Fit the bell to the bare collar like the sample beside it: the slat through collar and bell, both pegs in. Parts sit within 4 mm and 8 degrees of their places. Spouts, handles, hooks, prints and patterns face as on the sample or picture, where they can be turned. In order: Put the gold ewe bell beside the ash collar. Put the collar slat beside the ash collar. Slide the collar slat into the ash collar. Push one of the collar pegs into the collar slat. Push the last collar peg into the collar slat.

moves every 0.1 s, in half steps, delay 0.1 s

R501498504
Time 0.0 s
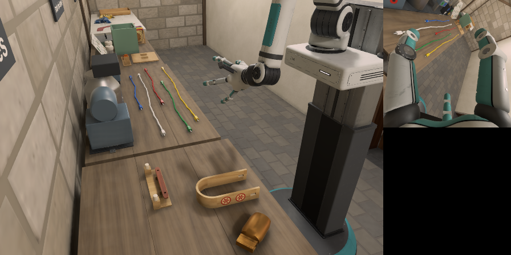C530 R531603521457537582589500546158t500410647i585472647m553573647r447573647l415472647e584484491

Ri502499499l498499499
Ri510497495l490497495
Ri519494489l481494489
Ri518494489l482494489
Ri516495489l484495489
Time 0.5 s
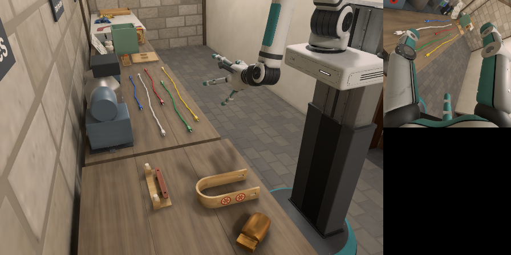C530 R531603521457536583589499547158t500410647i598468640m553573647r447573647l402468640e584484491

Ri512496491l488496491
hold
hold
R502500499
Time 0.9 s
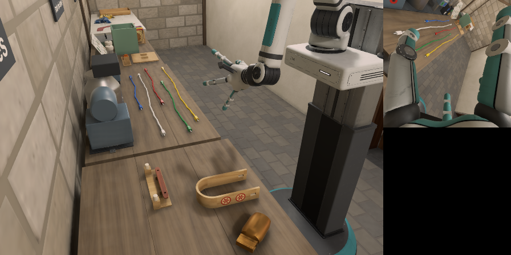C530 R531603521457536583589499547158t500410647i613463629m553573647r447573647l387463629e584484491

R503502489496502501500t500504500m498497500r502497500
R504506476490502503500t500507500m496494500r504494500
R505512451480504503500t500510500m494492500r506492500
R507518428474508505500t500510500m494492500r506492500
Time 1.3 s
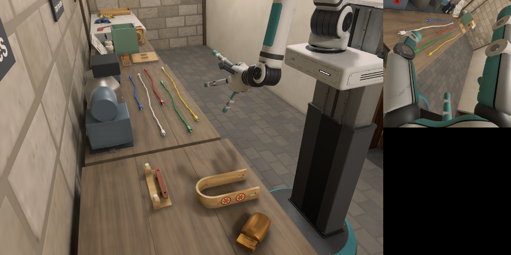C530 R531605515458542580589504545149t500417647i613463629m549567647r451567647l387463629e585484490

R508522409469512507500t500509500m494492500r506492500
R510526400467512507500t500507500m494491500r506491500
R509524398464514506500t500505500m494491500r506491500
R510526400464516504500t500505500m494491500r506491500
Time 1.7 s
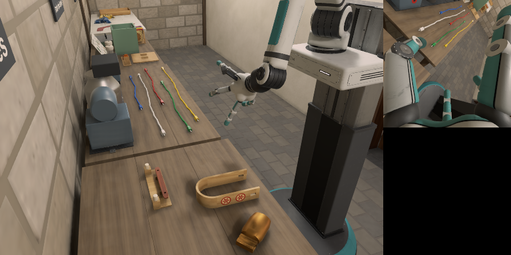C530 R533611493462558572592518534126t500428647i613463629m541556647r459556647l387463629e589485485

R510526400464516504500t500506500m493491500r507491500
R510526400466516503500t500507500m493491500r507491500
R509524398466518503500t500508500m493491500r507491500
R509526398466518503500t500508500m493491500r507491500
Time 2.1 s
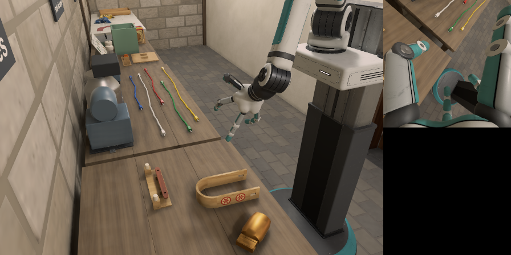C530 R535617473468572562595526519106t500434647i613463629m534547647r466547647l387463629e590487481

R510526400467520501500t500508500m497496500r503496500
R510526400466520499500t500508500m497496500r503496500
R510526400468520498500t500508500m498496500r502496500
R510526400468522498500t500510500
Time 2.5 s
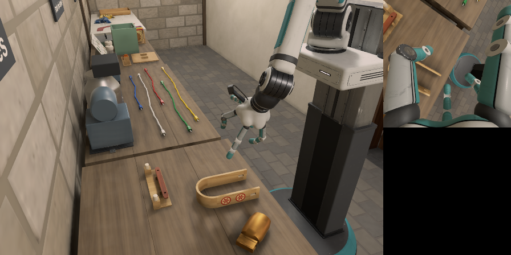C530 R537623450475585547596529498089t500444647i613463629m530541647r470541647l387463629e590491476

R509526398468524498500t500503499m498497499r502497499
R508526400468522496500t500507498i498501502m495494498r505494498l502501502
R508526400469522494500t500502500i500500499m499500500r501500500l500500499
R508526400471524493500t500504500i499500500m499498500r501498500l501500500
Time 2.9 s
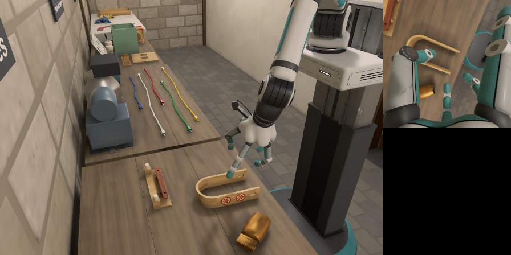C530 R539629427484594531594524476075t500452646i612464630m526536646r474536646l388464630e589497470

R510528400471524493500t500500501i501500499m502503501r498503501l499500499
R510530400471524491500
R509536404473524491500m501502500r499502500
R507546411475522490500
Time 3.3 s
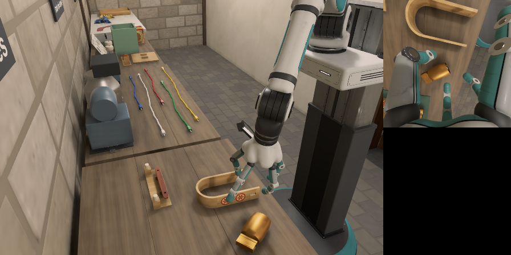C530 R541636404494599513589512455077t500453647i613464629m527538647r473538647l387464629e587507464

R506560430479518491500
R505566451484514494500
R503554474
R502534493496502499500
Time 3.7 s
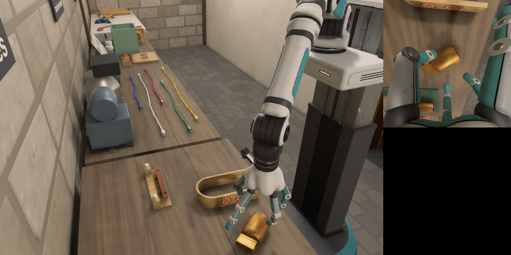C530 R543650389500600501582501443078t500453647i612464629m527538646r473538646l388464629e584523457

R501516502
hold
hold
hold
hold
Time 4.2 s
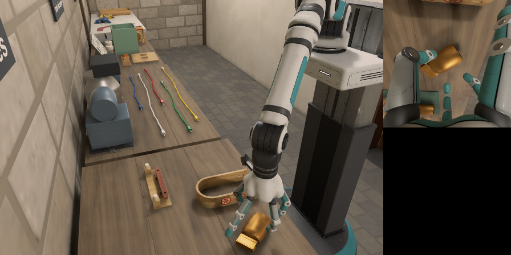C530 R543652389500600500582500443078t500453647i612464629m527538646r473538646l388464629e584524457

hold
R504496505
R504494505
hold
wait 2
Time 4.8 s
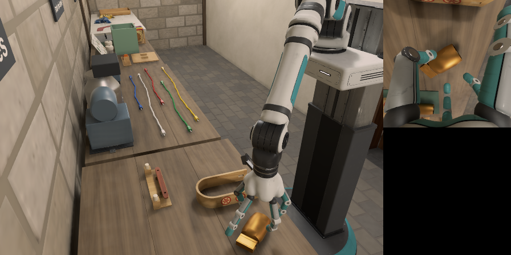C530 R543652389500600500582500443078t500453647i612464629m527538646r473538646l388464629e584523457

R501506502
R501516502500502500500
R501530504
R503536503t500502500m499499500r501499500
R502538501t500506500m497496500r503496500
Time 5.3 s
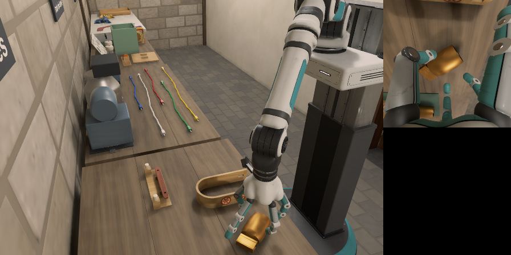C530 R543656389500600500582500443078t500453647i612464629m527538646r473538646l388464629e583527456

R501536502t500509500m495493500r505493500
R501528502t500505500m497495500r504495500
R501520504t500505500m497496500r503496500
Rt500502500m500499500r500499500
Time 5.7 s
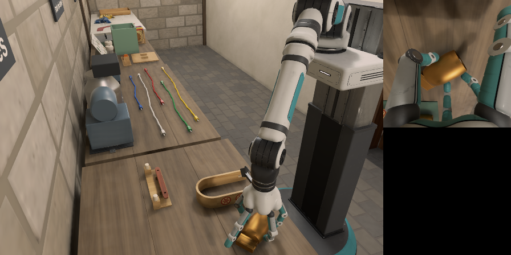C530 R543664389500600500582500443065t500460647i612464629m524533647r476533647l388464629e582533455

Rt500507498i498500502m497496499r502496499l502500502
R501498502t500513495i494502505m495492497r505492497l506502505
Rt500516494m493489496r507489496
R502496501i494502505l506502505
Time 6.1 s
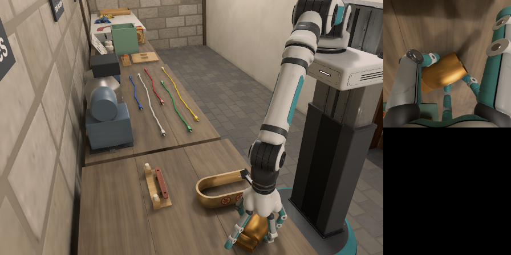C530 R543665389500600500582500443063t500461647i611464631m523533646r477533646l389464631e582534454

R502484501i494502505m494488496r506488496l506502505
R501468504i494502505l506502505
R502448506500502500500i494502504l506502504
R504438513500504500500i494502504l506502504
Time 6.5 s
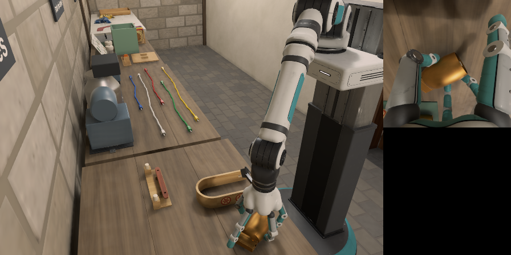C530 R543663389500600500582500443061t500462646i603467637m522532646r479532646l397467637e583531455

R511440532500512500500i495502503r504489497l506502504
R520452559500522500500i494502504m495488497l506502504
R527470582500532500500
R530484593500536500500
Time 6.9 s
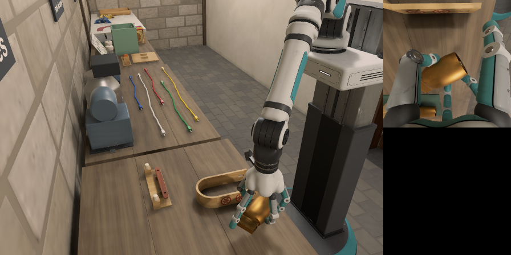C530 R545651396500600500576500435061t500462646i597469642m522532646r478532646l404469642e584518459

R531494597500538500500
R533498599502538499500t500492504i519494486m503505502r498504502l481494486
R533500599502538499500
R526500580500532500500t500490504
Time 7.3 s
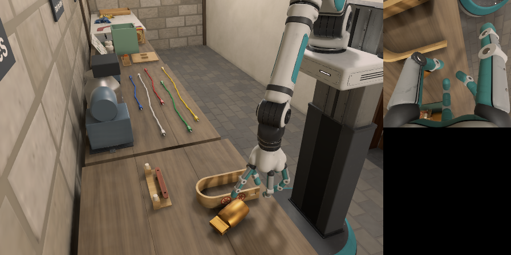C530 R552650418500600500553500415045t500471644i602467638m519524645r481524645l398467638e586502468

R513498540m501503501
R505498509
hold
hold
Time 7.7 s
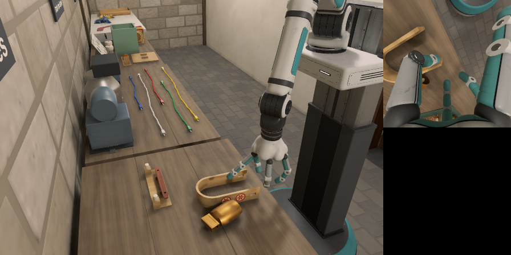C530 R555650426499600499543500410055t500464647i612464630m521529646r479528646l388464630e586500470

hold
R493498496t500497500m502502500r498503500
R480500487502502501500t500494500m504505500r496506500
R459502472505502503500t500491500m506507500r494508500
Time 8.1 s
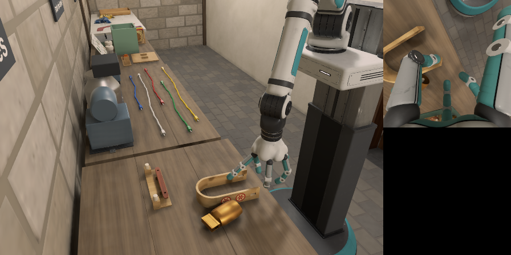C530 R554650425500600500543500410056t500463647i613464629m521529646r479529646l387464629e586500470

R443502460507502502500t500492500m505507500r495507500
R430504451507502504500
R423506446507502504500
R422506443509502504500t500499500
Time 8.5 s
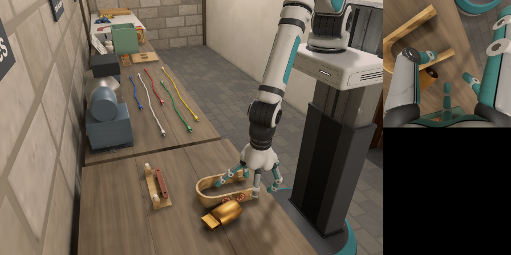C530 R543651417498600505542505409075t500454647i613464629m527537646r473537646l387464629e582509466

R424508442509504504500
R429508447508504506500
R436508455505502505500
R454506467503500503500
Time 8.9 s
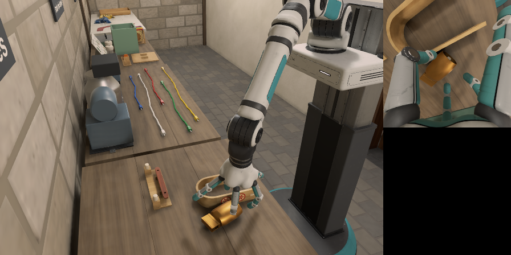C530 R526653405496599512539513409077t500453647i613464629m527538646r472538646l387464629e577526461

R472502481503500503500
R488498493
hold
hold
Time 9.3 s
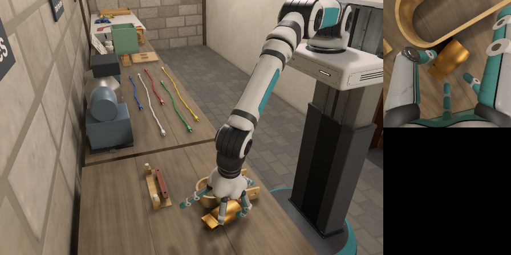C530 R519654399494599515539516409077t500453647i613464629m527538646r472538646l387464629e575537459

hold
R501508502498502501500
R501520502
R499528502498502501500
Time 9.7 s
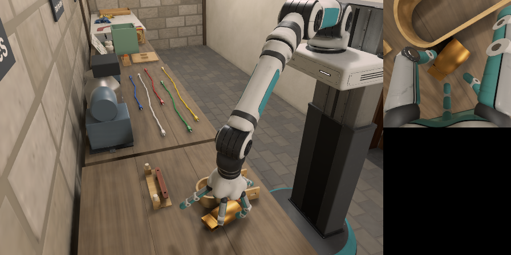C530 R519656399494599514538515409077t500453647i613464629m527538646r472538646l387464629e575537459

R499530502500504500500
R501528504
R503526503
R507514496
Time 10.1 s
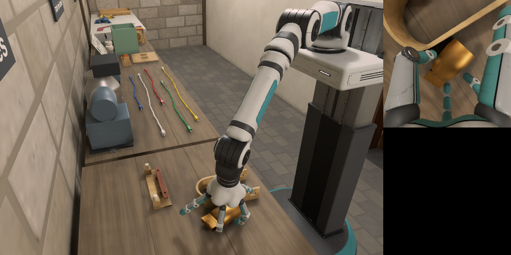C530 R518662399494599515537516408077t500453647i613464629m527538646r472538646l387464629e574543458

R514504490
R517498487
R517498487
R515496488
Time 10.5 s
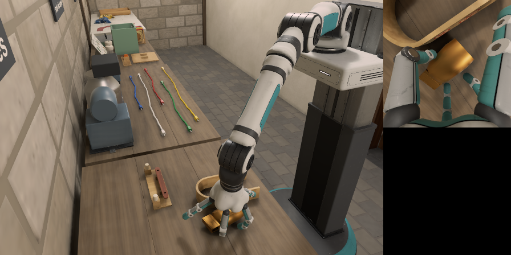C530 R521664397494599515537516408078t500453647i613464629m527538646r472538646l387464629e575546457

R514496490
hold
R504498499
hold
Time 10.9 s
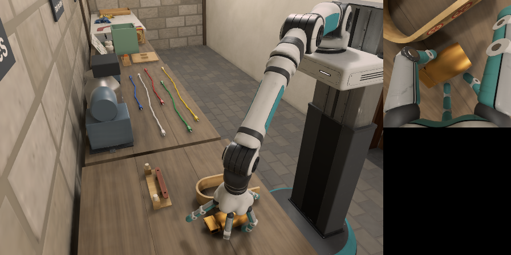C530 R523664395494599514537516408078t500453647i613464629m527538646r472538646l387464629e576547456

hold
R501496504
R501496504498500501500
R502498508496498499500
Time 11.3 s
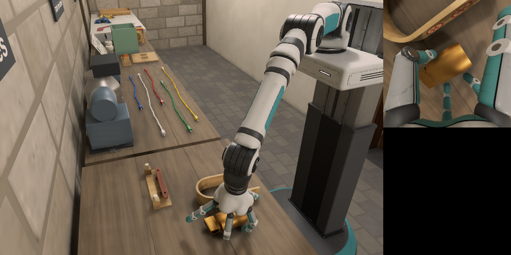C530 R523664395494599514537515408078t500453647i613464629m527538646r472538646l387464629e576547456

R504500513493498496500
R509500518486498494500
R513500517481498493500t500502500m499499500r501499500
R512500515484498494500t500505500m497496500r503496500
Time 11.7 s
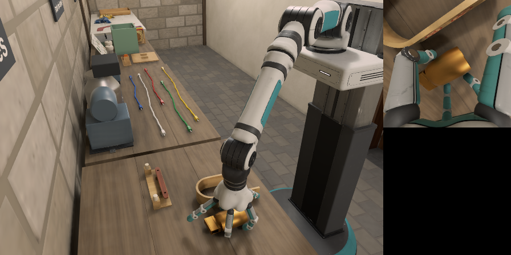C530 R524664397497600507538507408077t500453647i613464629m527538646r472538646l387464629e575542458

R509500512489500497500t500508500m495493500r505493500
R504498507493500498500t500505500m497496500r504495500
Rt500505500m497496500r503496500
R501498502t500501500m500499500r500499500
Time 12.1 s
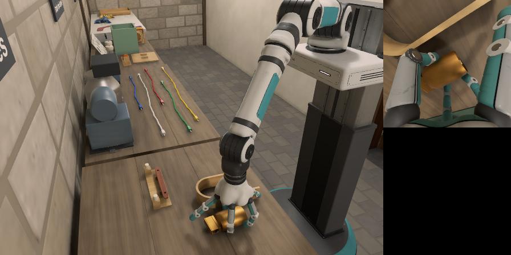C530 R525665398500600499539499408065t500459647i613464629m524533647r476533647l387464629e574536460

Rt500507498i499500501m497496499r502496499l502500501
Rt500512496i496501504m494492497r505492497l505501504
Rt500515495i494502505m492489496r507489496l506502505
R503496503i493502506r507489496l506502505
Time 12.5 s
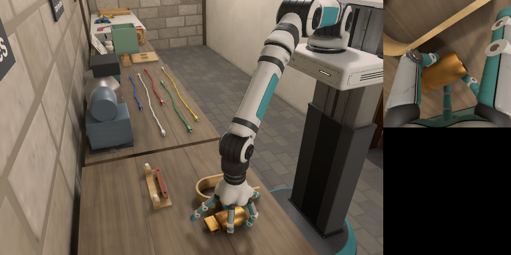C530 R525665398500600499539499408062t500461646i610465632m522532646r477532646l391464632e574536460

R503484503t500515495i494502505m494489496r507489496l506502505
R501470502i494502505r506489497l506502505
R501452504i494502505m496488497r504489497l506502504
R507438509l506502504
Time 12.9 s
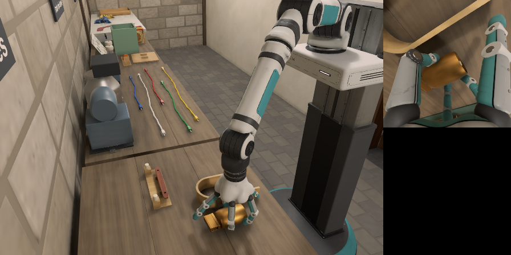C530 R526661398500600499539499408060t500461646i603467637m521532646r479531646l397466637e574533460

R520440526500502500500l506502504
R536454546500504500500l507502504
R552470567500506500500m497488496l507502504
R563482578500506500500
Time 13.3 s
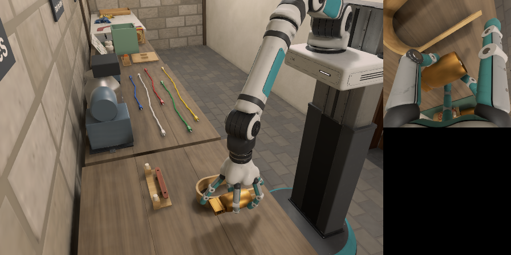C530 R532650407500600499536499407060t500461646i600468640m521532646r479531646l406469643e578516465

R566492583500506500500m497487496r503489497l504502502
R567496585502506499500
R567498585502506499500
R566498583500506500500m497488496r502488497l502500501
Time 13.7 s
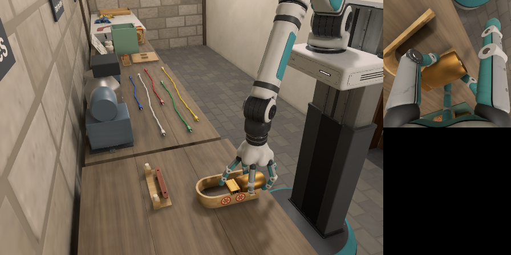C530 R546650424500600499532499405060t500461646i600468640m521531646r479531646l410471645e582502470

R561500579500506500500
R552504569502506499500
R536510546501504498500
R520514526m498487496r501488496
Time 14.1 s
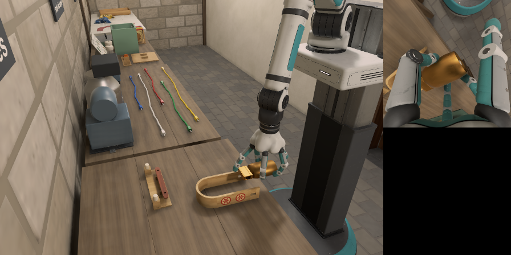C530 R557651438500600500529500404060t500461647i600468640m521531646r479531646l410471645e585497474

R507508511500502500500
hold
R502498501
Rm499487497
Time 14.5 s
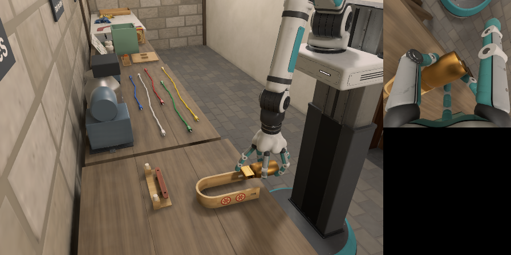C530 R558653439500600499527499404060t500461647i600468640m521531646r479530646l410471645e585497474

hold
hold
R502506501500498500500
R502518499500496500500
R502532499
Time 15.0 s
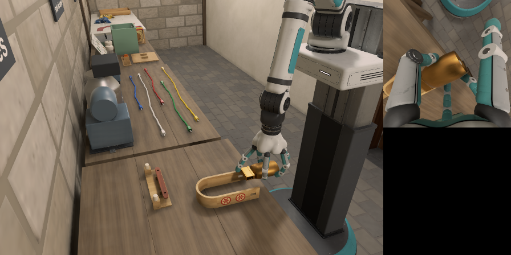C530 R558654439500600500528500404060t500460647i600468640m522530646r479530646l410471645e584498473

R502540499500498500500m500487496r500488497
R502536501
R502526501t500512496m498492498r501492498
R501518502t500504499m500497500r500497500
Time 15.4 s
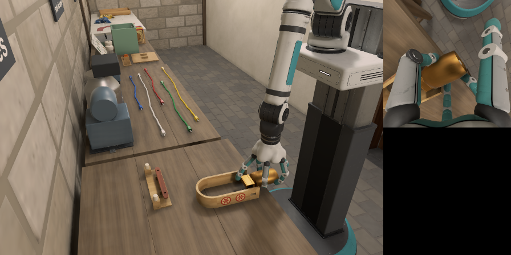C530 R558662438500600500530500405060t500460647i600468640m522530646r479530646l410471645e582504469

R501512504t500499500m500501500r500501500l499500500
R501504502l499500500
Rm501501500r499501500l501500500
Rt500500499l501500500
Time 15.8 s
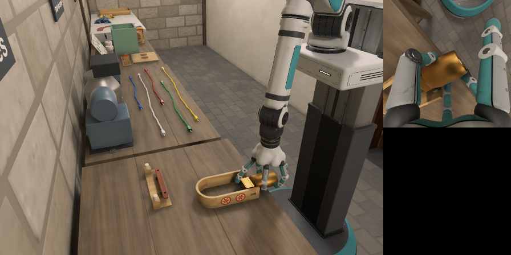C530 R559665438500600500530500404063t500458647i600468640m522532646r479532646l409470645e581507468

Rt500498500m502502500r497502500
Rt500494500i504499497m505506500r495505500l492498496
R501498504t500494500i507498495r495505500l487496492
Rt500497500r497504500l487496492
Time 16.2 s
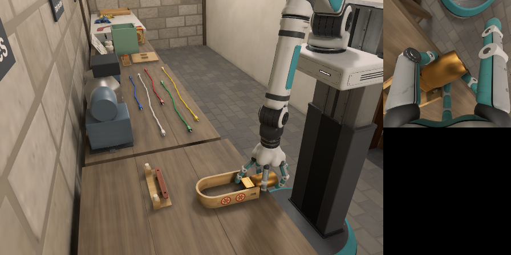C530 R558665438500600500530500404072t500454647i601467639m525535647r475535646l407470643e581507468

Ri506498495l487496491
R501490502r499501500l489497492
R501478502l491497493
R501456502i504499497
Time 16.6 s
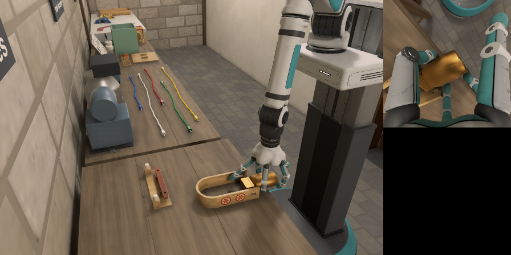C530 R558663438500600500530500404078t500453647i606466635m527538647r473537646l391465633e581506468

R501436504i504499497l497499497
R497434503498506501500i504499497
R488446503498514499500i504498496
R478464502495524497500l497499497
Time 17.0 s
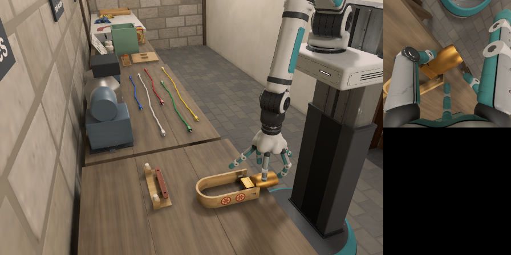C530 R558651439500600499527499404078t500453647i610465632m527538647r473538646l389464631e584498473

R469480502493532496500t500501500l498499498
R464490504493536496500t500504500m498497500r502497500
R463494502493536496500t500508500m496494500r504494500
R463496502493536496500t500510500m494491500r506492500
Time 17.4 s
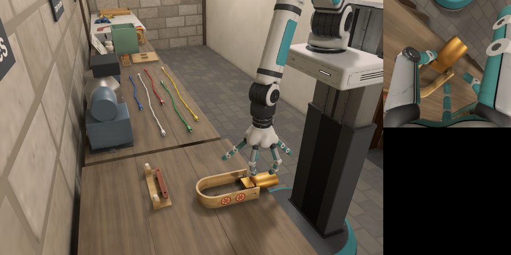C530 R551648439502600494503494400074t500455647i613463629m527537647r473536646l389464631e582495478

R466496503492538494500t500511500m493490500r507491500
R464494504492538494500t500503500m497496500r503496500
R464496504492538494500t500506498i499501501m497497499r503497499l499500499
R464496504494536493500t500502500i500501500m499499500r501499500l498500498
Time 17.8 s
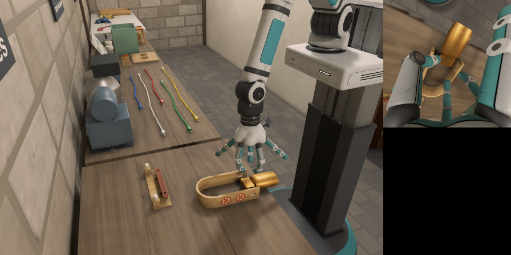C530 R543647438504599488475489404054t500465647i613463629m521528647r479528647l389464631e578496481

R463496502493536491500t500505500i500500499m497496500r503496500
R463496502493536491500i501499499
R464496504493538491500t500502499m499498499r501498499
R464494504493538491500t500508497i497501503m496494498r504494498l500500499
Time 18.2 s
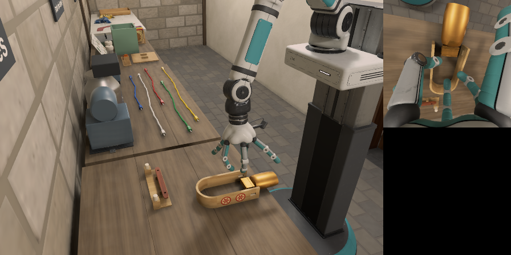C530 R535647438506598482449488415045t500470646i613463629m518525647r482525646l390464632e573498483

R464494504493536489500t500501500i499500501m499499500r501499500l497499497
R464496504493536489500t500504499i498501502m498497499r502497499l499499498
R464496504495536489500t500496502i501500499m501502501r499502501l496499496
R466496503495536489500i501500499l496499496
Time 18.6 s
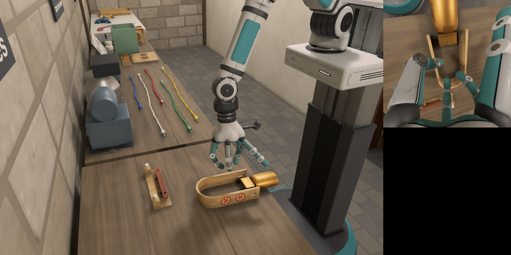C530 R526646438508596475424490435039t500473645i611464630m516522646r484522645l392465633e568501487

R465496501494536487500l496499496
R464496504494536487500
R464496504494536487500l494498494
R464494504494536487500
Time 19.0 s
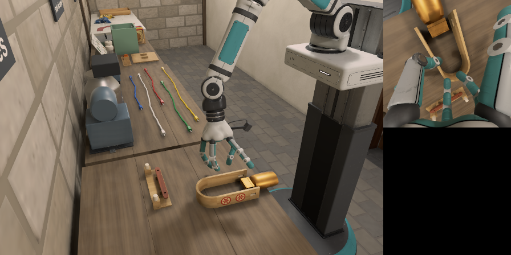C530 R519646438510595470411495455043t500470647i613463629m517524646r483524646l392465633e565503489

R463496502494534485500
R463496502496534485500l496498496
R464496504496534485500
R464496504496534485500
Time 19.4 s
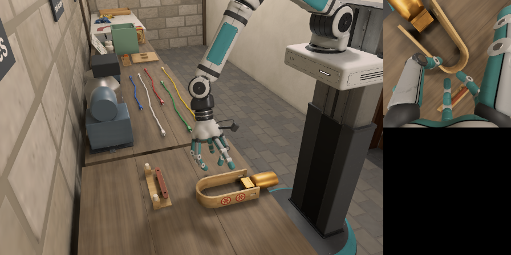C530 R511645438512593464402505480043t500470647i613463629m517524646r483524646l389464631e561507491

R464494504495534483500
R466496503495534483500
R464496504495534483500
R463496502497534482500
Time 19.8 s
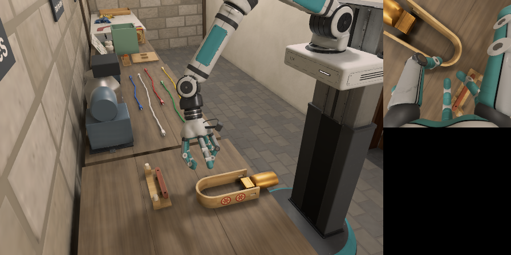C530 R502645438514589457402519508043t500470647i613463629m517524646r483524646l388463630e556513494

R463494502497534482500
R466496503497532480500
R464496504495532481500
R464496504497532480500
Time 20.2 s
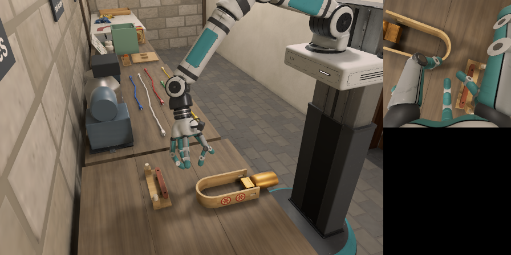C530 R495644438515587453409532528043t500470647i613463629m517524646r483524646l388463630e553517496

R463494502497532480500
R463496502496532478500
R464496504498532478500
R464496504498532478500
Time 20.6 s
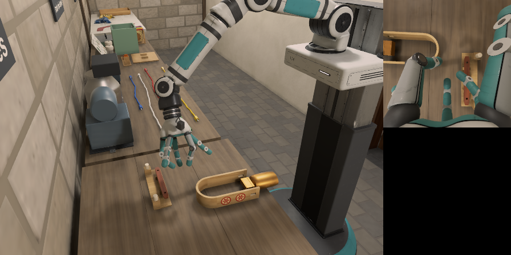C530 R485643438517583447427547550043t500470647i613463629m517524646r483524646l388463630e548526499

R466496503498530478500
R466496503497530476500
R463496502497530476500
R463500502497530476500
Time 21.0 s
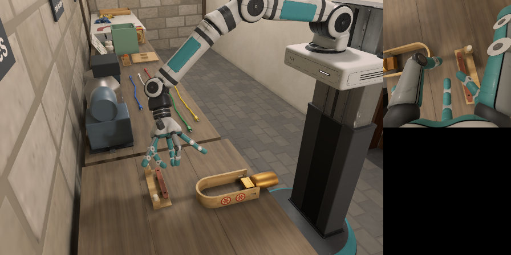C530 R477643438519579442450559564043t500470647i613463629m517524646r483524646l388463630e545535501

R464504504497530476500
R468516505499526480500
R474530503497522482500
R484536500499514488500
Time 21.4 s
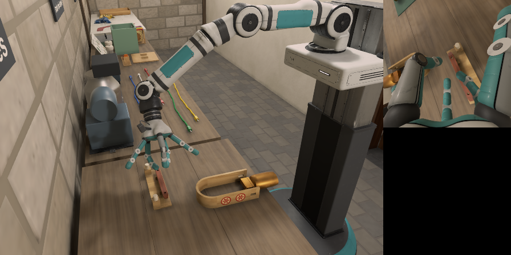C530 R471645438520576438471565570043t500470647i613463629m517524646r483524646l388463630e543544502

R492532502498506494500
R499520502
R503508503500502500500
hold
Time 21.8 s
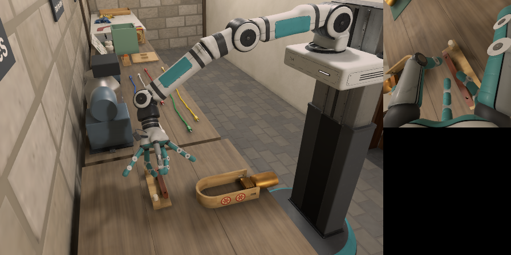C530 R469652438520574436478567571043t500470647i613463629m517524646r483524646l388463630e543556503

hold
R502500501
R501508502
R503518503
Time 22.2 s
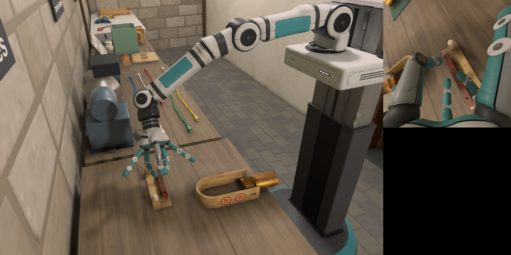C530 R469653437520575436478567571043t500470647i613463629m517524646r483524646l388463630e543557503

R504526505
R503530503
R503526503
R503520503t500502500m500499500r500499500l499500499
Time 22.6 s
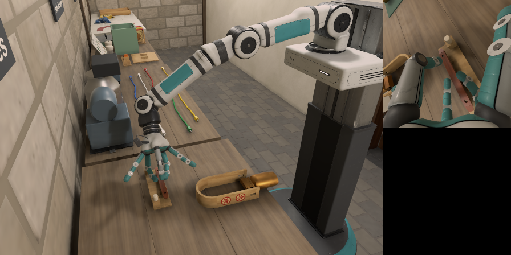C530 R469658438520575436478567571043t500470647i613463629m517524646r483524646l388463630e543563503

R502512501499500502500t500506500m498496500r502496500
R502508501t500509500m495493500r504494500
Rt500505500m494491500r506492500
R503498503t500505500m500501500r500501500
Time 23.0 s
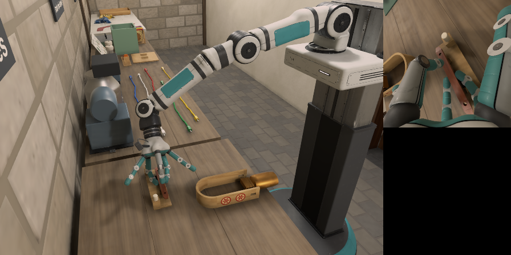C530 R469661438519574436477567571032t500478647i613463629m515519647r484519647l389464631e544567504

R503498503t500502499m498500499r502500499
Rt500503498i496501504m497500498r502500498l501500500
Rt500503498i494502505m496497498r504497498l502501502
Rt500502499i494502505r503498499l502501502
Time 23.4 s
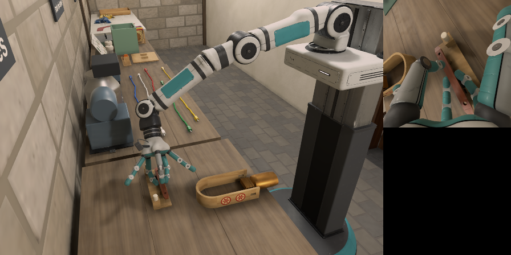C530 R469661438519574436477567571030t500481645i611464631m515519647r484519646l391464633e544567504

Rl501500501
Ri495502503
R504496501i496501503l501500501
Ri496501503
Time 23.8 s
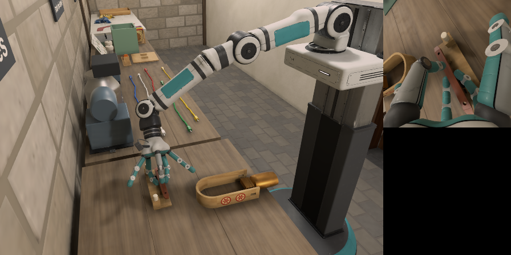C530 R469661438519574436477567571028t500482645i604466636m515518646r484519646l393465634e544567504

hold
R503496503
hold
hold
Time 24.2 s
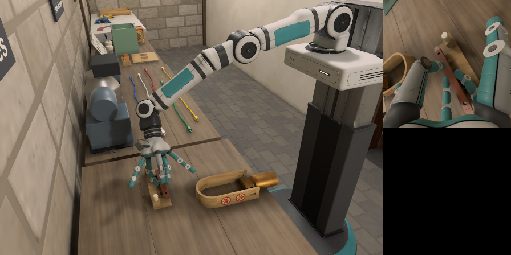C530 R469661438519574436477567571028t500482645i602467638m515518646r484519646l393465634e544567504

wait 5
R503486503
R503472503
R507458504
R515454508
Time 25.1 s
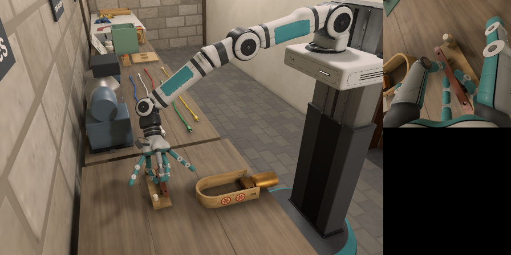C530 R469659438519574436477567571028t500482645i602467638m515518646r484519646l393465634e543563504

R530456517
R549466526
R566476536
R578486541
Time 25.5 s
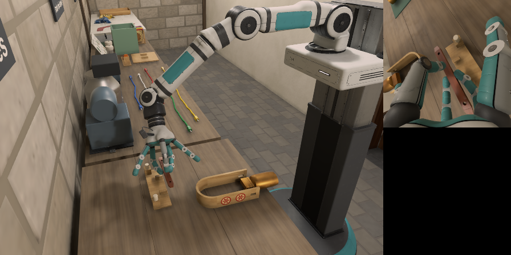C530 R477650441519574436477567571028t500482645i602467638m515518646r484519646l393465634e543538505

R587494545499500498500
R592498547
R594498549501500498500
R594498549
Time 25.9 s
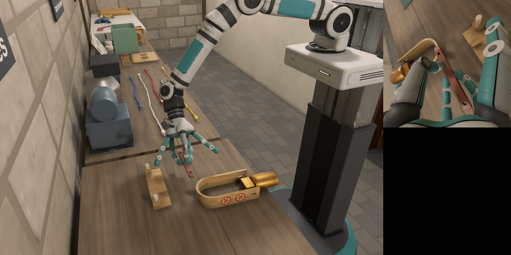C530 R493649450519574435478567571028t500482645i602467638m515518646r484519646l393465634e546525507

R592500547500500500500
R592500547
R587504546
R583510544501500498500
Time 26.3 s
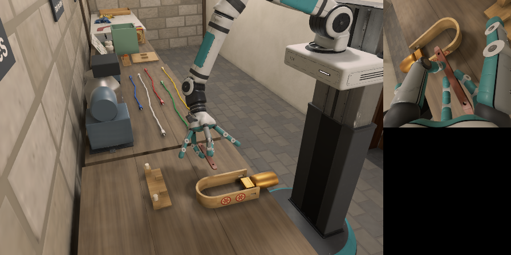C530 R512649460518574435478567571028t500482645i602467638m515518646r484519646l393465634e550514511

R570518537
R558524530
R544536523500500500500
R534546518
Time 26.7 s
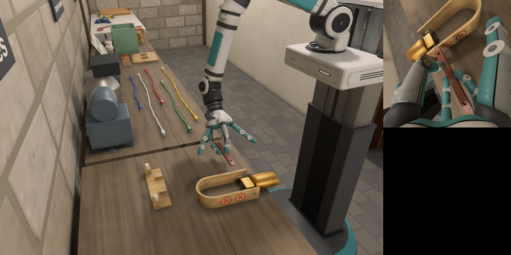C530 R527653467518574436479567571028t500482645i602467638m515518646r484519646l393465634e550511514

R522542513
R510530506
R505516503
hold
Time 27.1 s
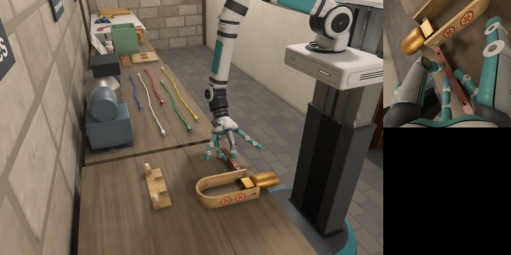C530 R532662470518574436479567571028t500482645i602467638m515518646r484519646l393465634e547517515

R501498502
hold
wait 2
R500498500
R498498501
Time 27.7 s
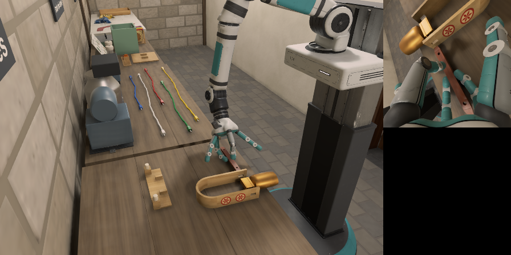C530 R532662470518574436479567571028t500482645i602467638m515518646r484519646l393465634e547517515

hold
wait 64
R502498499
R503498495499502498500
R505498488501504498500
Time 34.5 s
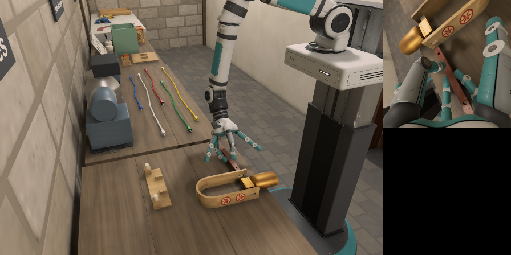C530 R532662469518574436479567571028t500482645i602467638m515518646r484519646l393465634e547518514

R507496481501504498500
R509496479
R509498479500502500500
R507498479
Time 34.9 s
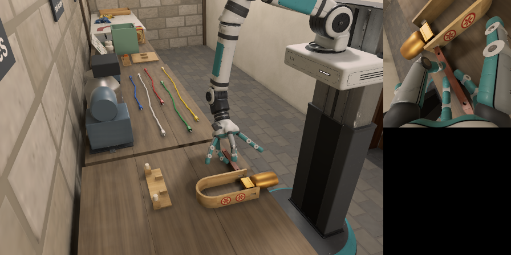C530 R533662466518575436482567572028t500482645i602467638m515518646r484519646l393465634e548517512

R509498479
R509498479
R508498477
R507498479
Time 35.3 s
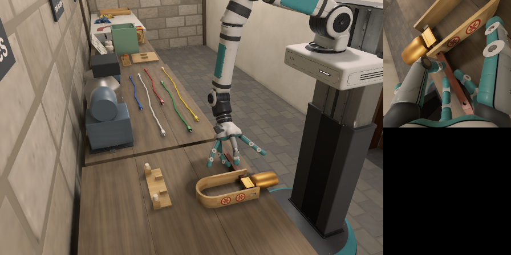C530 R534662460518575436482566573028t500482645i602467638m515518646r484519646l393465634e549517507

R507498481t500497501i503499498m499501500r502501500l499500499
R506498486t500491501i508498494m501505500r500504500l496499497
R504498493t500488501i510497492m503507500r498506500l495499495
Rt500490501i509497493m503507500r498506500l495498495
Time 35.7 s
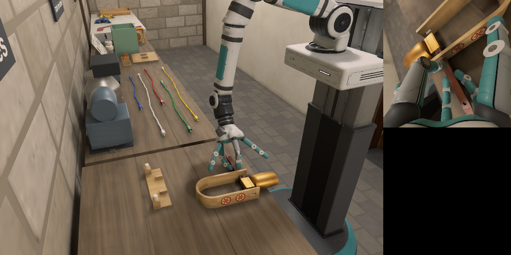C530 R535662456518575436482566573032t500479646i604466636m516519646r484520647l392465634e550517505

Rr498504500
Rr499502500
Rm500500501
hold
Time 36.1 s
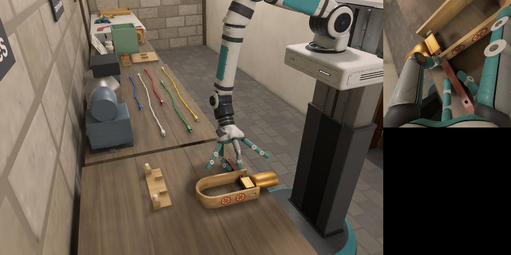C530 R536662456518575436482567572047t500469647i612464630m519526647r482525646l391464632e550517504

R501494504m500499500l496499496
R501486510499498502500
R497484526499496502500
R490490546
R483498561
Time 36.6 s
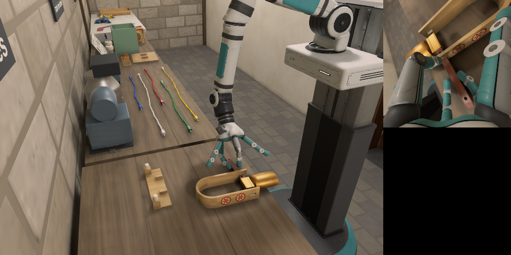C530 R535660458518575436480567572046t500469647i611464630m518525647r482525646l390464632e550515506

R483506561
R489512549
R493518529
R499518513t500504500m498498500r502497500l497499497
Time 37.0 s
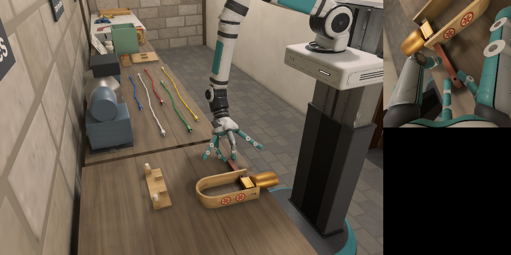C530 R532662471518574436480567572046t500469647i611464630m518525647r482525646l390464632e547518516

R501512504t500507500m496495500r504495500
Rt500510500m494492500r505492500
Rt500506500m493492500r506491500
Rt500505500m500501500r500501500
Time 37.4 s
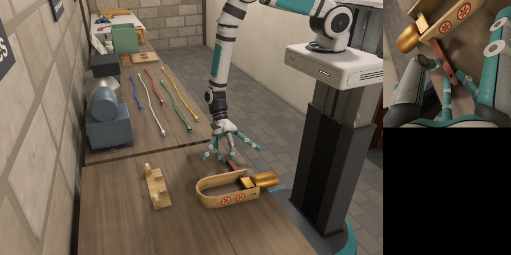C530 R532664471518574436480567572036t500475647i611464630m516521647r484522647l390464632e546519516

R501496502t500501499m498499499r502499499
R501492504t500502499i499500501m497498498r503499498l499500499
R502492506i497501502m496497498l501500501
R501492504t500502499i497501503m496497498r504497498l502501501
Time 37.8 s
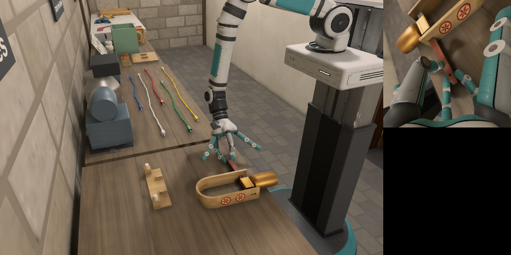C530 R531664471518574436480567572030t500480646i611464631m516519647r484519647l391464632e546519516

Ri497501502r504498499l501501501
R501498502i495502504
Ri496501503l504501503
Ri495502503l503501502
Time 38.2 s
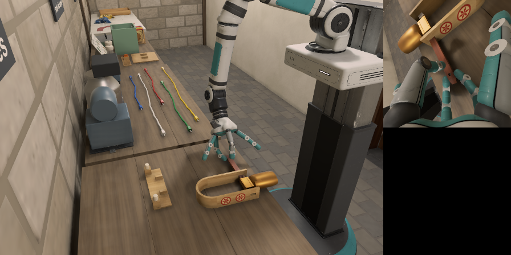C530 R531663472518574436480567572027t500481645i607465634m515517646r485518647l392465634e547518516

hold
Ri497501502l503501502
hold
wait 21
R503494497498500501500
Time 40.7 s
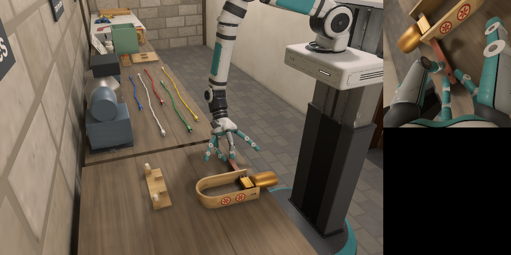C530 R531663472518574436480567572027t500481645i601467638m515517646r485517647l398467638e547518516

R504492491
R506494484
R507496481
R507498479
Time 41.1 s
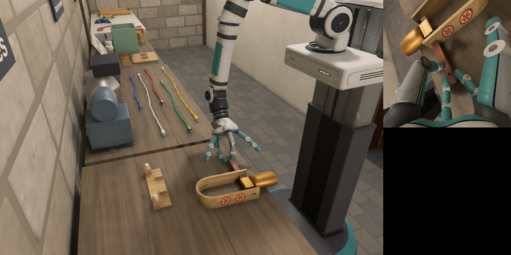C530 R532662469518574435480567571027t500481645i601467638m515517646r485517647l398467638e547518515

R507498479
R509498479
R509496479
R509498479
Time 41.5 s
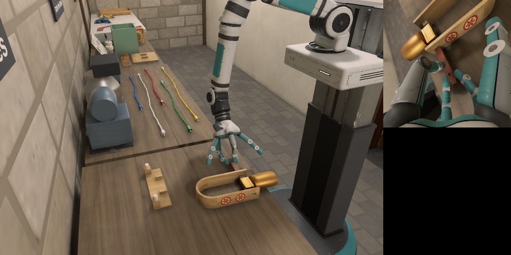C530 R534662464518574435480567571027t500481645i601467638m515517646r485517647l398467638e548517510

R507498479
R507498481t500497500i503499498m498501499r502501499l498499498
R506498486t500492501i508497494m501505500r499505500l493498494
R504498493t500489501i510497492m503508500r497507500l490497492
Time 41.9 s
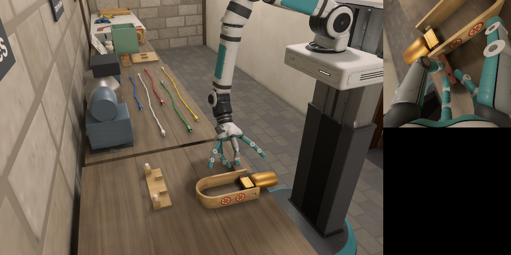C530 R535662460518574435480567571029t500480645i603467637m516517646r484518647l397467637e549517508

Rt500491501i509497493m503508500r497507500l492497494
Rr498505500
Rm501502500r499502500l498499498
hold
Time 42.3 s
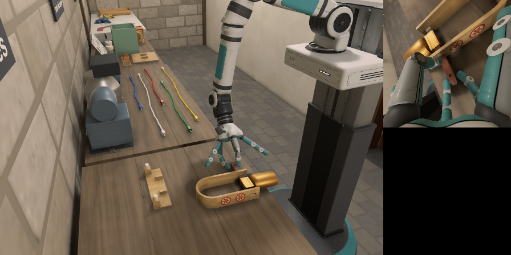C530 R535662459518574435480567571046t500470646i613463629m518525646r482525647l388463630e549517507

R501496502
R501488504l498499498
R502478506l497499497
R502476508
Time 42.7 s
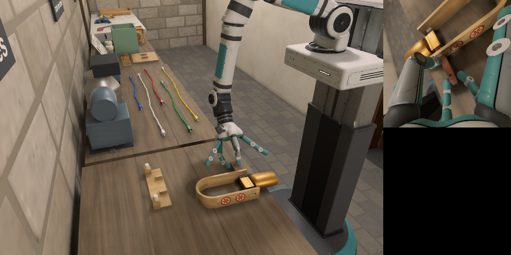C530 R535661459518574435480567571046t500469646i613463629m519525646r481525647l389464631e549516507

R499480511t500501500r501499500l499500499
R496490516500498500500t500505500m497497500r503496500l499500499
R496496522t500508500m495494500r505493500
R494498531500500500500t500510500m494491500r506491500
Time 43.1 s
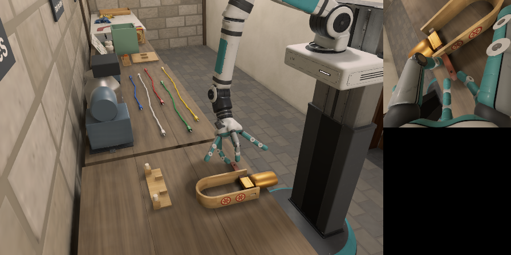C530 R534658462518574435479567571042t500472646i613463629m517524646r483523647l389464631e550513509

R493500533t500510500m493491500r507491500
R493508529t500504500m497496500r503496500
R496518522t500504500m497496500r503496500
R499522511t500502499m499498499r502498499
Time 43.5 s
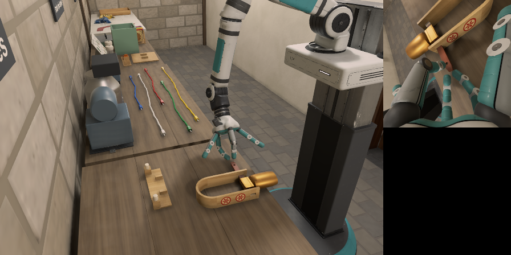C530 R533659467518574435480567571022t500482646i613463629m511516647r489515647l389464631e549514513

R501520498t500503498i497501503m498497498r502497498l501500500
R506512486t500501500i499500500m499498500r501499500l498499498
R509504481t500501500m499499500r501498499l498499498
R509498479t500501500i498501502m499499500l499500499
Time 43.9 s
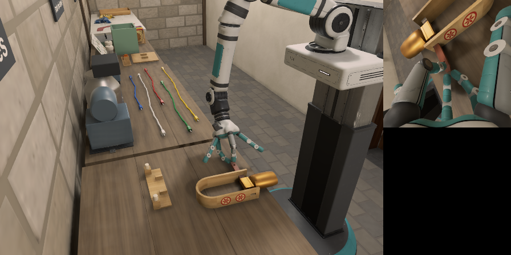C530 R533663466518574435480567571016t500484646i611464631m510514646r491513646l391464633e547518513

R508496477t500499501i503499497m500500501r500500501l497499497
R506498478t500501500i503499497m499499500r501499500
R507498479t500502499i501500499m499498499r501499499l498500499
R509498479t500500501i504499496m500499500r500501500l496499496
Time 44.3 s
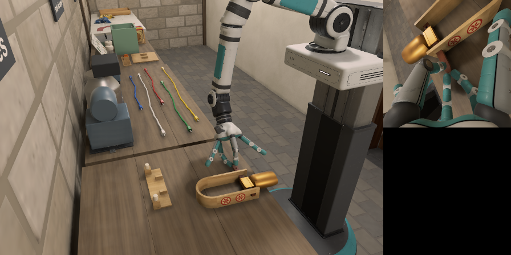C530 R534663461518574436480567571015t500485646i609464632m509513646r491512646l391464632e548518509

R509498479t500499501i504499496
R507498479i504499496m501501501l497499497
R506498484i503499498
R504498491
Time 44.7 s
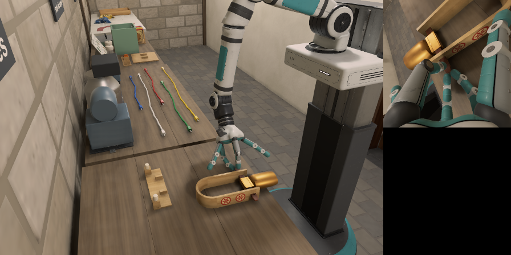C530 R536663456518574436480567571015t500484647i609465633m510513647r491513646l387464629e549518505

Ri504499496
Ri502499498
hold
R501496504
R499494513
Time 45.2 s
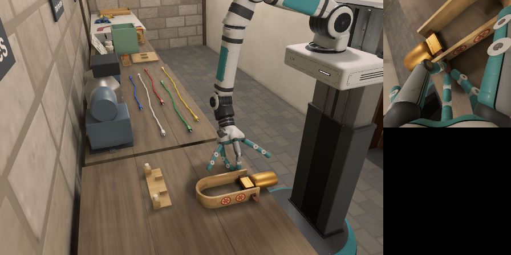C530 R536663455518574435480567571016t500484647i613463629m510513647r491513646l387463629e550518504

R496488522
R497470519
R497452513
R493442506502496506500
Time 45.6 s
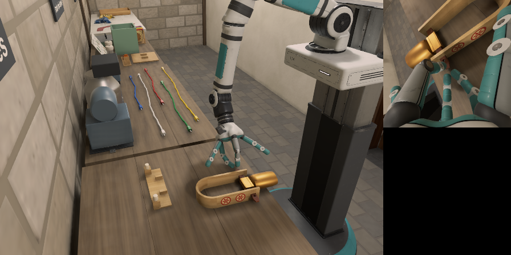C530 R535660458518574435480567571016t500484647i613463629m510513647r491513646l387463629e550515506

R488444501503490510500t500498500m501501500r499501500
R477458500503482518500t500495500m503504500r497504500
R469476500504476522500t500495500
R463488502505474526500
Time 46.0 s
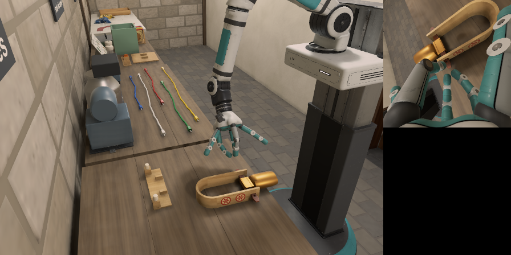C530 R532649459517576438470564571019t500482647i613463629m510514647r490514646l387463629e555505508

R461494500505472526500
R463496502507472525500
R463498502507472525500
R463498500507470525500
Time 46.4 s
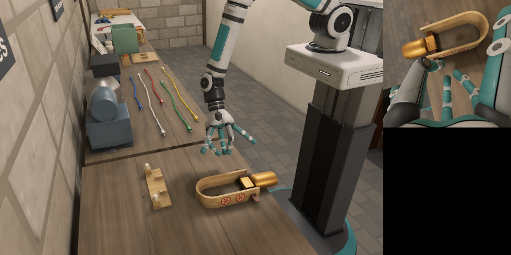C530 R524648459514582444445553564026t500479647i613463629m513517647r488517646l387463629e556504507

R463498500506470523500
R463496500506470523500
R463496502508470523500
R463496502508470523500
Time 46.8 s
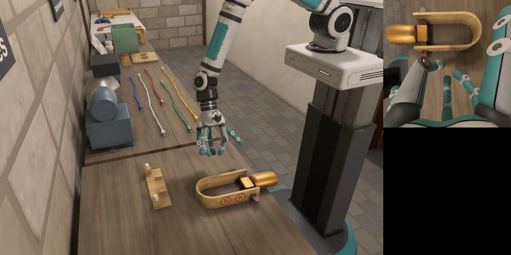C530 R515648459511587451423539551026t500479647i613463629m513517647r488517646l387463629e556505505

R463498500508470521500
R463498500508470521500
R463498502510468520500
R465496501509468518500
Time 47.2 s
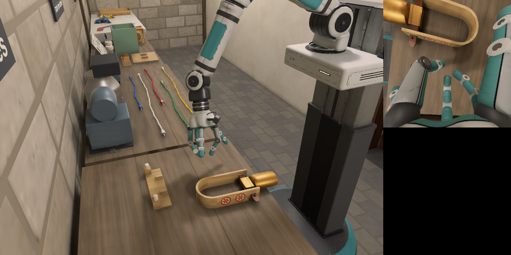C530 R507648459507591459409523534026t500479647i613463629m513517647r488517646l387463629e556506503

R463496500509468518500
R463498500509468518500
R463498502511468518500
R463498502511466516500
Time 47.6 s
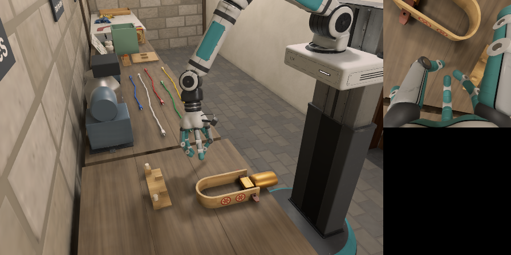C530 R499648458504594467401508512026t500479647i613463629m513517647r488517646l387463629e555508501

R463498500511466516500
R463498500510468514500
R463496502510468514500
R465498501512466513500
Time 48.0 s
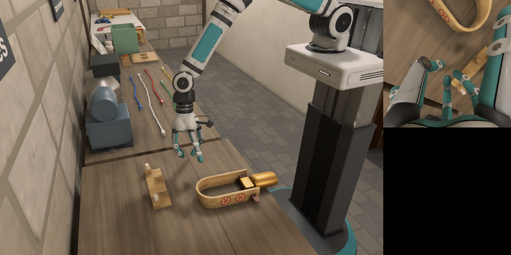C530 R490648458500597475401497487026t500479647i613463629m513517647r488517646l387463629e554512500

R463498502512466513500
R463496500512466513500
R463498502513466511500
R463496500513466511500
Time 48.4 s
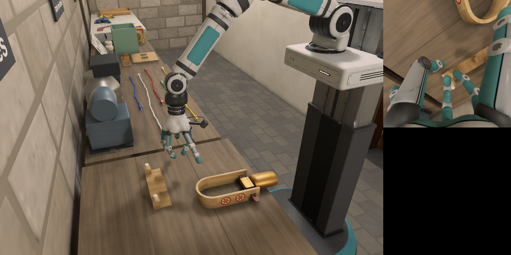C530 R481648458496599484410490458026t500479647i613463629m513517647r488517646l387463629e552517497

R463498502513466509500
R463496500513466509500
R465498501513466509500
R463498502515464508500
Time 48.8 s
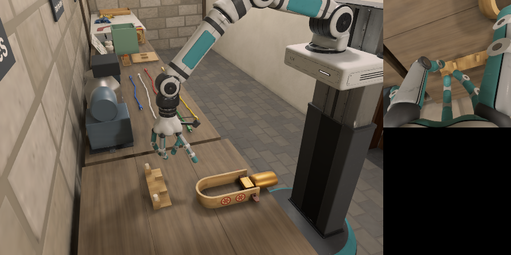C530 R473648458493599492422490438026t500479647i612463629m513517647r488517646l387463629e551522495

R463498502514464506500
R463498500514466506500
R463498500514466506500
R463498502516466506500
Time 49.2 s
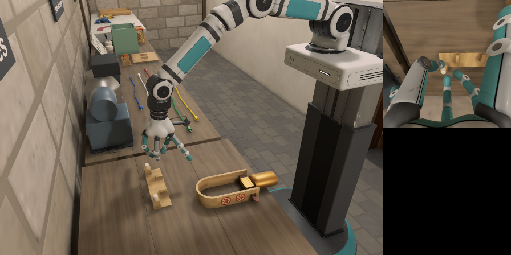C530 R465648458489599500442494419026t500479647i612463629m513517647r488517646l387463629e550529493

R465500501516466504500
R469506500515470502500
R473514501513476503500
R484520502507484502500
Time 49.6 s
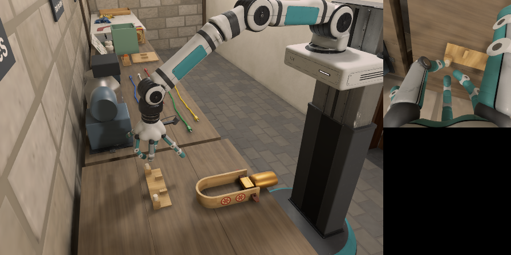C530 R456649458486599509465504406026t500479647i612463629m513517647r488517646l387463629e548542491

R493522504502492501500
R499512504
hold
hold
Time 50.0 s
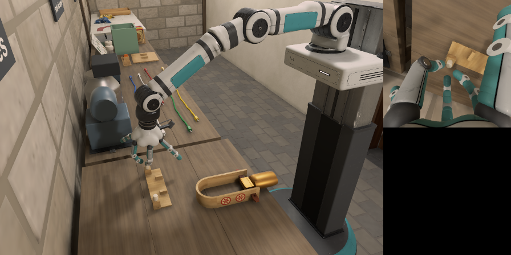C530 R454653458485598511471506405026t500479647i612463629m513517647r488517646l387463629e548547491

hold
R501498502500498500500
hold
R503502503
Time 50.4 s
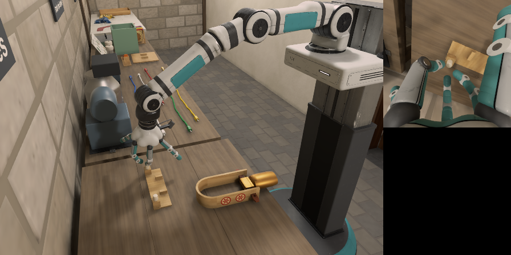C530 R454653458484598511472506404026t500479647i612463629m513517647r488517646l387463629e548547491

R503508503
R501516502
R501518502
R503518503
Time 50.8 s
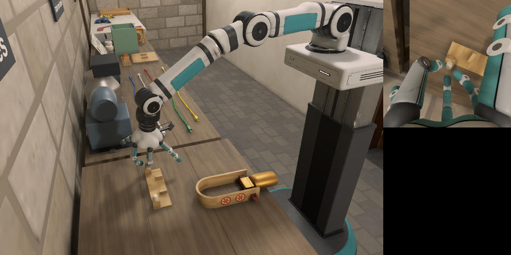C530 R454655458485598511472506404026t500479647i612463629m513517647r488517646l387463629e547549491

R503514503
R501512502t500504500m498497500r501497500
R501508502t500505500m497496500r502496500
R503504503t500505500m497496500
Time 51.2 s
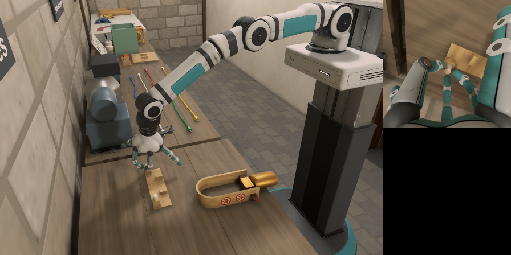C530 R454659458485598511472506404021t500482647i612463629m511515647r489515647l387463629e547554491

Rt500505500m496496500r503496500
R503498503t500505500m497496500r503496500
Rt500505500m497495500r503496500
Rt500501499m499499499r501499499
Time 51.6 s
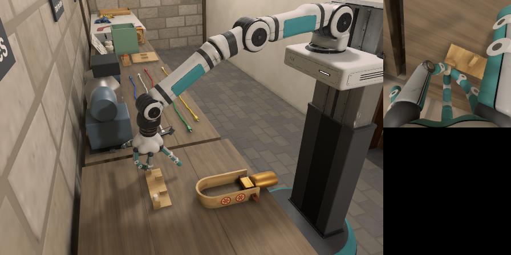C530 R454659458484598511472506404012t500487648i612463629m508512648r491512647l387463629e547553491

Rt500504497i499501501m497497497r502497498l502501502
Rt500506496i495502505m496495496r503496497l506502505
Ri494502505
Ri494502505l506502505
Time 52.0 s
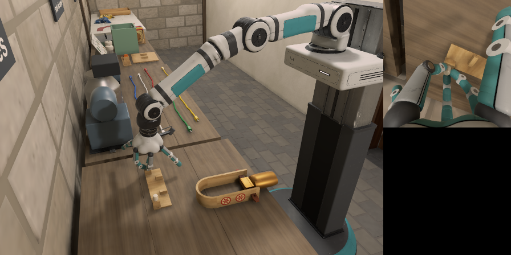C530 R454660458484598511472506404011t500487646i610464632m508511647r491511647l390465632e547553491

R503496503i494502505l506502505
Ri494502505l506502505
Ri494502504l506502504
Ri497501502l506502504
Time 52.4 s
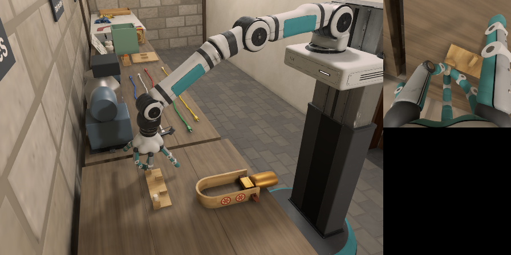C530 R454659458484598511472506404011t500487646i603467638m508511647r491511647l397467637e547553491

Rm497496497l507502504
R503496503i497501502l507502504
R503484503
R503470503
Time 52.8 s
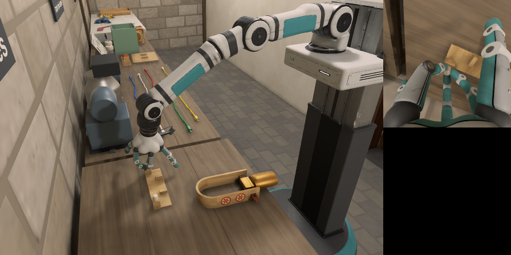C530 R454659458485598511472506404011t500487646i600468640m508511646r491511647l405469642e547553491

R505454503
R511444503500498500500
R531450500500494500500
R553464498500488500500
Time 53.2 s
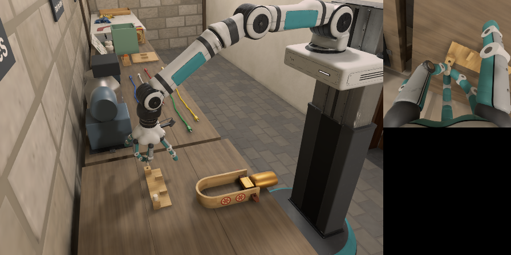C530 R456650458484598510473506404011t500487646i598469641m508511646r491511647l406470643e548543491

R579478495499482498500
R598488494499478498500
R606494494499476498500
R608498493499474498500
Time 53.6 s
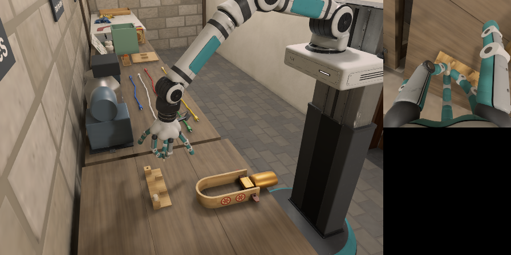C530 R473646456483598508486506401011t500487646i598469641m508511646r491511647l406470643e553523490

R610498493499474498500
R610500495499474498500
R608498493500474500500i499500500m498496498r504496497
R608498493502474499500
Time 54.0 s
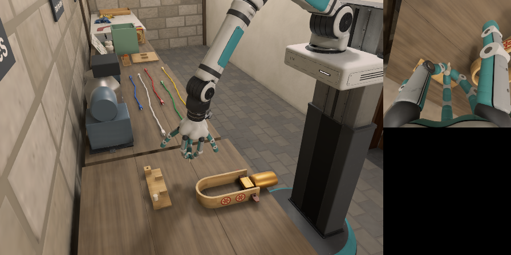C530 R496646454482598504506505400011t500487646i597469641m508511646r491511647l406470643e562508488

R608498493502474499500
R608500493499474498500i497501501
R604500494499476498500
R598502494500478500500
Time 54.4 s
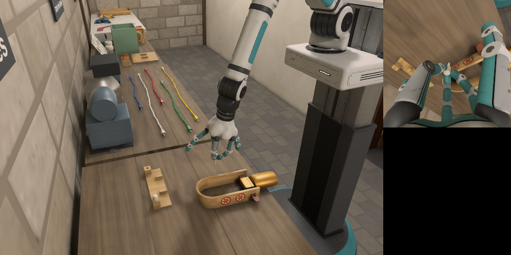C530 R519646452481598501525506403011t500487646i595469642m508511647r492511646l406470643e572498485

R586508495500480500500
R572516497500484500500
R546520500500490500500
R525522499500494500500
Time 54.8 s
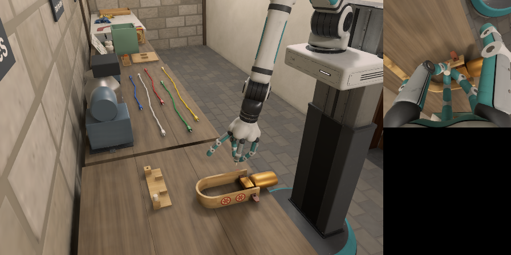C530 R536648451481598499538507408011t500487646i593470643m508511647r492511646l406470643e579494482

R511514501
hold
hold
R501506502499500498500
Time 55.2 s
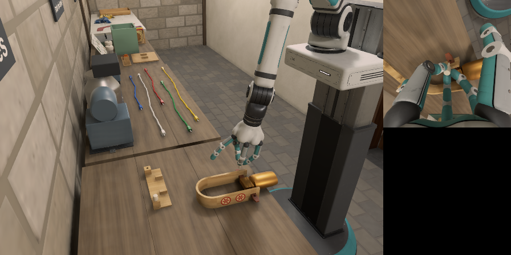C530 R538651450481598499539507408011t500487646i593470643m508511647r492511646l406470643e579496480

R501514502499500496500
R499516502
R501514502499500498500
R502512501
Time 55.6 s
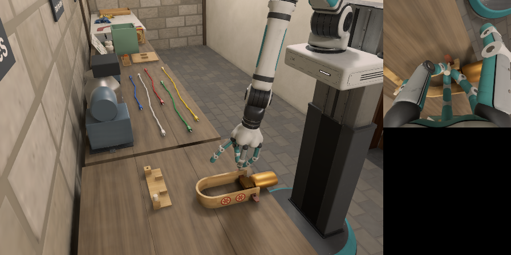C530 R538654450483598499539506408011t500487646i593470643m508511647r492511646l406470643e577498479

R500510500
R501508502
R503510503
hold
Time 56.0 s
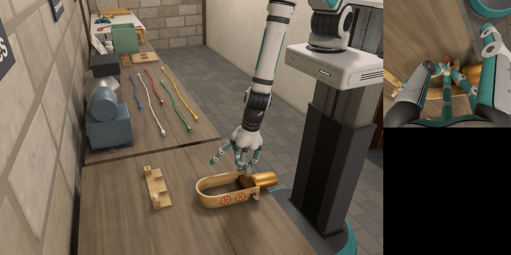C530 R538656450483599498539505408011t500487646i593470643m508511646r492511646l406470643e576500478

R501504504
hold
Rr502496498
hold
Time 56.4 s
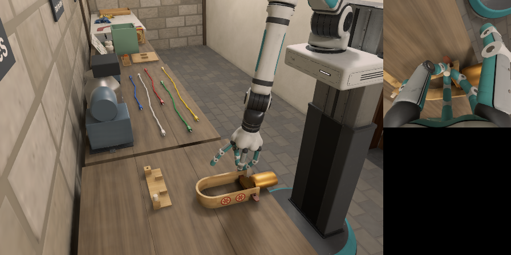C530 R538657450483599498540505408011t500487646i593470643m508511646r492511646l406470643e576500478

Rt500504498m498498499r501497498
R501500504500496500500t500501500m499499500r501499500
R501498504500492500500t500499500m501500500r500501500
Rm501501500
R501498504500496500500r500501500
R501492504498486501500t500499500m501501500r499501500
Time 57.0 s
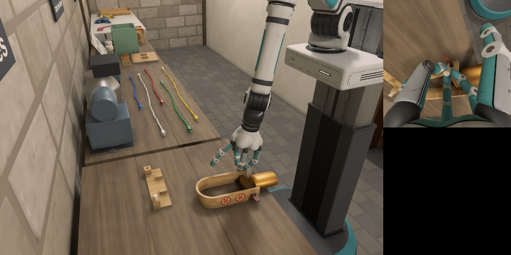C530 R538657450483599498543505410013t500485647i593470643m508511646r491512646l406470643e576500478

R501484504500474500500t500497500m503503500r498503500
R503472503506468498500t500493500i506498496m504505500r497505500l494498496
R505466503513468496500t500495500i513496492m503504500r497504500l489496493
R507476502515468496500i514495491l485495490
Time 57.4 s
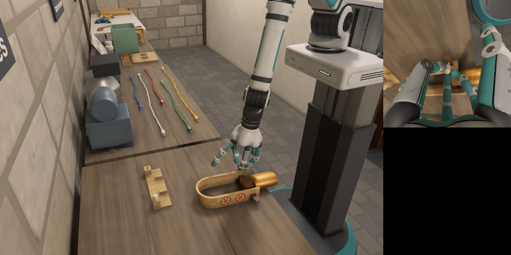C530 R538654451484599497557506418019t500482647i594469642m510514646r490515646l406469642e577498480

R506492500515468496500l487496491
R506498500515468494500i508497494l492497493
R508500500517468493500l496499496
R508500500515468496500i504499496
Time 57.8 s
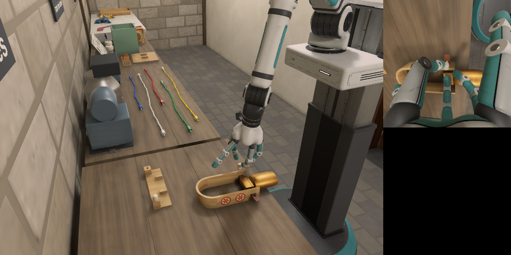C530 R539651450488599505575512435025t500479647i608465633m512516646r488517646l389464631e578497479

R508500500515468496500l496499496
R506498500515468496500l496499496
R507498502515468496500l494498494
R507498502515468496500l496499496
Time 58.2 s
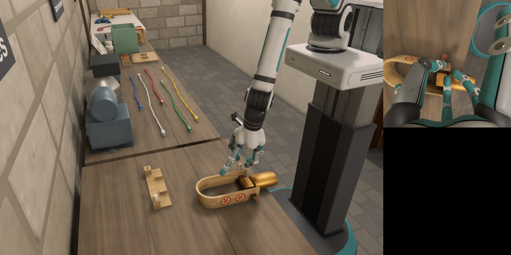C530 R541651450489598514589516456025t500479647i612464630m512516646r488517646l391465633e579499476

R504498501515468496500i501500500
R504498501515468496500
R507498502515468496500
R507498502515468496500
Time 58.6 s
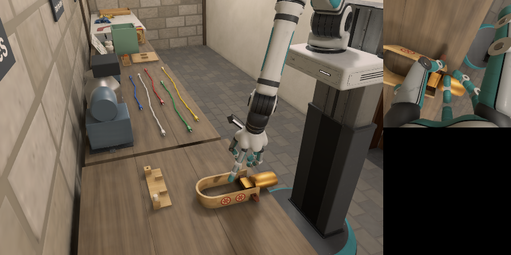C530 R542651450488597522597516481025t500479647i613463629m512516646r488517646l391465633e581501473

R505498503517468495500
R504498501515468496500
R504498501513470496500
R503498503510482497500
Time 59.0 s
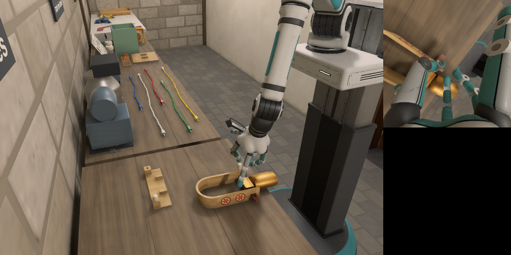C530 R543651450484594531599513510025t500479647i613463629m512516646r488517646l391465633e583503470

hold
R501498502
hold
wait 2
R503502503500496500500
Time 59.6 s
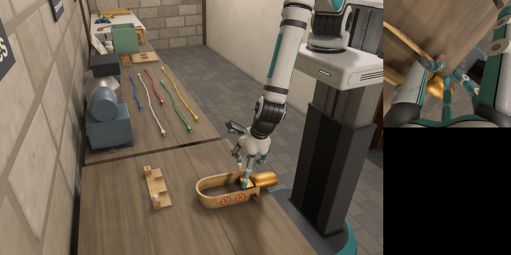C530 R543651450484593534598512515025t500479647i613463629m512516646r488517646l391465633e583503469

R503506503498492501500
R502510501499490502500
R501512502
R499512504498496501500l495498495
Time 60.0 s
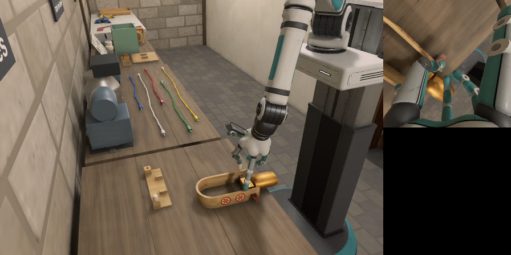C530 R543653450481593532597513520025t500479647i613463629m512516646r488517646l391464633e583504469

R500516506496498499500t500499500l494499494
R500522506489500499500l494499494
R500526508485500498500
R500526508484500496500l495500495
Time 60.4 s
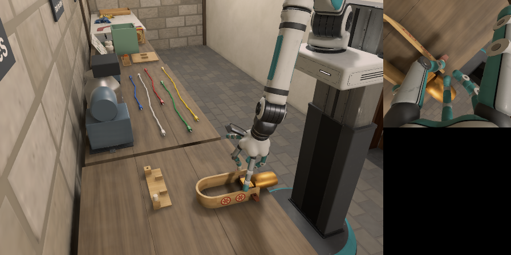C530 R542656450480595523597515520026t500479646i613463629m512516646r488517646l389463631e581504470

R502524508487500497500
R502524508
R502524508l495499495
hold
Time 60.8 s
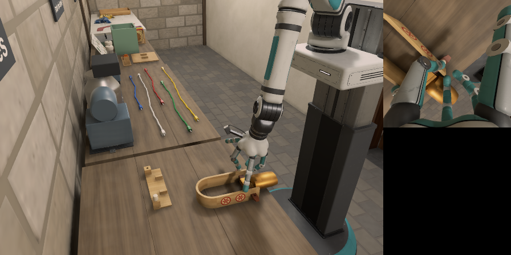C530 R542658450480597515597517519025t500481645i613463629m512516646r488517646l387463629e580504471

R504520507t500497502l496499495
hold
R504520507503500495500t500496503
Rl498500497
R504518507t500496504l498500497
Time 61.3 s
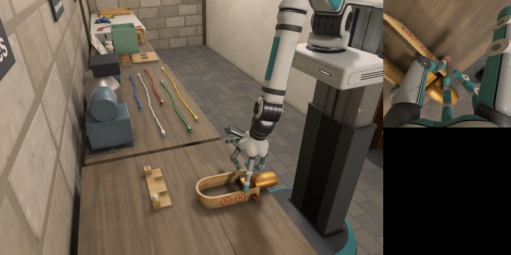C530 R542658450479597516597518519025t500481645i613463629m512516646r488517646l385463627e580504471

R504508507t500495504l499500497
R502496508t500495504l499500497
R495476505501502496500t500495503l498499497
R485458500499506498500l498499496
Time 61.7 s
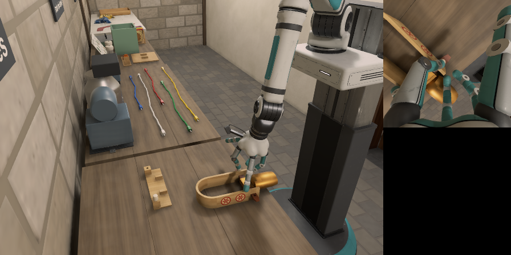C530 R542657450480597516597516519027t500477648i613463629m512516646r488517646l387464629e580503471

R461452488494516500500t500501499l497499497
R437462474488524503500t500503498l498499498
R416478467487530504500
R411490462487532504500l500500499
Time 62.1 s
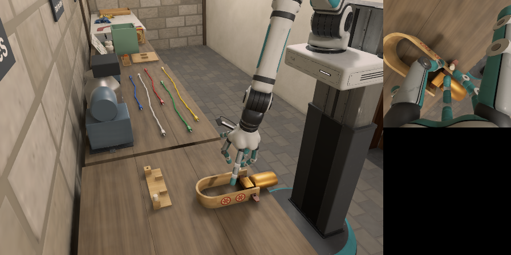C530 R529649445482597513598518502026t500478647i613463629m512516646r488517646l387463629e578501476

R409494463484532502500
R411496462484532502500
R409496465485532504500l497499497
R409496463485534504500
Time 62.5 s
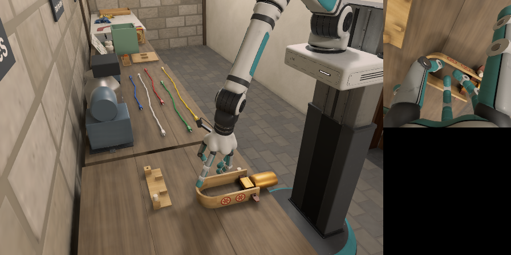C530 R509648436483598506595519476026t500478647i613463629m512516646r488517646l390464632e570509477

R409496463484534502500l496499496
R411496462484532500500l497499497
R411496462484532500500
R411496464484532502500
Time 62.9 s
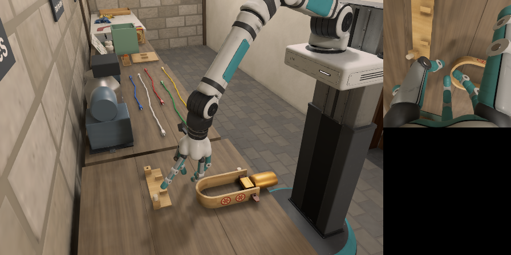C530 R492648428483599500588515454026t500478647i613463629m512516646r488517646l389464631e564518477

R414498466485532500500
R416500467485530500500
R427508470487526499500
R444514476490520501500
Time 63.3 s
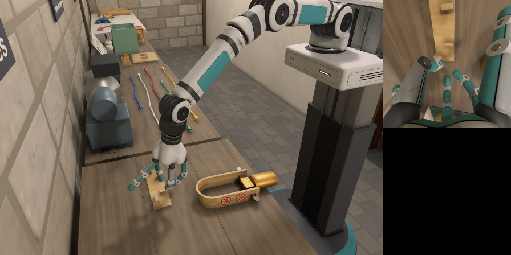C530 R474648420483598494575509434026t500478647i613463629m512516646r488517646l388464630e558535477

R465516487492514502500
R484514494
R496508499498502501500
R501502502
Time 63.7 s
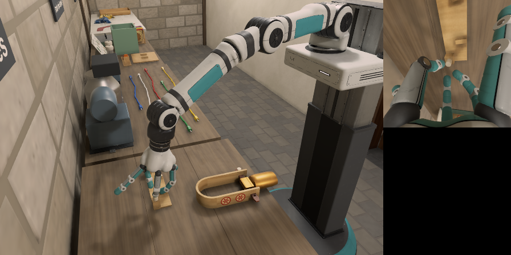C530 R467653417483598492569506427026t500478647i613463629m512516646r488517646l388464630e555553477

hold
hold
R501504504
R499512504
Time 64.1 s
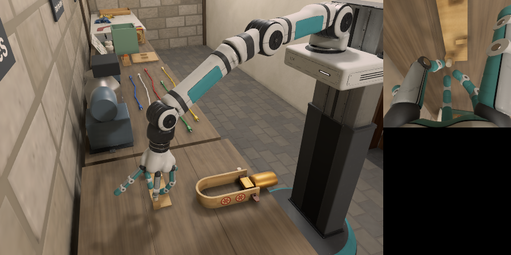C530 R467653417483598492569506427026t500478647i613463629m512516646r488517646l388464630e555553477

R502518506
R502518506
R501514504
R503514503t500503499m499499500r501499500l499499499
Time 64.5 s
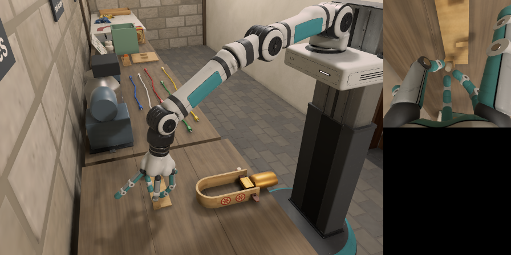C530 R466657418483598492569506428026t500478647i613463629m512516646r488517646l388464630e555557478

R503510503t500506499m497497500r503496500
R503506503
Rt500504500m497496500r503496500l499500499
Rt500504500m497496500r503496500
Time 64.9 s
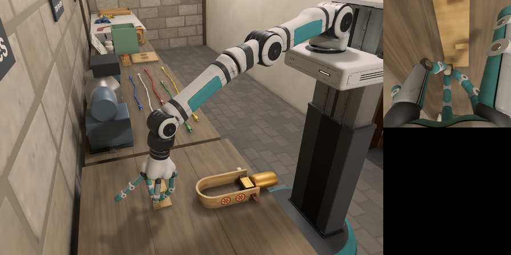C530 R466659418483598492569506428018t500484646i613463629m510514646r490514647l388463630e556561478

Rt500504500m498496500r503496500
Rt500504500m497496500r503496500
Rt500501499m499499499r501499499
R503498503t500504497i498500501m498497497r502497497l500500499
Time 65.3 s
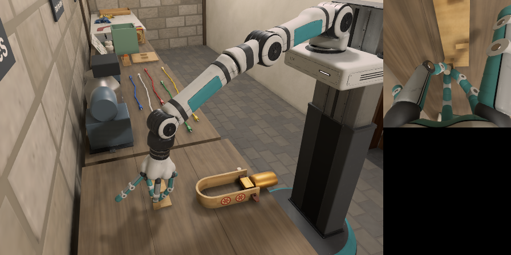C530 R466659417483598492569506428012t500486647i613463629m508511647r492511648l389464631e556561478

Rt500506496i495501504m497496496r503496496l503501503
Ri494502505m497496497l505502504
R503494503t500505498i494502505m497496498r503496498l505502504
R503484503i494502505l504501503
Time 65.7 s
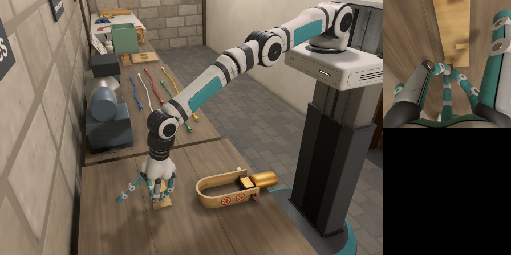C530 R466659417483598492569506428011t500487646i608465633m508511646r492511646l394466635e556562478

R504472505i494502505l506502504
R505454505i494502504l506502504
R509446504500502500500i494502504
R526450503500508500500i495502504l505502503
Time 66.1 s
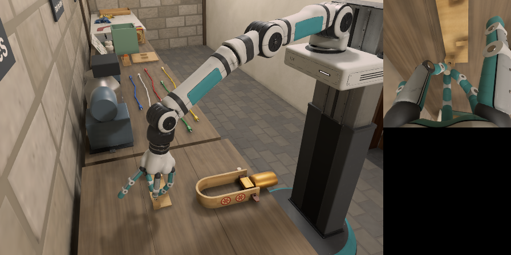C530 R467653418483598492568506427011t500487646i601467639m508511646r492511647l400468639e555554477

R547464506500514500500i494502503l505501503
R572474505499520498500i496501502l504501502
R588484505499528498500t500505497i499500500l503501502
R601494505501532498500i498501501l502501501
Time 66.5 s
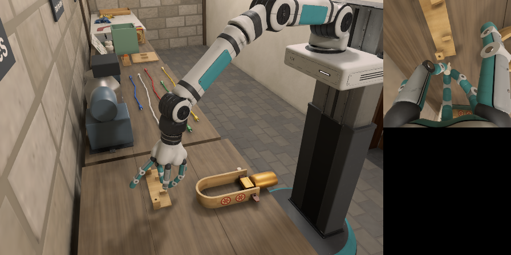C530 R478646418482598494559505420011t500487646i595469642m508511646r492511647l405469642e558535476

R605498506501532498500
R605498506499532498500
R605498506499532498500
R605498506501534498500
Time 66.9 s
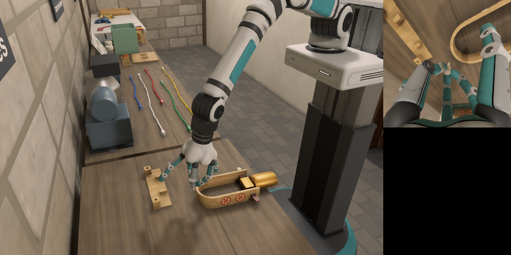C530 R500646419482598498538505408011t500487646i593470643m508511646r492511647l407470643e567518473

R607498506501534498500
R607498506500534500500
R605500506500534500500
R601500505500532500500
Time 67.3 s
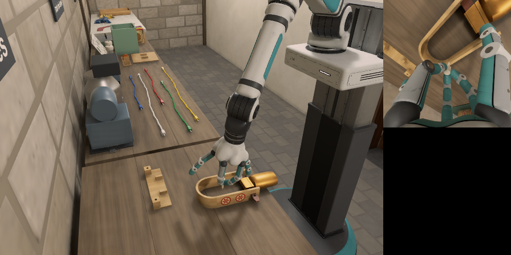C530 R523646420482598503514505401011t500487646i593470643m508511646r492511647l407470643e577508470

R595502505500530500500
R582508504500526500500
R566516505500520500500
R542520503500514500500
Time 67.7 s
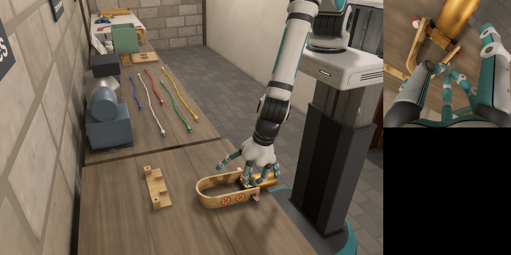C530 R542648420482598506493505400011t500487646i593470643m508511646r492511647l407470643e586503467

R521520502500508500500
R509512502
hold
hold
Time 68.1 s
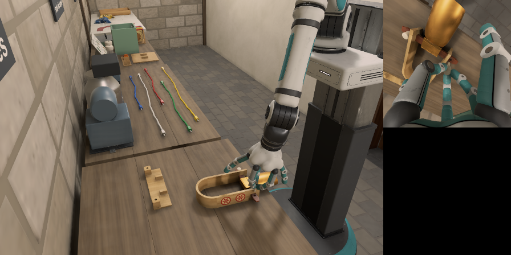C530 R546651420482598507488505401011t500487646i593470643m508511646r492511647l407470643e588505465

hold
R501506504499500498500
R501514502501500496500
R501516502501500496500
R501512502
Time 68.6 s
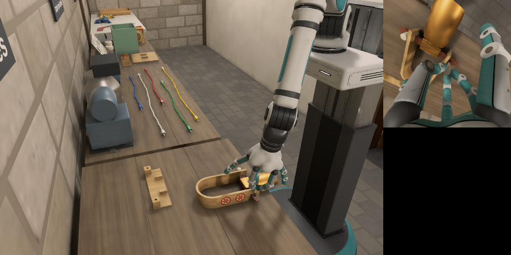C530 R546653420484598508488506401011t500487646i593470643m508511646r492511647l407470643e587506464

R501510502
R501510502
R503510503
R503508503
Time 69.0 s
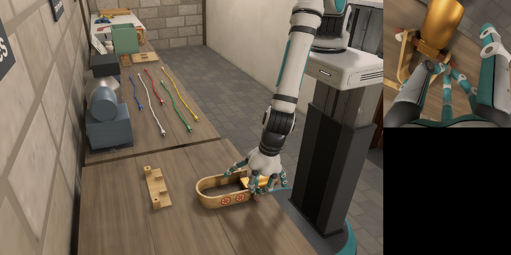C530 R546656420485599508489506401011t500487646i593470643m508511646r492511647l407470643e586509463

hold
R501504504
hold
hold
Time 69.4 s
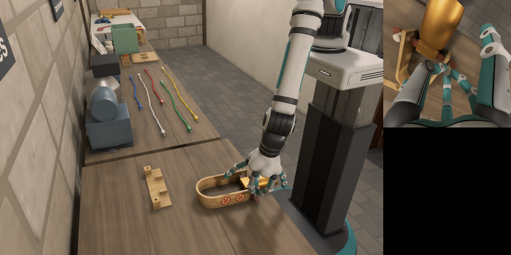C530 R546656420485599508489506401011t500487646i593470643m508511646r492511647l407470643e586509463

R501500504500504500500t500503498m498497498r503497498
R501498504498508501500t500501499m499499499r501499499
R501498504t500499500m500501500r500501500
R501496504500504500500m500501500r499501500
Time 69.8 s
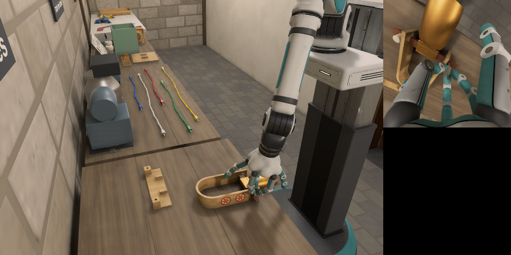C530 R546656420485599508486505401011t500486646i593470643m508511646r492511647l407470643e586509463

R503492503500514500500m500501500
R501486502499524498500t500499500m501501500r499501500
R497472503497528490500t500497500m502503500r498502500
R495464504493528483500t500494500i506498496m503504500r496505500l494498496
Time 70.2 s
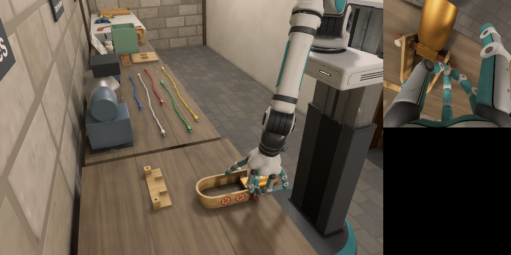C530 R546655420486599509476505403014t500485646i593470643m509513646r491513647l407470643e586509463

R492474502490526480500i512496492m503504500r497504500l488496492
R491490498490526478500i515495490l486495490
R491498496489526476500i513496491l487496491
R491498496490526478500i508497494
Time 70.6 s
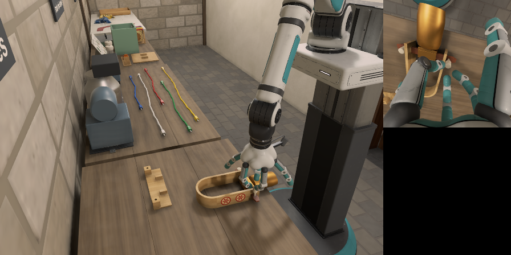C530 R545651420504600504455505411025t500479646i606466635m512517646r488517647l395466635e580508468

R491498498490526478500i505498496l495498496
R493500498488526478500l498499498
R494500500488526478500
R492500500490526478500i502500498
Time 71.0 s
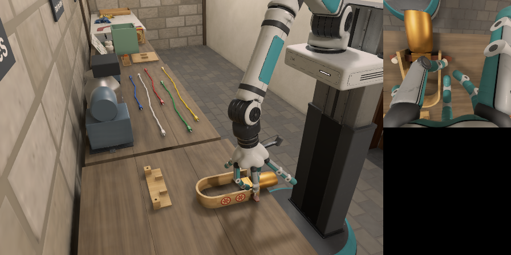C530 R543651418518598495442507419026t500479646i611464631m512517646r488517647l388463630e575510470

R491500498490526478500l499500499
R493500498490524480500i502499498
R496498501492514488500i503499497
R501498502496506495500l498499498
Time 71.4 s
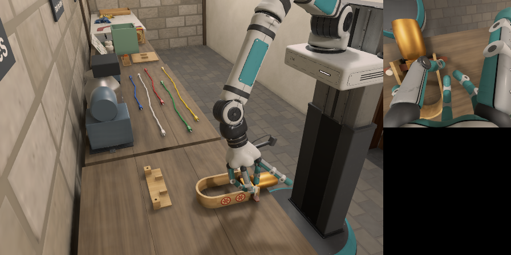C530 R542651417531594483429512431026t500479646i611464631m512517646r488517647l389464631e570514473

Ri501500499
hold
Ri501499498l499500499
R501504504i502499498
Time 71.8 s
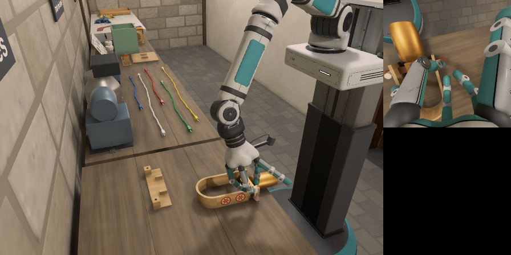C530 R542651417533592481427512433026t500479646i611464631m512517646r488517647l387463629e569514474

R501510504i503499497
R503514503
R503514503502502501500i502500498
R505516503505500503500
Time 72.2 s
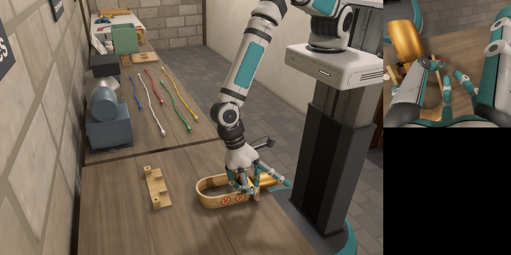C530 R542653417533593482427512433026t500479646i612464630m512517646r488517647l388463630e569516473

R505520503507500504500t500499501i502499498l498500498
R505524503510500508500
R504526501511500509500
R504524501508500508500t500498502i501500499
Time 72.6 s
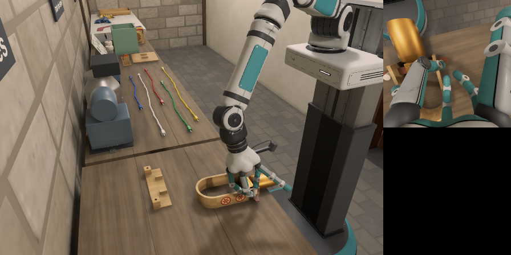C530 R542655417529595488426514434025t500480646i612464630m512517646r488517647l388463630e570517471

R504522501506500507500l497500497
R505524503503500503500
R504524505
Rl496500496
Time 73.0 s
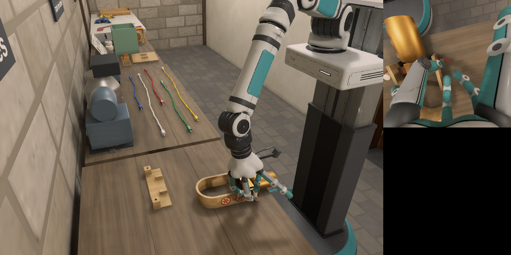C530 R542658417525597496426516435025t500480646i613464629m512517646r488517647l387463629e571519468

R504522505l497500497
Rt500497502l498500498
Rl498500498
R502520506t500496503
R502510506l499500498
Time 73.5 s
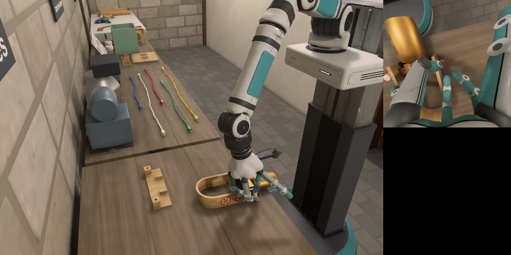C530 R542658417525597496426517435025t500481646i613463629m512517646r488517647l386463628e571520468

R504498505t500495503l499500498
R504474505l499500498
R504446507t500494502m501501500r499501500l498500497
R507420509t500496499m503504500r497504500
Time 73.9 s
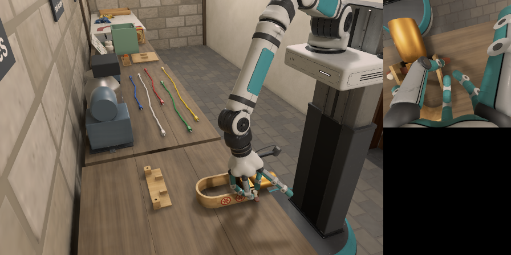C530 R542655417525597495426516435028t500476648i613463629m512517646r488517647l388464630e572518469

R512414515t500495498m505506500r495507500l497499497
R516418520t500495498m506507500r495507500
R518428522
R515448517l498499498
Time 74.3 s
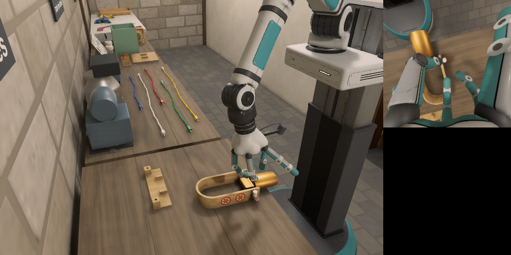C530 R545638420524597494425515435042t500471647i613463629m517523646r483523647l388464630e577504474

R509468512
R504486507
Rl500500499
hold
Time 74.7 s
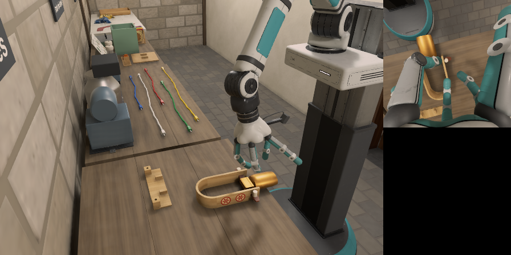C530 R546632422525597494426515435045t500469646i613463629m518525646r482525647l387464629e580497477

hold
Rl498499498
Rl498499498
hold
Rl496499496
Rl496499496
hold
Rl498499497
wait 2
Rl498499498
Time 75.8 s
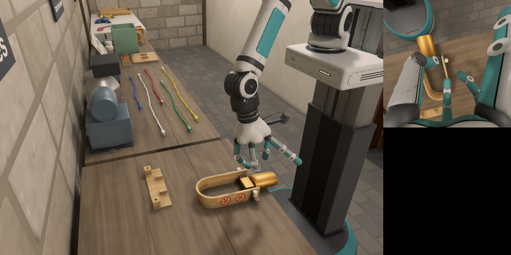C530 R546632422525597494426515435046t500469646i613463629m519525646r482525647l392465633e579498477

Rl495498496
hold
Rl496499496
hold
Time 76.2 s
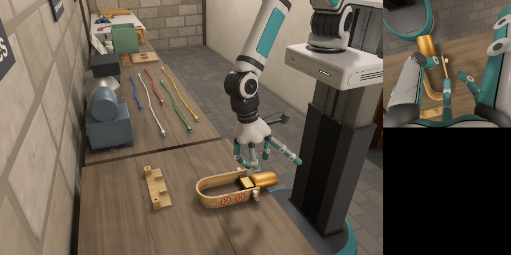C530 R546632422525597494426515435046t500469646i613463629m519525646r482525647l389464630e579498477

done
